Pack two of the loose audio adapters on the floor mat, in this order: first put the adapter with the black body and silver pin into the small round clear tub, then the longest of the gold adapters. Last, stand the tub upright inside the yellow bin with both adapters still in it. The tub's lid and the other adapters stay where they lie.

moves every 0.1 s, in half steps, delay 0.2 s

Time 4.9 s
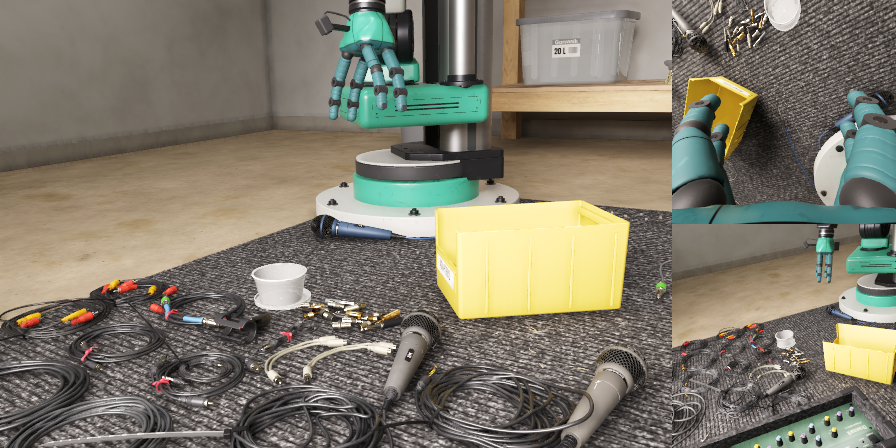C514 R508515510494598480450515585126t518426647i518574647m482574647r482426647e519398572

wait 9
R500502498t500501500i500499500m500499500r500501500
R501508488502500500500t500512500i500488500m500488500r500512500
R502518476504500501500
R501528459506500501500t500511499i500489499m500489499r500511499
R502538447508500502500t500507499i500490499m500490499r500510499
R502544439508500502500t500506500i500489500m500489500r500511500
R502546437508502502500t500505500i500488500m500488500r500512500
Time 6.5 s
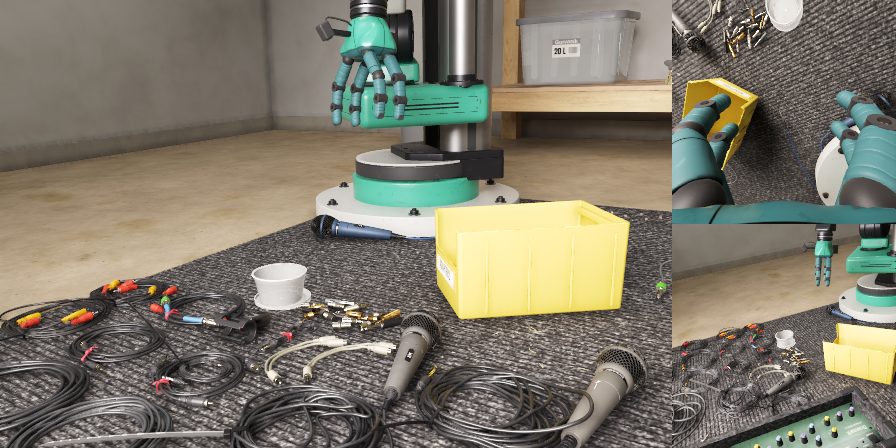C514 R508519504494598483450512586106t518439647i518561647m482561647r482439647e519403563

R502546437507502504500t500506500i500488499m500488499r500512499
R503546435505502503500t500507500i500488495m500488495r500512495
R505546435503502505500t500508500i500488490m500488490r500512490
R505548435503502505500t500508500i500487485m500487485r500513485
R506550438503502505500t500509496i500489488m500489488r500511488
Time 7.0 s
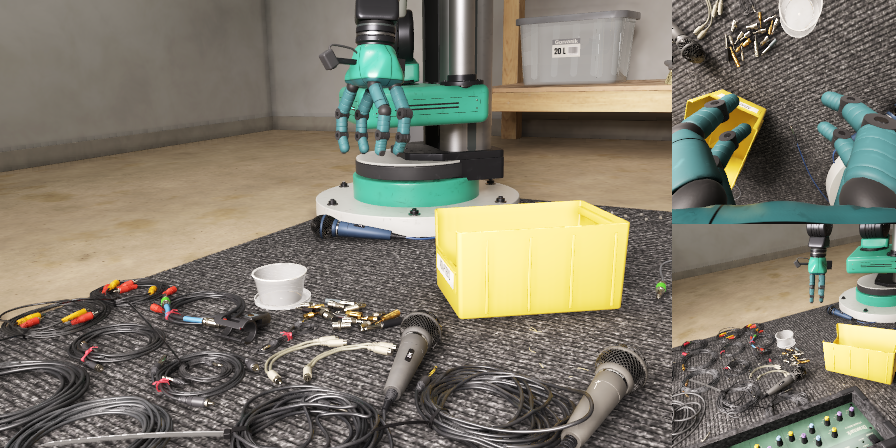C514 R509531489491599490451505587078t518449646i518542644m482542644r482458644e520417547

R506550440503502505500t500509492i500489493m500489493r500511493
R506550440501502506500t500510489i500490498m500490498r500510498
R508552440501502506500t500512488i500488500m500488500r500512500
R507552442501502506500t500511491i500488500m500488500r500512500
R510554441499504506500t500509495i500495500m500495500r500505500
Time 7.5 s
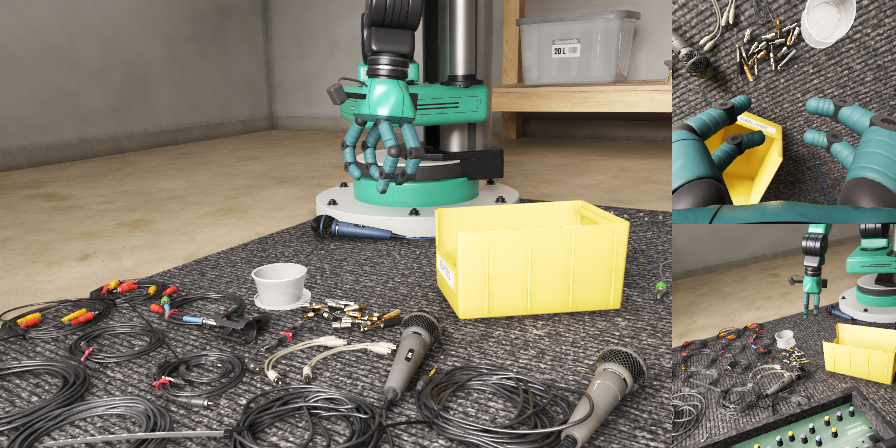C514 R510543473487599493452500588045t518464638i518525631m482525631r482475631e522433534

R509552443497504505500t500506499i500495500m500495500r500505500
R509552443497504505500t500505500
R509554445496502507500t500508500
R511556445494502507500
R509554451494504507500t500507500
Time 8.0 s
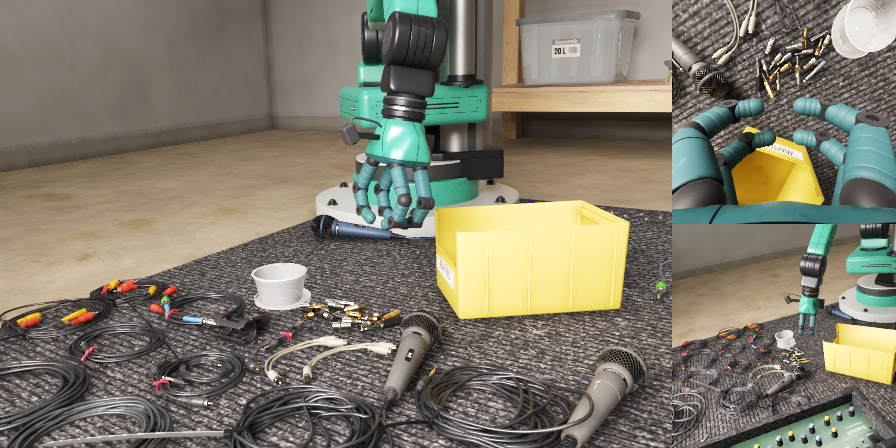C514 R512556459482598493455498589024t518476631i518516631m482516631r482484631e525454525

R508554457495504505500t500505500
R505552470495502503500t500502499i500495498m500495498r500505498
R502548482t500502500i500499500m500499500r500501500
R502538492498500501500t500501500
R500528498
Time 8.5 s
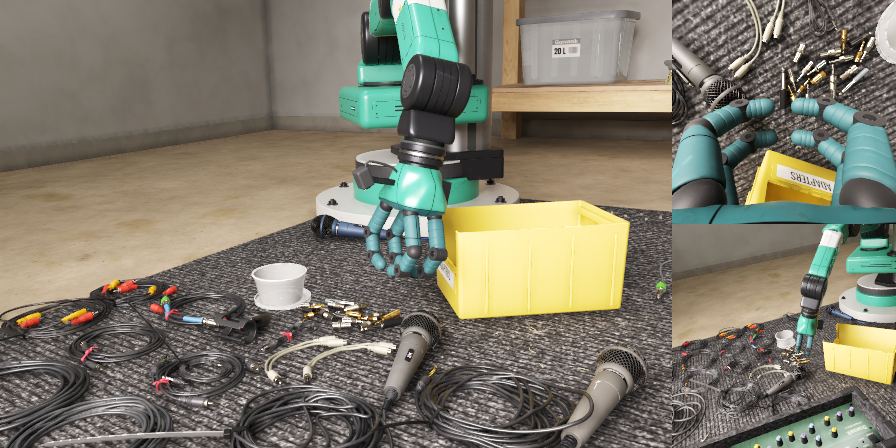C514 R514570449477597490457500590013t518484631i518513630m482513630r482487630e527472520

R500514500
Ri500501500m500501500r500499500
hold
hold
R493510496504500507500
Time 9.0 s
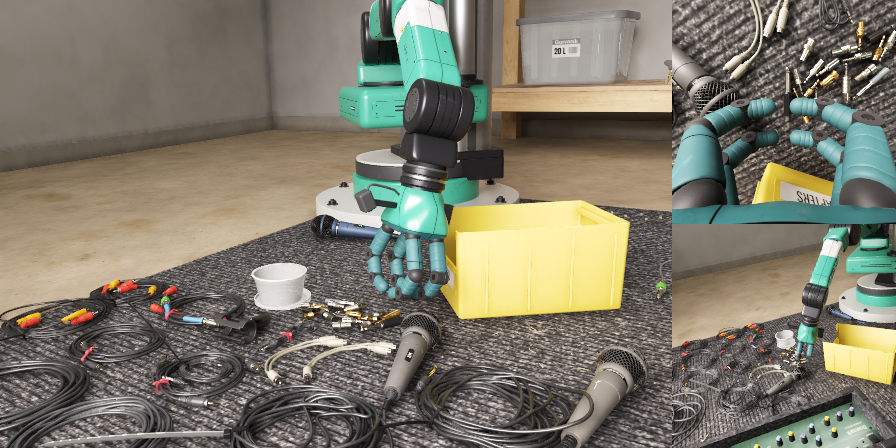C514 R514574448477597489457500590013t518485631i518514631m482514631r482486631e528476520

R485520492509502512500
R483532494510504517500
R482534496507504516500
R490536500504502511500
R493530503
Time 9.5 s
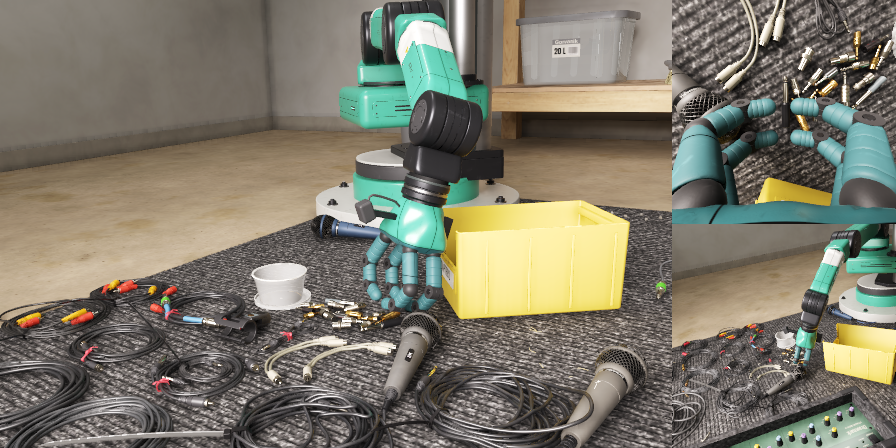C514 R511579447467594495459491591013t518485631i518514631m482514631r482486631e529491520

R498518501
hold
hold
hold
Rm500501502
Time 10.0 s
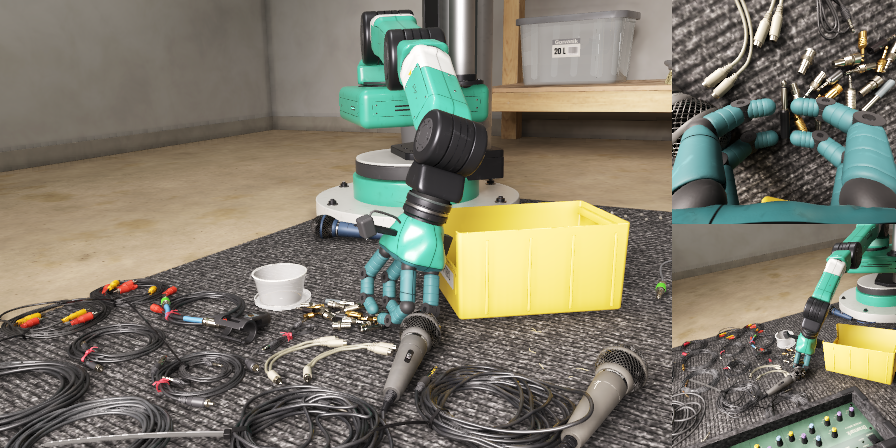C514 R510583447466594495459489591013t518485631i518514631m482514629r482486631e529497521

Rt500505500i500495500m500497501r500505500
hold
Rt500505500i500495500m500496501r500505500
Rt500504500i500495500m500497502r500505500
Rt500504500i500495500m500502502r500501500
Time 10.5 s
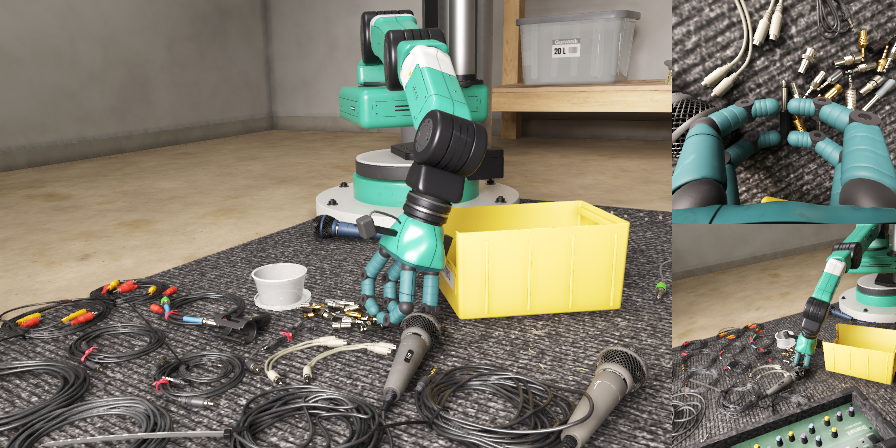C514 R510583447466594496459489591005t518489631i518511631m482511629r482489631e529497521

Rt500504500i500495500m500502501r500500499
R500498500t500500499i500499499m500499500r500503498
R500478498t500501498i500497497m500496498r500506497
R493456504505498497500t500502497i500495496m500494498r500507497
R476438515510494492500t500502499i500497498m500495498r500506498
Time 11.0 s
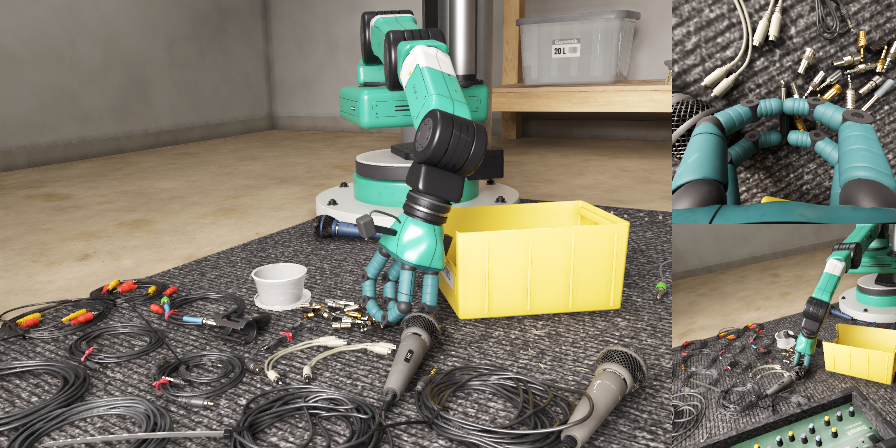C514 R510582447466594496460489591000t518493631i518507631m482511630r482490631e529497521

R455438533517488488500t500500499i500498499m500496498r500504498
R442440546521484480500m500496498
R431450558522482476500
R421460564519482472500
R419468565516482469500t500501500
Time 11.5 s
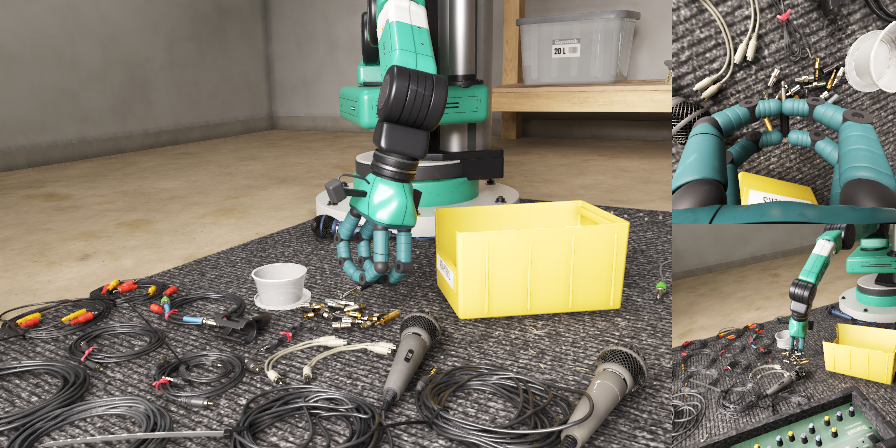C514 R501569454475597505450483585000t518492630i518506630m482511631r482490631e522479520

R417476567512482466500
R417482567508484467500
R419488563503486468500
R431490556500488473500
R449494542499490479500
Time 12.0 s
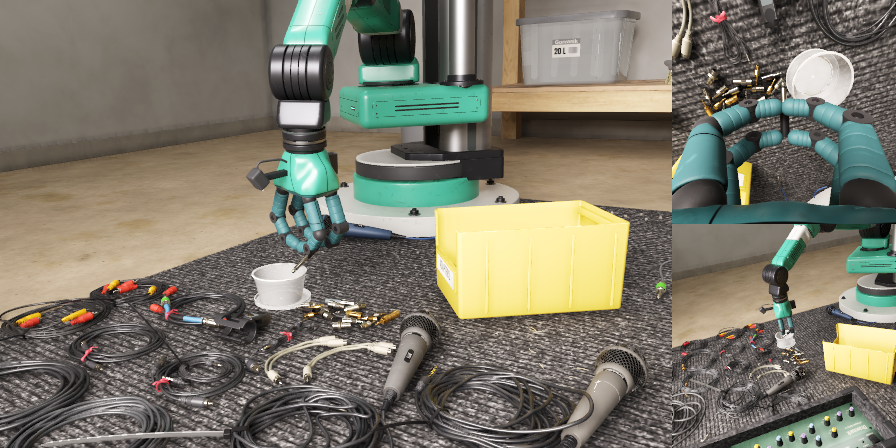C514 R480562472503599513434492574000t518492630i518506630m482511631r482490631e498461527

R469496526499494487500
hold
hold
R500500500
hold
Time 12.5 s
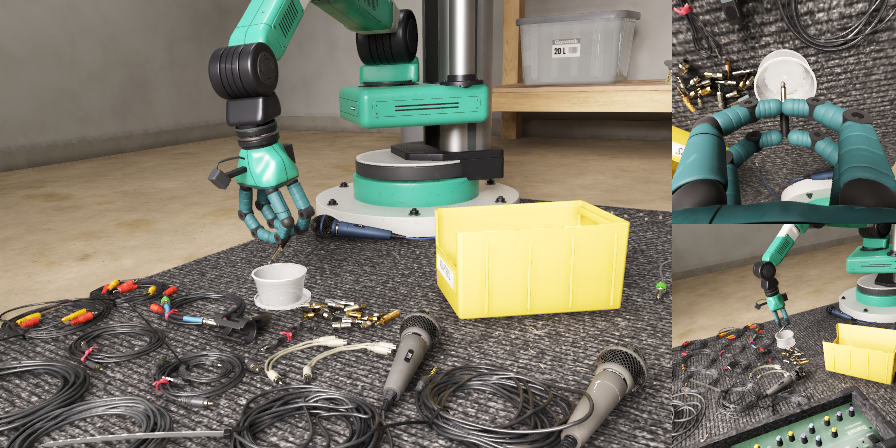C514 R473561478512598512430500571000t518492630i518506630m482511631r482490631e490459530

hold
R500520500498500501500
R501538502497500503500
R503554503495500505500
R501554502495500505500
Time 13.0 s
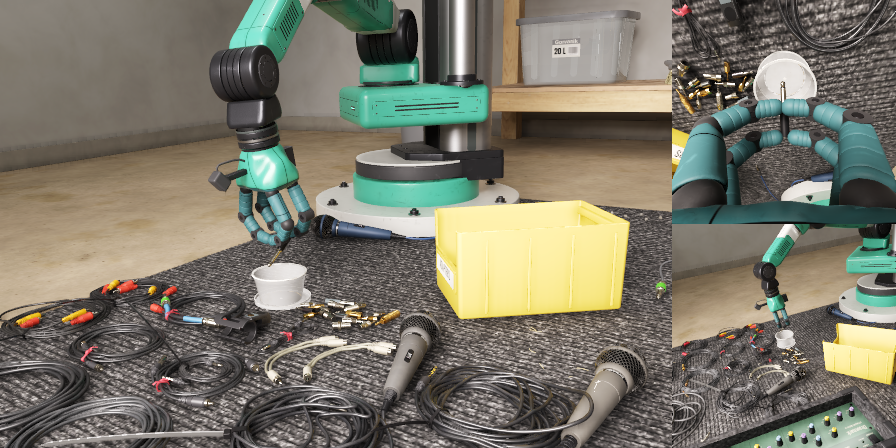C514 R473563478512599511430500571000t518492630i518506630m482511631r482490631e490460530

R501550502495500505500
R501540502495500505500
R502524500
hold
hold
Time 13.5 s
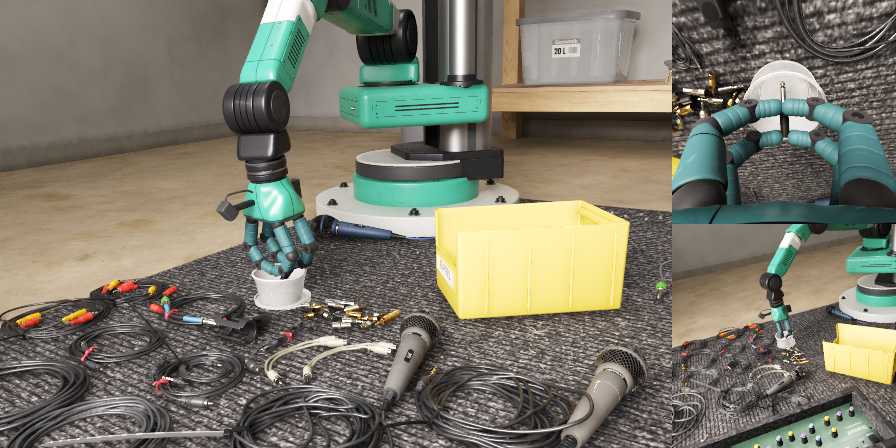C514 R473575479508599507430500571000t518492630i518506630m482511631r482491631e490465529

Rt500502499i500497498m500494497r500506496
hold
Ri500498498m500495497r500505497
R500498500t500498500i500502500m500498498r500501498
Rt500494500i500507501m500502499r500497499
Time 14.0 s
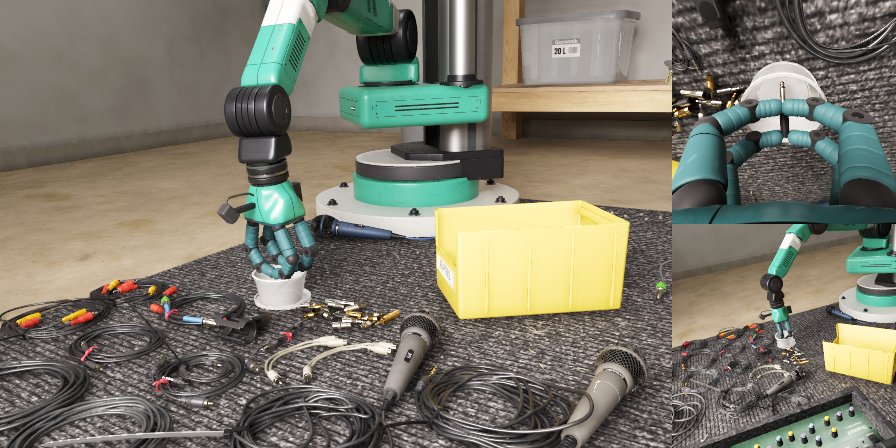C514 R473575479507599507430500571000t518493630i518505629m482511631r482491631e490465529

Rt500493501i500509502m500503500r500495500
R500486500i500507501m500504501r500495500
R500466500i500505501
R515450489499498504500i500502500m500501500
R539446472499496512500
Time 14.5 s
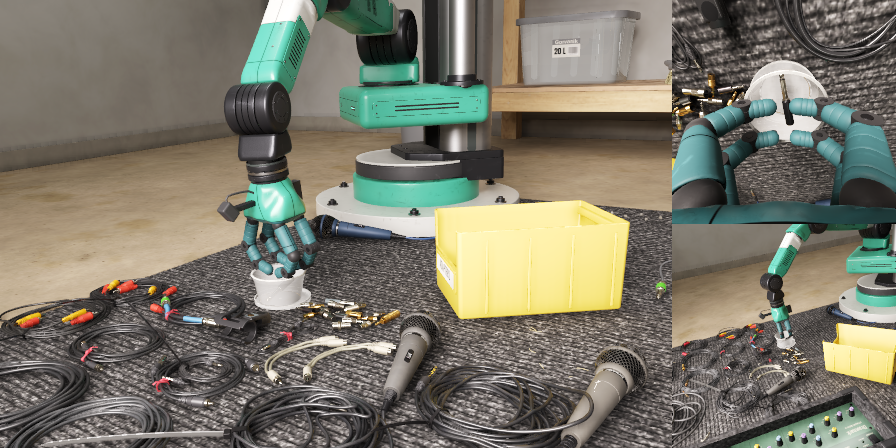C514 R473572479507599507430500571012t518486631i518514631m482514631r482486630e491462529

R566454456496496518500
R581468445493496521500
R586484438491496522500
R586498438489496522500
R581512443487496520500
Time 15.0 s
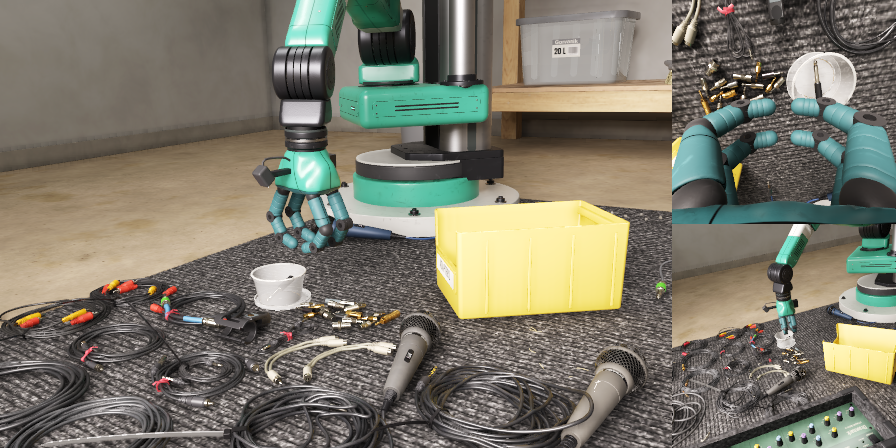C514 R486563470495600504428494569013t518485631i518515631m482514630r482485630e502456527

R576528448488498516500
R566542454489498514500
R559552460489498510500
R549550466490498508500
R535540473490500506500
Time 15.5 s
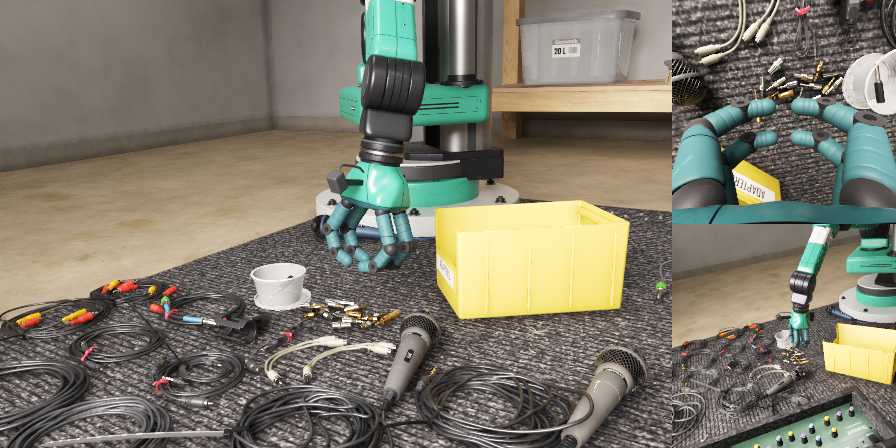C514 R504568456480598494428490568013t518485631i518515631m482514630r482485630e519462522

R523524483
R510512492
hold
hold
hold
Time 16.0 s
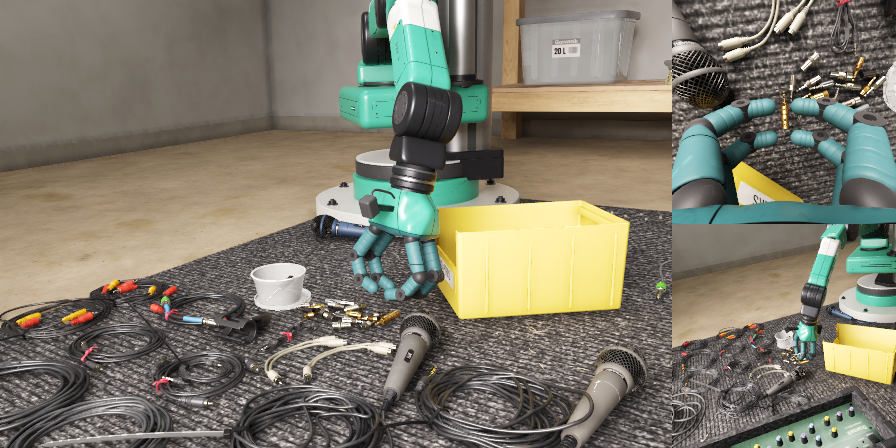C514 R511576451477597489428491569013t518485631i518515631m482514630r482485630e526472520

R498510501
R498522501
R498530501501498502500
R498530501
R500530502
R498528501
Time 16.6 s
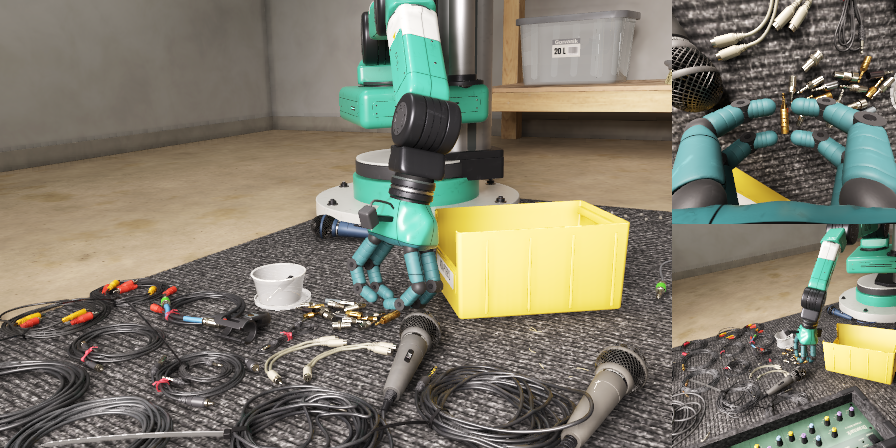C514 R510580452476597489428490568013t518485631i518515631m482514630r482485630e526475520

R498518500
hold
hold
Rm500501502
Rm500502502
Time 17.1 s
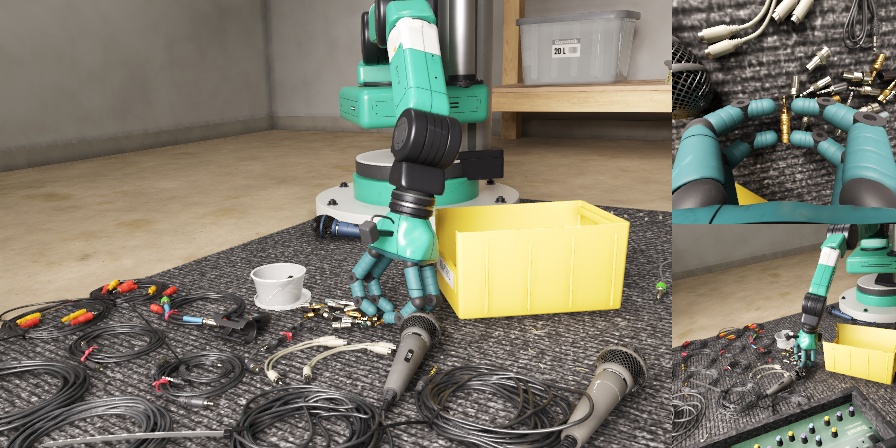C514 R510584452476596489428490568013t518485631i518515631m482513629r482485630e526479520

R500502502
hold
Rr500500501
Rt500504500i500496500m500496500r500503501
Rt500505500i500495500m500494500r500504501
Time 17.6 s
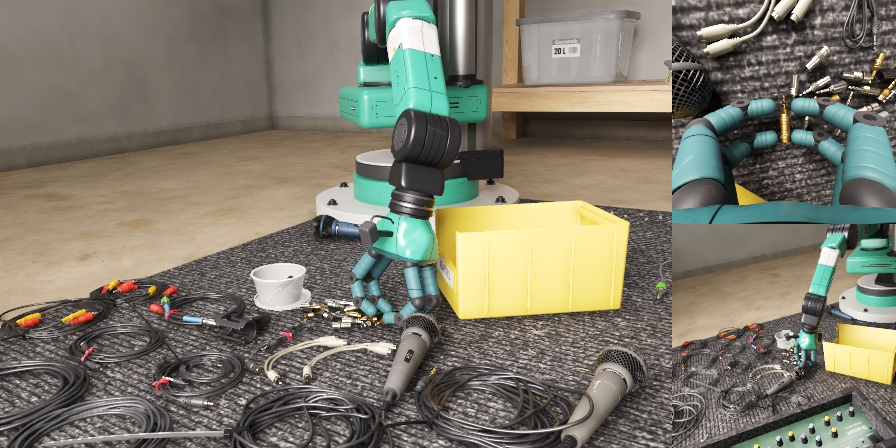C514 R510584452476597489428490568013t518485631i518515631m482515631r482485630e526479520

Rt500505500i500495500m500494499r500505500
Rt500504500i500495500m500494499r500505500
Rt500504500i500495500m500499499r500499500
Ri500495500r500499500
R500500500t500504500i500496500
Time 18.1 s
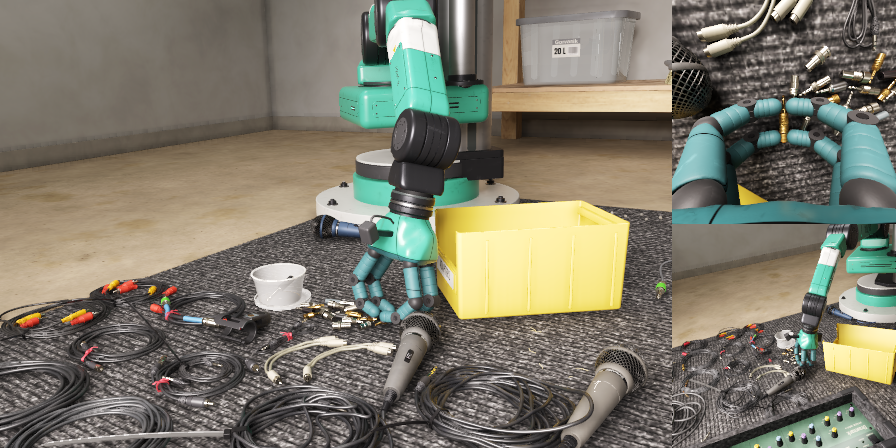C514 R510584452476597489428490568000t518492631i518508631m482510631r482489631e526479520

R502484499t500500499i500498498m500496498r500503499
R502462499t500500498i500497497m500495497r500505498
R486440507503498497500i500498497m500495498r500505498
R462432522510496494500t500502499i500497498m500497499r500504499
R435432540513494489500m500498500r500502500
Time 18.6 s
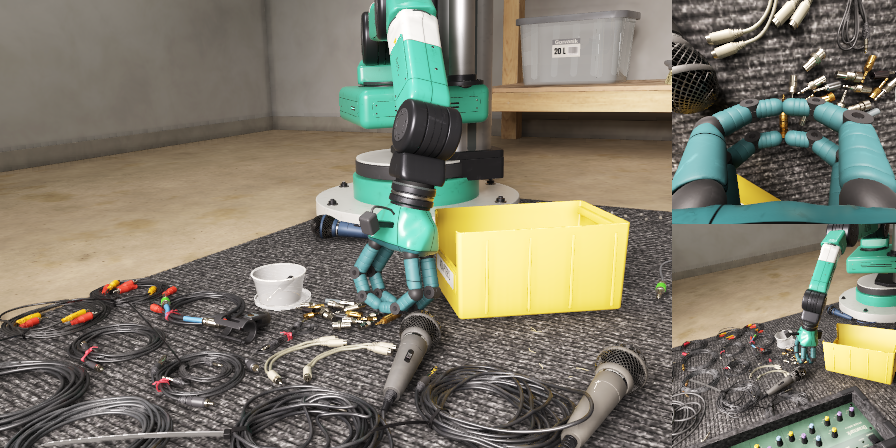C514 R510579452476597489427490568000t518492630i518506630m482507629r482491629e526476520

R420440553515492487500
R407450563516492483500
R405464564515492481500i500497499
R403476564511492478500
R405482562509492478500
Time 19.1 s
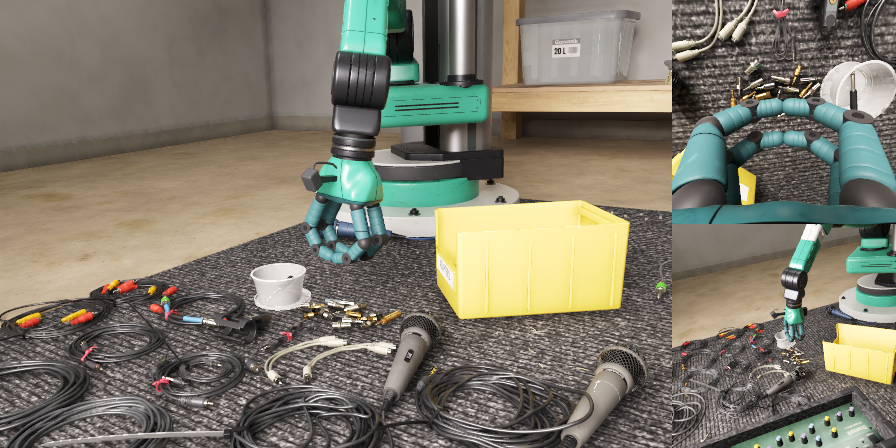C514 R490564465489599500422491562000t518493630i518506630m482506629r482492630e509457525

R422488552506494481500
R444492538503496486500
R470496522500498492500
hold
R498500500
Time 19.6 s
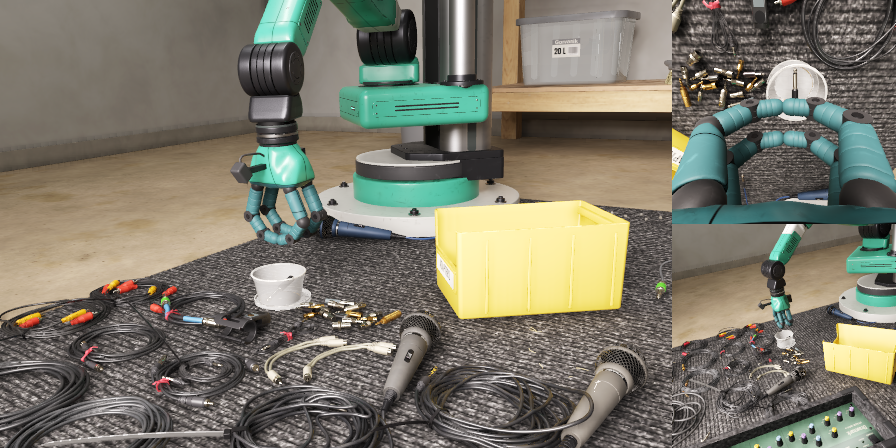C514 R474561477503600504418500558000t518493630i518506630m482506629r482492630e493453531

hold
hold
R520500486498502508500
R544500471496504516500t500498499i500501499m500502500r500499500
R568500454493508521500t500494500i500506500m500506501r500495501
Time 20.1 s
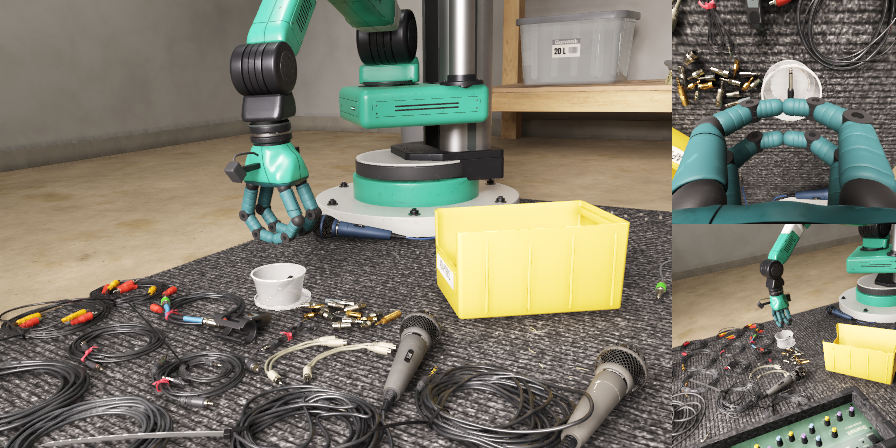C514 R475561476502600503419500558000t518493630i518506630m482506629r482492630e494453531

R580504447488510524500t500493500i500508500m500508501r500493501
R587512444484508523500
R585522446481506518500
R576532448482506514500r500499500
R569538452483506510500
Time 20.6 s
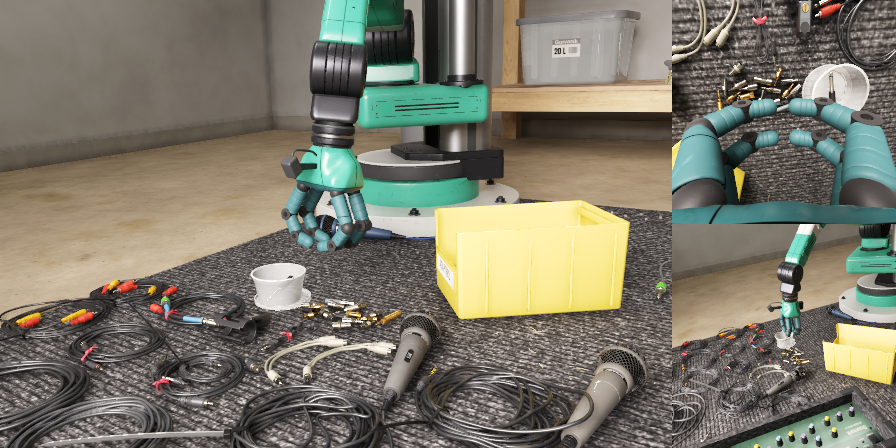C514 R493563463484598494424491564011t518486630i518513630m482514630r482486631e512454525

R566546456484504507500
R559546460485504505500
R547542468487502503500
R532530479489502502500
R517514488
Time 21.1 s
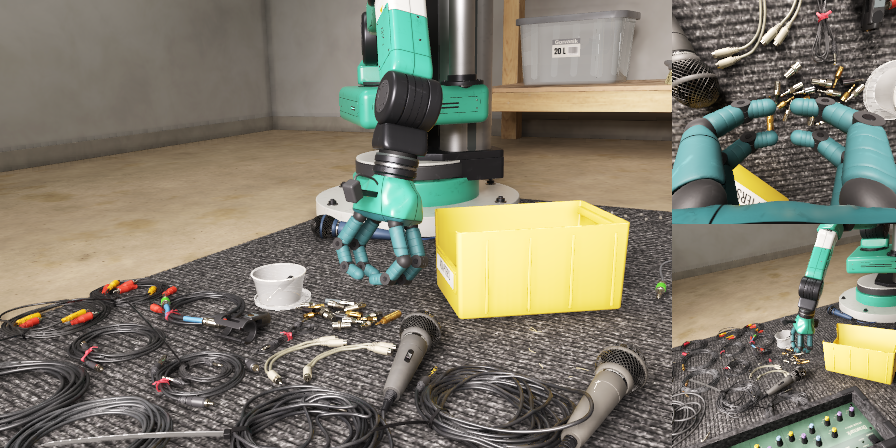C514 R508574452477596482427495568012t518486630i518514630m482514630r482486631e524465522

hold
hold
hold
R500514502500502500500
R497530503500504500500
R499538504
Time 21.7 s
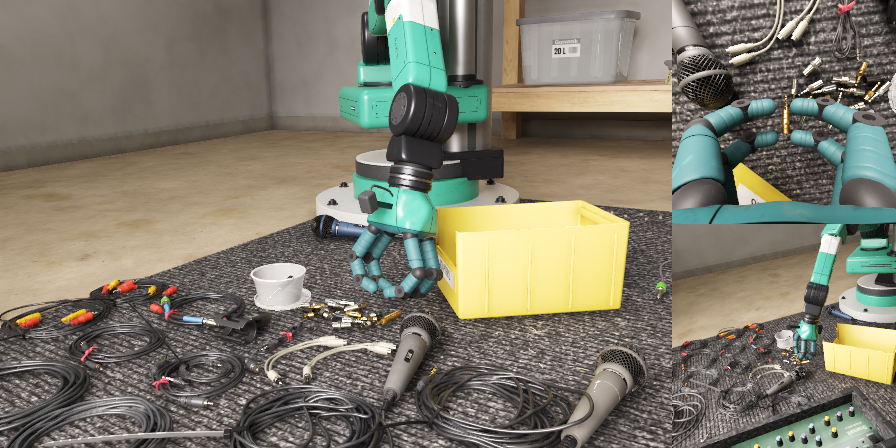C514 R510575451477595480427497568012t518486630i518514630m482514630r482486631e525467521

R498532501500502500500
R500528502
R500524502
R500514500
hold
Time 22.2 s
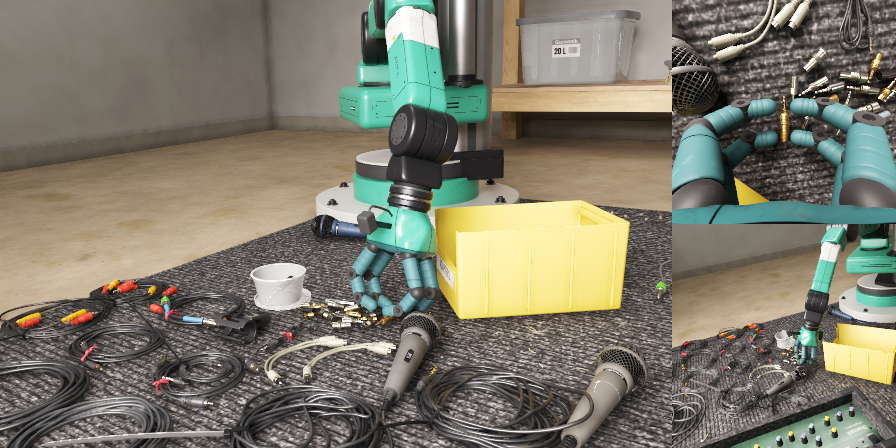C514 R510583452476595480428497570012t518486630i518514630m482514630r482486631e525474520

hold
hold
Rr500499502
Rm500501501
Rt500505501i500496501m500496501r500503502
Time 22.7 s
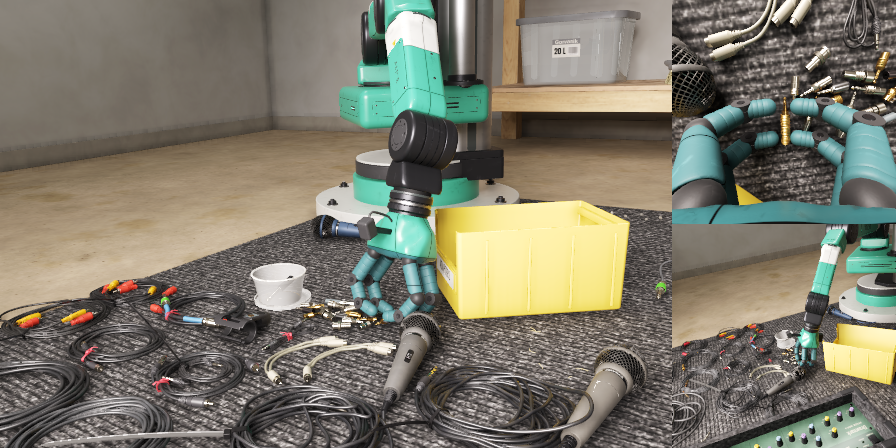C514 R510584451477595480428497570012t518486630i518514630m482514630r482486630e525474520

Rt500505500i500495500r500504501
R500502502t500505500m500495500r500504501
Rt500504500i500495500m500498500r500502500
Rt500504500i500495500m500500499r500499500
Ri500495500
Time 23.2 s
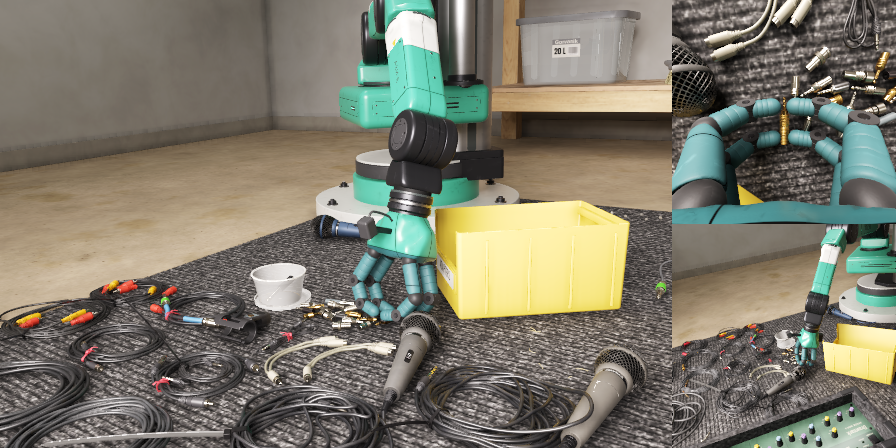C514 R510584451477595480428497570003t518491631i518510630m482511631r482489631e525474520

Rt500499499i500499499m500498499r500501499
R500502502t500500499i500498498m500496499r500504499
hold
Rt500503498i500496497m500494497r500506498
hold
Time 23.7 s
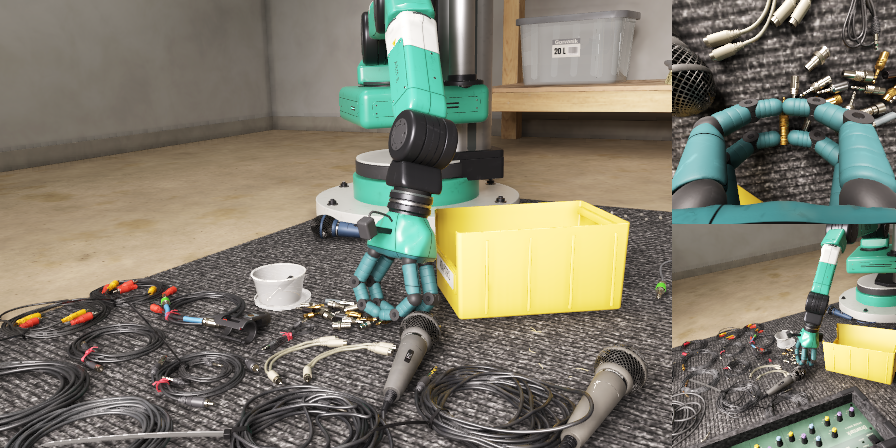C514 R510584451477595480428497570000t518492630i518506630m482511630r482489630e525474520

R500496500t500501499i500498499m500496498r500503499
R500490500m500497499
R500482500
R500476498
R500470498
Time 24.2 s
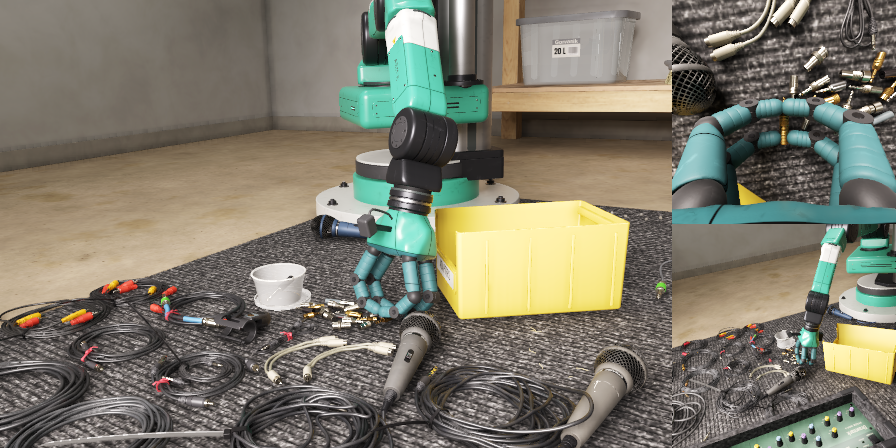C514 R510583452477595480428497570000t518493630i518506630m482511630r482489630e525473520

R500466498i500499499
R500470500
R500476498
R500488500
hold
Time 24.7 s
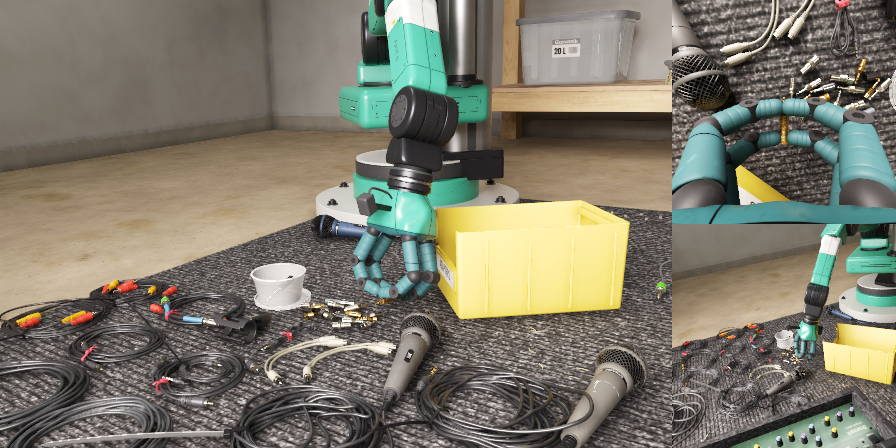C514 R510575451476595480428497570000t518493630i518506629m482511630r482489630e525466521

hold
hold
hold
hold
hold
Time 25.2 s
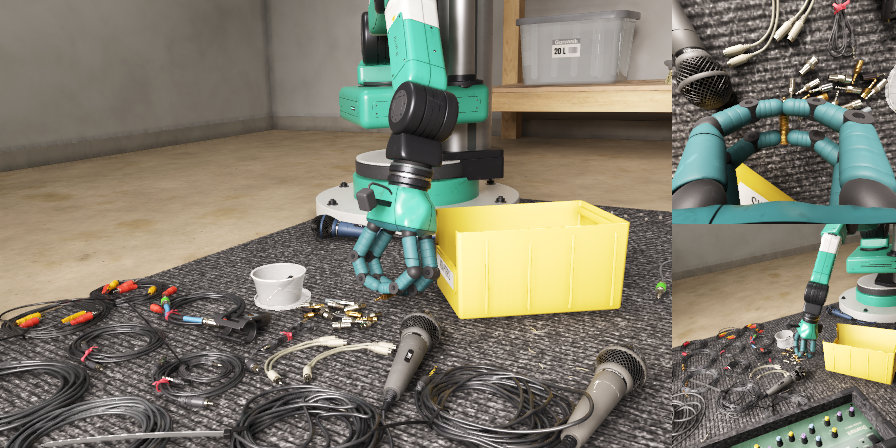C514 R510575451476595480428497570000t518493630i518506629m482511630r482489630e525466521

R481484512507498497500
R457468527513496497500
R431452541518494492500
R418452553521492489500
R404458560522490485500
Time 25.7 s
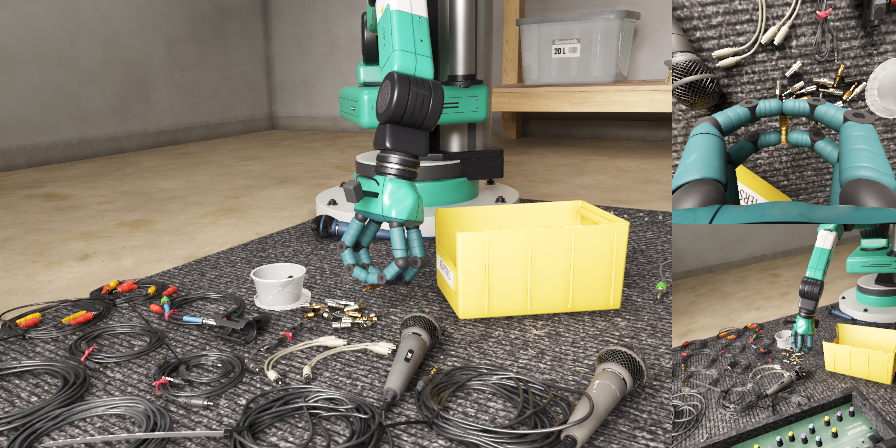C514 R503570456479597487427493568000t518493630i518506629m482511630r482489630e520461523

R399470563521490482500
R399486563520490478500
R406496558516490477500
R425502548509492479500
R447502535506494485500
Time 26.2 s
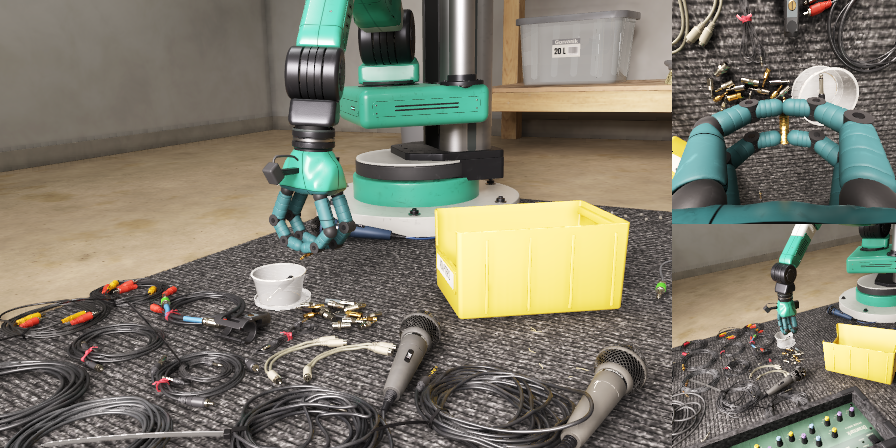C514 R480563471496600502420496560000t518493630i518506629m482511630r482489630e500455528

R473502518502496490500
hold
R500500500500500500500
hold
hold
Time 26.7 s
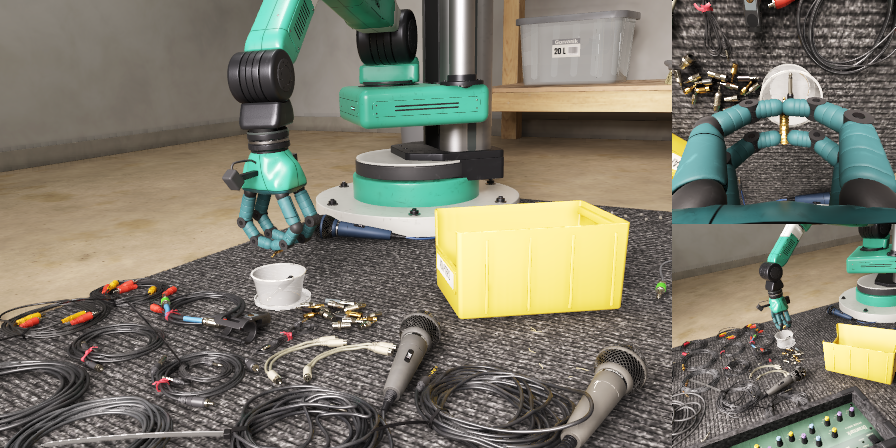C514 R473564476503600504418501558000t518493630i518506629m482511630r482489630e493456530

hold
R498516500
R498530500
R500544500
R500542500
R502542500
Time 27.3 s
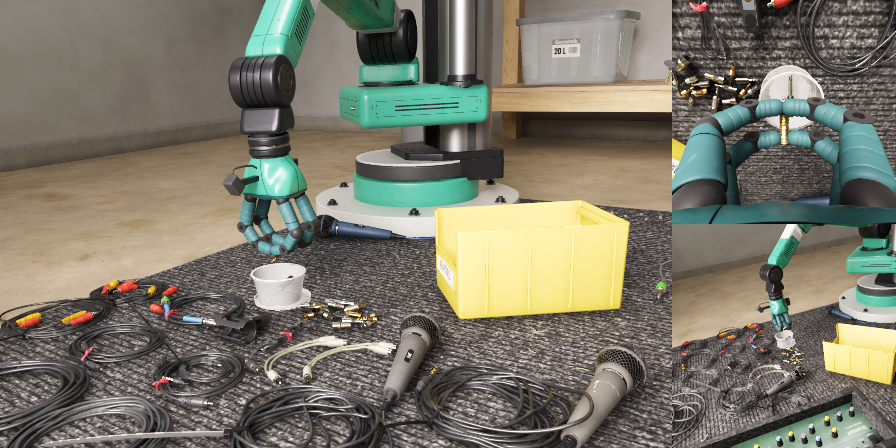C514 R473567476503600504418500558000t518493630i518506629m482511630r482489630e492459529

R500530500
R500518500
hold
hold
Rt500502499i500496498m500495497r500505497
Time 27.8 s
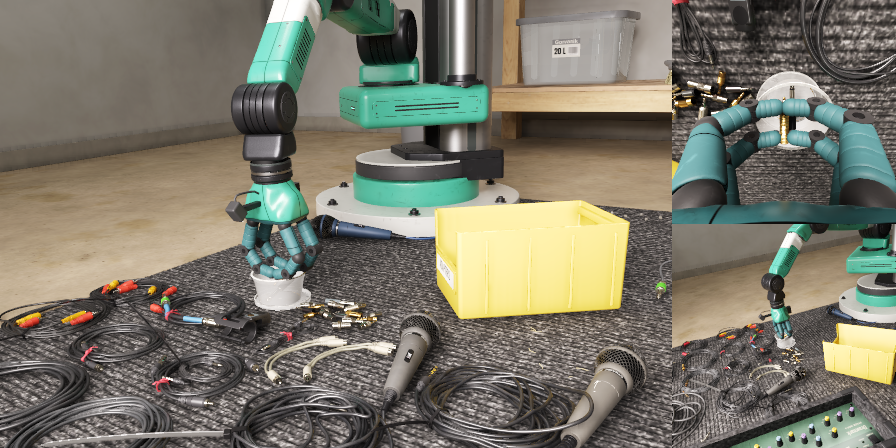C514 R473575476503600504418500558000t518493630i518506629m482511630r482489630e492464528

hold
R500500500t500501500i500497499r500505498
Rt500498500i500502500m500499499r500501499
R500498500t500494501i500507501m500503500r500498500
R500496500t500493501i500509501m500504500r500496500
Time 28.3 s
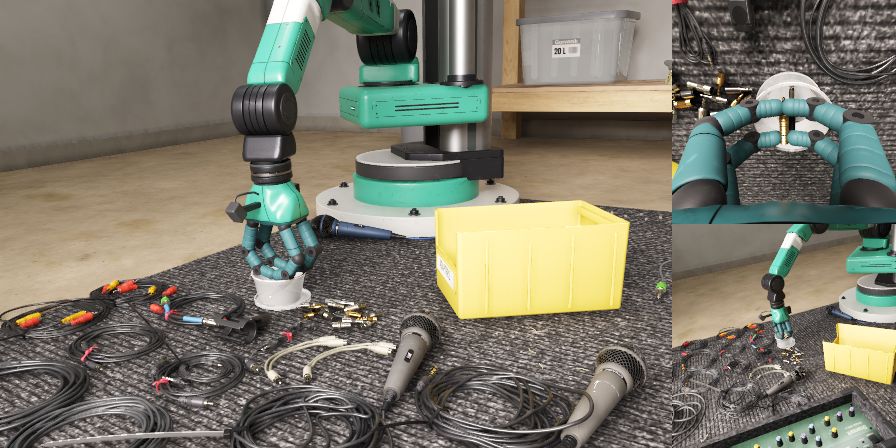C514 R473575476503600504418500558000t518493629i518506629m482510630r482489630e492464528

R500488500i500507501m500504500
R500472500
R500460500m500501500
R500458500
R500470500
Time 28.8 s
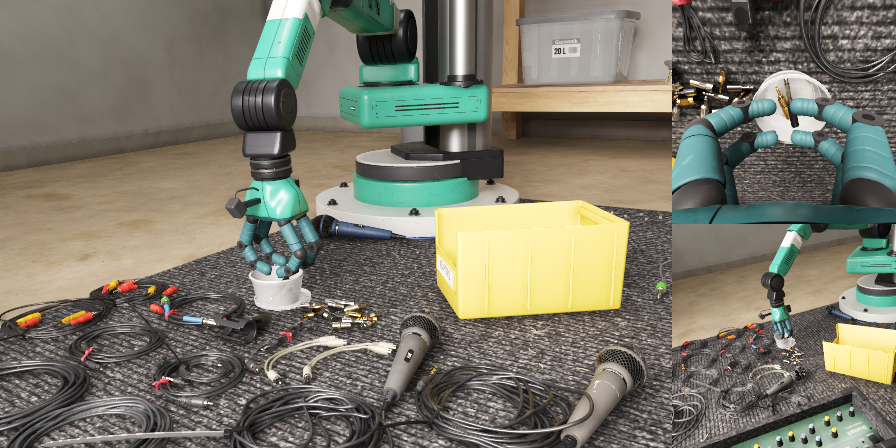C514 R473571476503600504418500558012t518486631i518514631m482515630r482485630e492460529

hold
hold
R500500500
hold
Rt500494500i500506500m500506500r500494500
R500500502498496501500t500483502i500518501m500517501r500483501
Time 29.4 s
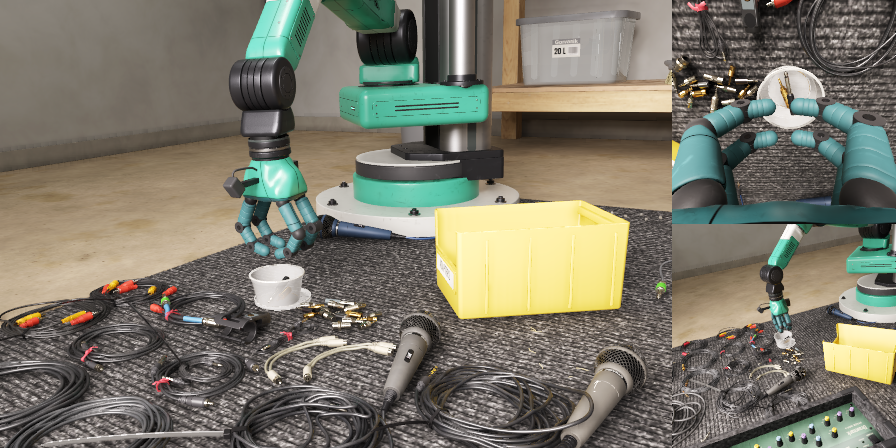C514 R473566476503600504418500558013t518485631i518514631m482515630r482485630e492457530

R500498502493492504500t500480508i500529516m500529516r500471516
R497498503486486507500t500469515i500528515m500528515r500472515
R497496505484482509500
R494498507482480508500i500512504m500512504r500488504
R497496505481482510500i500507501
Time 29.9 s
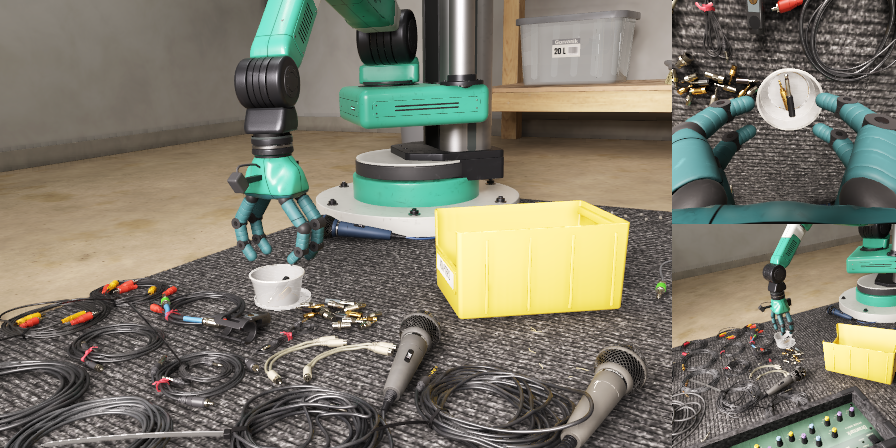C514 R472566477499600496414501551076t518453645i518545645m482546645r482454645e493452531

R497498505484484509500
R497498503486484509500t500499500
R497498503488488507500
R500502502493492504500
R500514502
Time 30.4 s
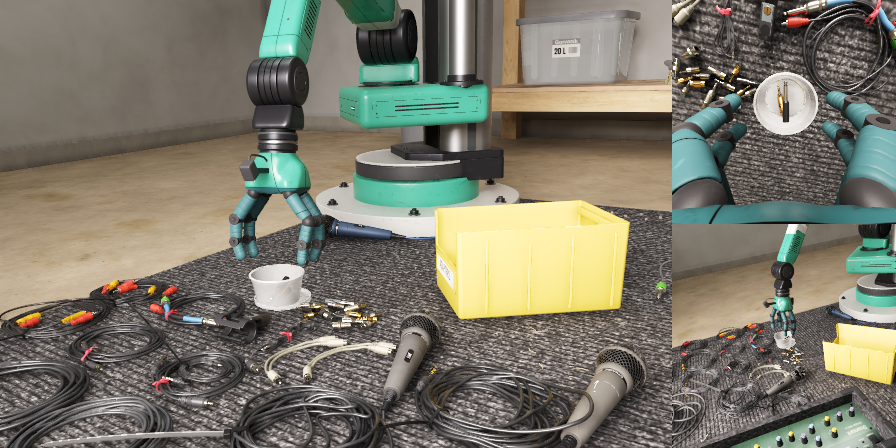C514 R471565477493598482407500538088t518448647i518552646m482552647r482448647e493446534

R498530500
R498540500
R500542500
R500536500
R502532500
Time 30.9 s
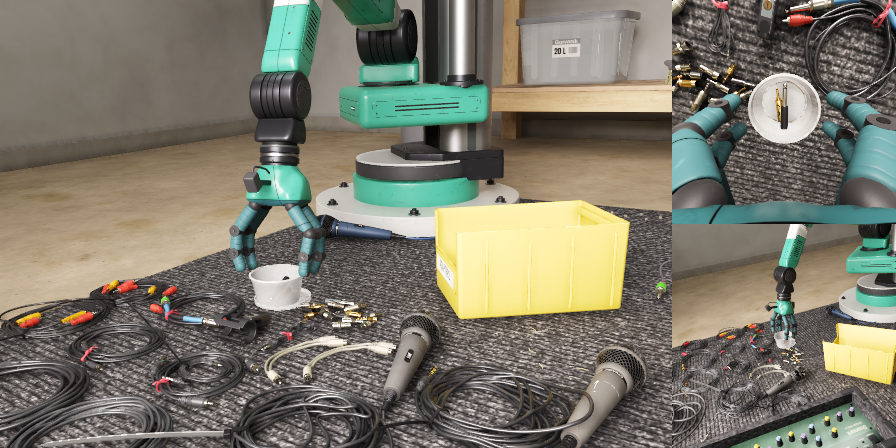C514 R471572477493598481407500537088t518448647i518552646m482552647r482448647e492451532

R500520500498500501500
hold
hold
hold
Rt500511496i500488495m500489496r500511496
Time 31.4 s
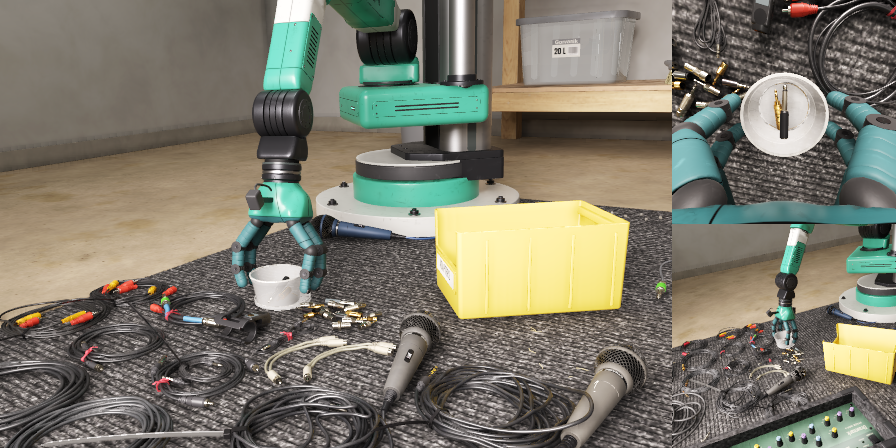C514 R471576477492598480407500537088t518448647i518552646m482552647r482448647e492454531

Rt500513493i500488494
Ri500486490m500487492r500512492
Rt500507493i500493493m500493493r500507493
Rt500503499i500500501m500495493r500505493
Rt500501501i500499502m500498498r500501500
Rt500504502i500491499m500496501r500504501
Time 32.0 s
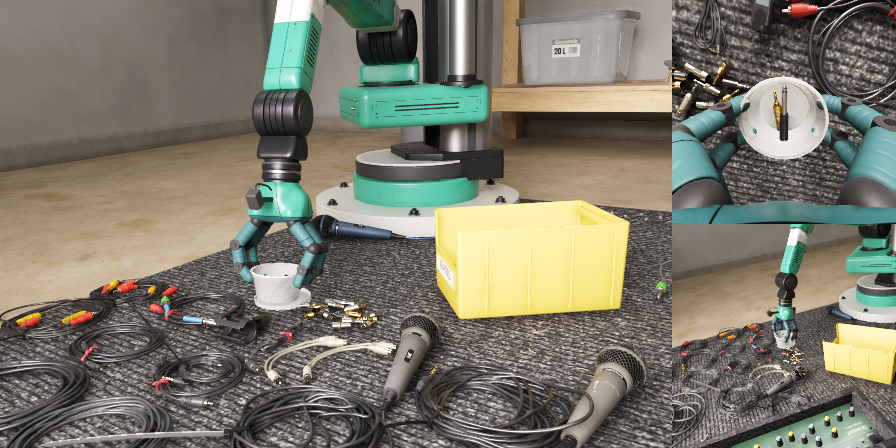C514 R471576477492598480407500537065t518460639i518541638m482538638r482462638e492454531

Rt500505500i500488496m500494502r500505502
R500488500t500506500i500491497
R500466500m500496501r500506500
R504444499
R513430499502498499500
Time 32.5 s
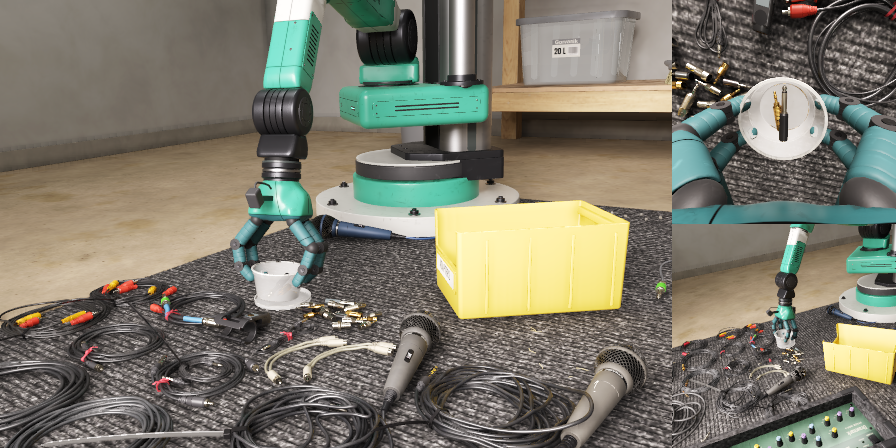C514 R471574477492598480407500537062t518460641i518538638m482536639r482462640e492452532

R531426497502496499500
R554428496502492499500
R578436493502490500500
R592440493502488500500
R601446491500486500500
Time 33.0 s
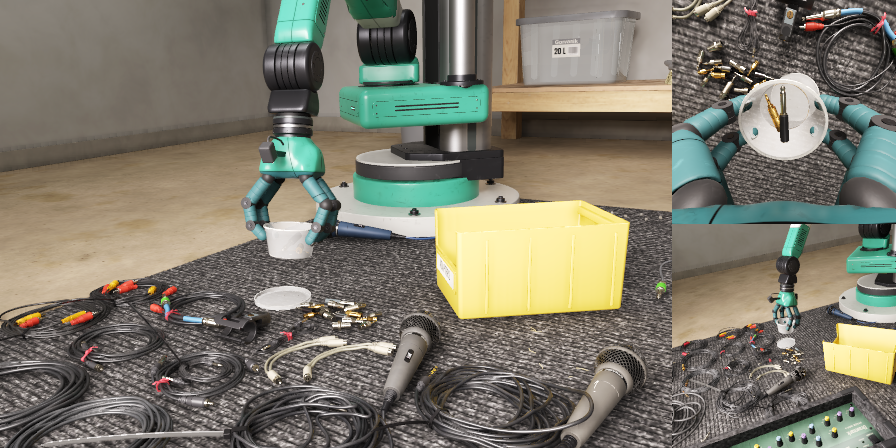C514 R481557477494598481405500532061t518461641i518538638m482537640r482462640e500438535

R605448492500486498500
R607452492500486498500
R607456492500484500500
R611462491500484500500
R613470491500484500500
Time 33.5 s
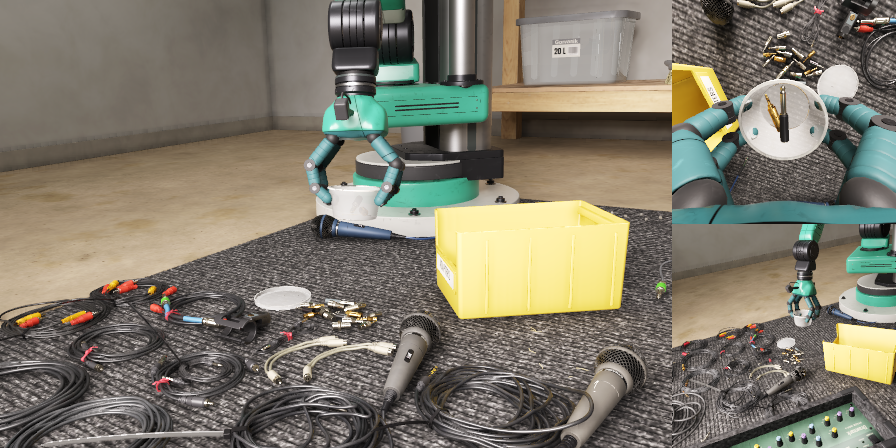C514 R507544474496598480402500520061t518461641i518538638m482537640r482463640e516428538

R615476490500484498500
R615482490500484498500
R615490492500484500500
R617496490500484500500
R613502491500486500500
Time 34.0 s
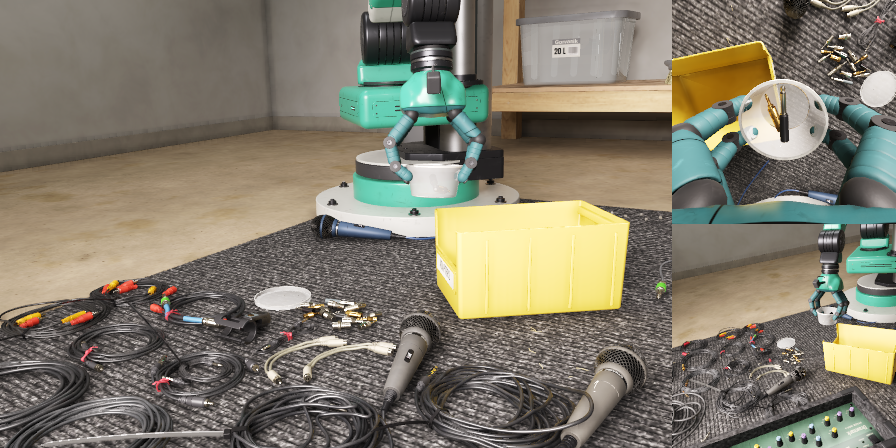C514 R536538472499598480400500507061t518461641i518538638m482537640r482463640e532425540

R611504491498486500500
R592502493498488500500
R571502494499490498500
R544502496
hold
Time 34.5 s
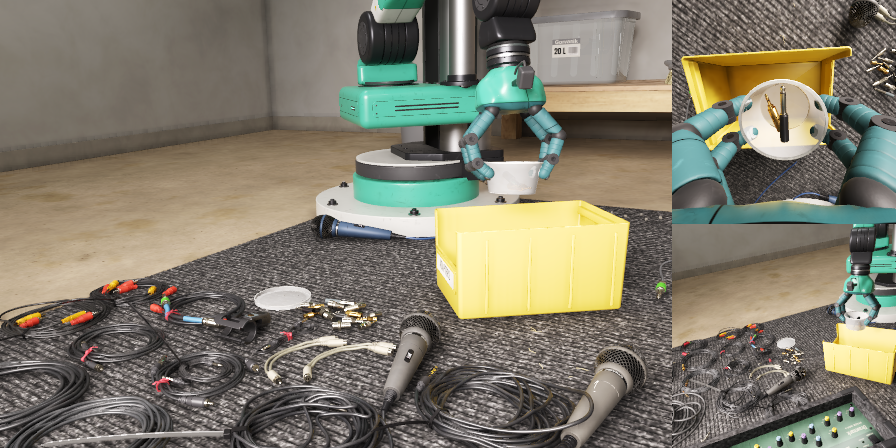C514 R560539470501598479400500496061t518461641i518538638m482537640r482463640e546429539

hold
hold
hold
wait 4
R498526500
R498558500
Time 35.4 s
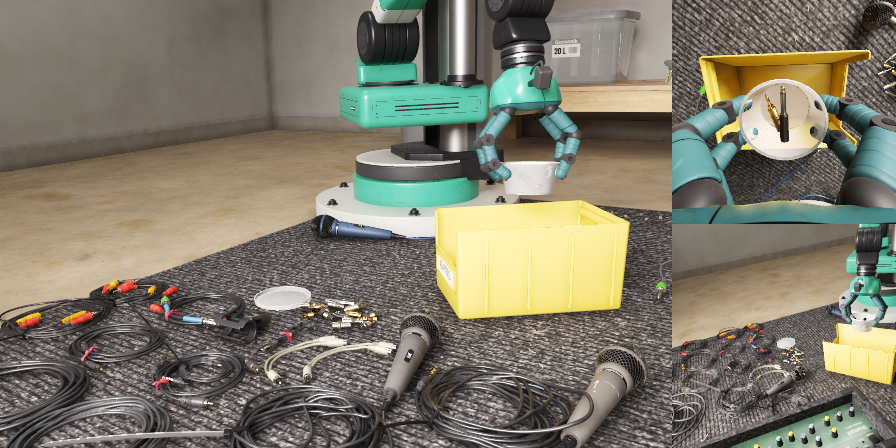C514 R563539470501598479400500495061t518461641i518538638m482537640r482463640e547429539

R498592501
R498606500
R498610500
R500604500
R500580500
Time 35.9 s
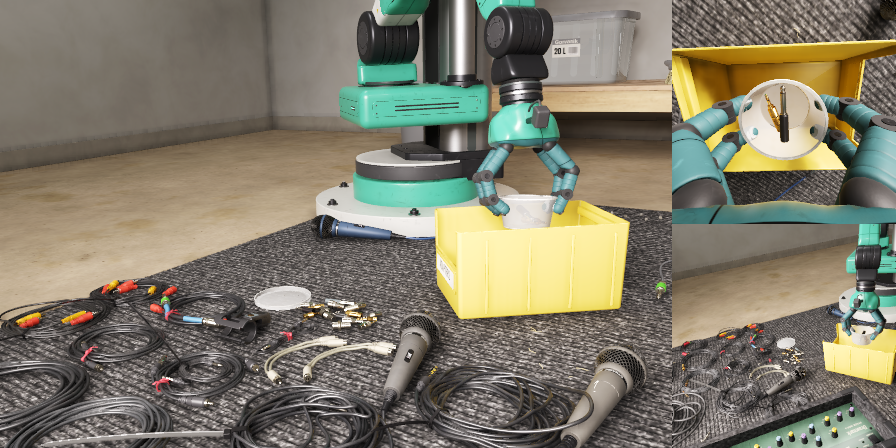C514 R562557470501598479400500495061t518461641i518538638m482537640r482463640e549442532

R500562500
R500544500
R500536500
R500522500
hold
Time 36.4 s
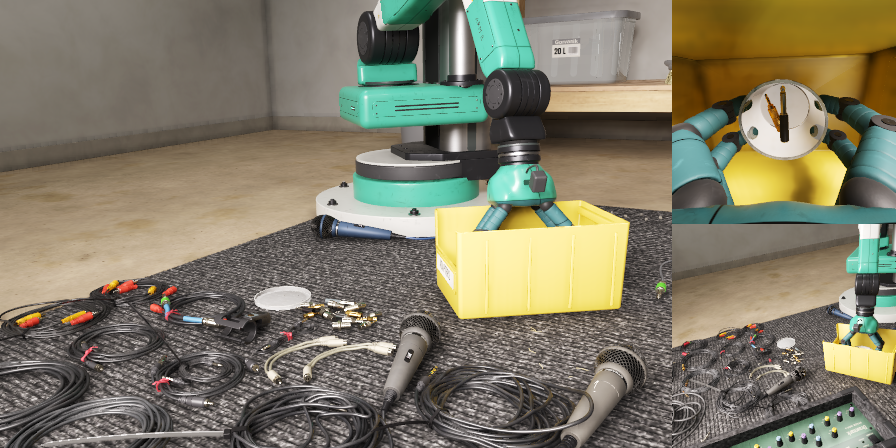C514 R562574470501598479400500495061t518461641i518538638m482537640r482463640e550454528

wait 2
Rt500502500i500497500m500498500r500503500
Rt500499500i500499500m500499500r500501500
Rt500498503i500502503m500502503r500498503
Rt500496505i500504506m500504506r500496506
Rt500492506i500511508m500512507r500489507
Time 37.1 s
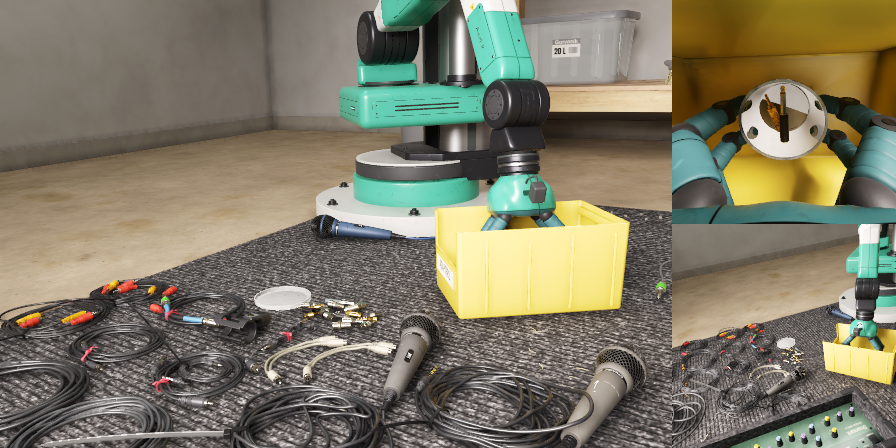C514 R562576470501598479400500495062t518460642i518538638m482537640r482462640e550455527

Rt500490503i500511506m500511504r500489504
Rt500493501i500507503r500493502
Rr500497500
R500486500
R500460500m500501500
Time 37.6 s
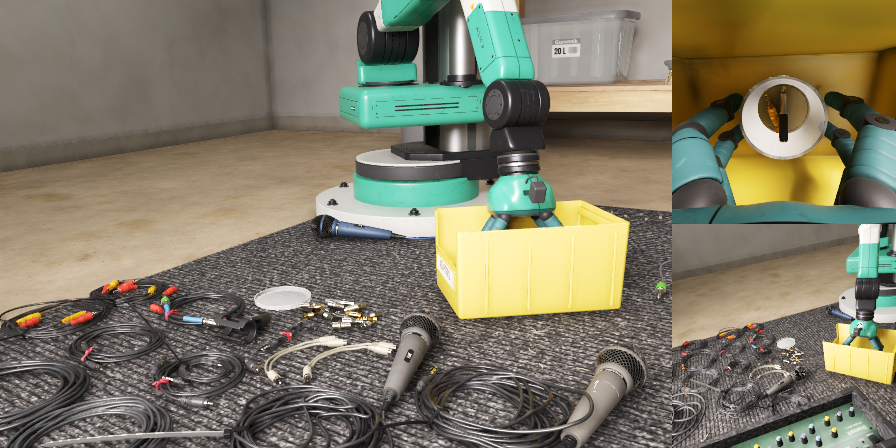C514 R562576470501598479400500495085t519449647i518551647m482549647r482450647e550455527

R500428500
R500402500
R500388500
R500382500
R500386500
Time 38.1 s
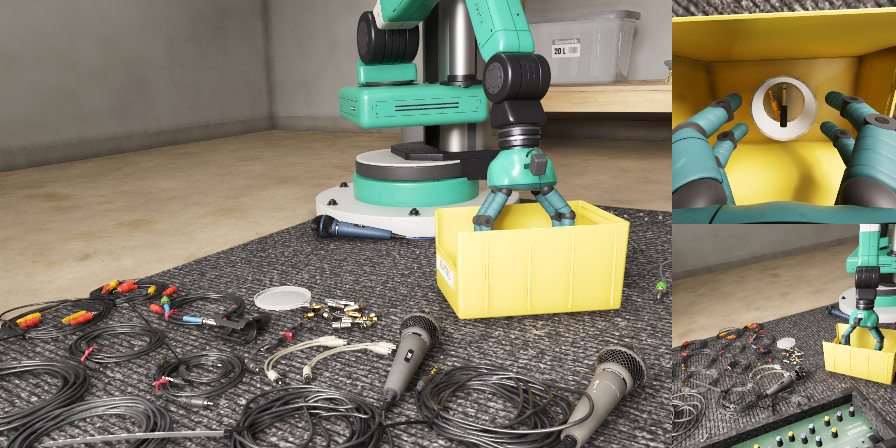C514 R562561470502598479400500495085t519449647i518551647m482550647r482450647e548441533

R500390500
R500406500
R500430500
R500458500
hold
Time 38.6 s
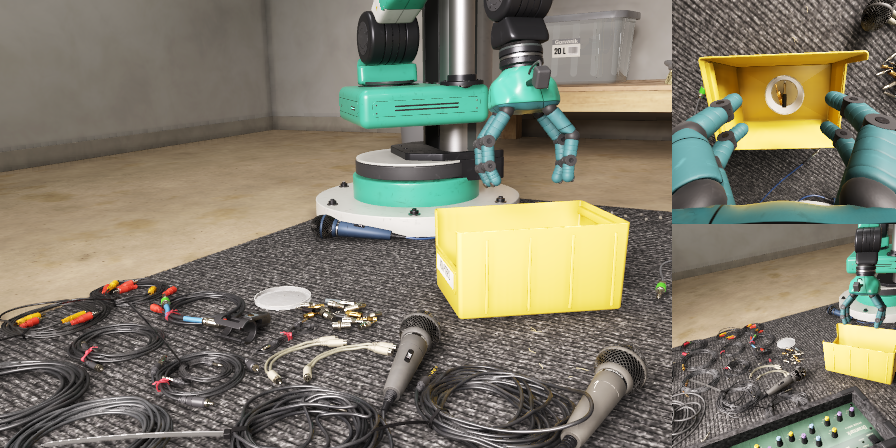C514 R562535470502598479400501495085t519449647i518551647m482550647r482450647e546426541

R500496500
hold
hold
hold
hold
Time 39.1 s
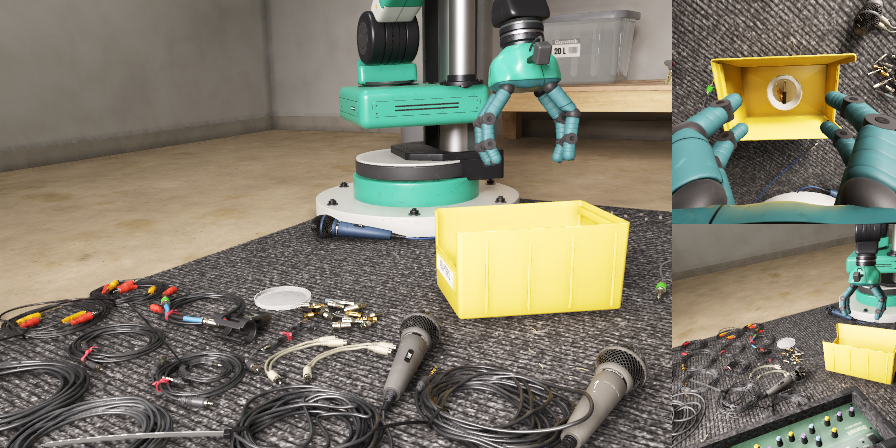C514 R562531470501598479400500495085t519449647i518551647m482550647r482450647e546425542

hold
hold
hold
hold
hold
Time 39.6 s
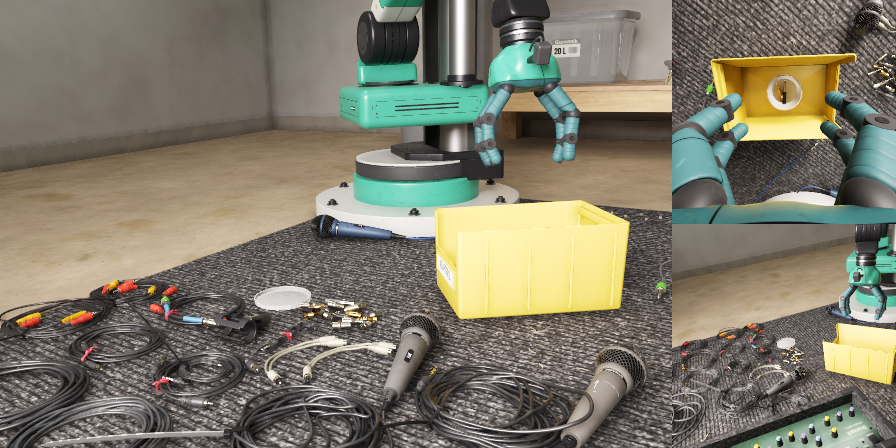C514 R562531470501598479400500495085t519449647i518551647m482550647r482450647e546425542

done
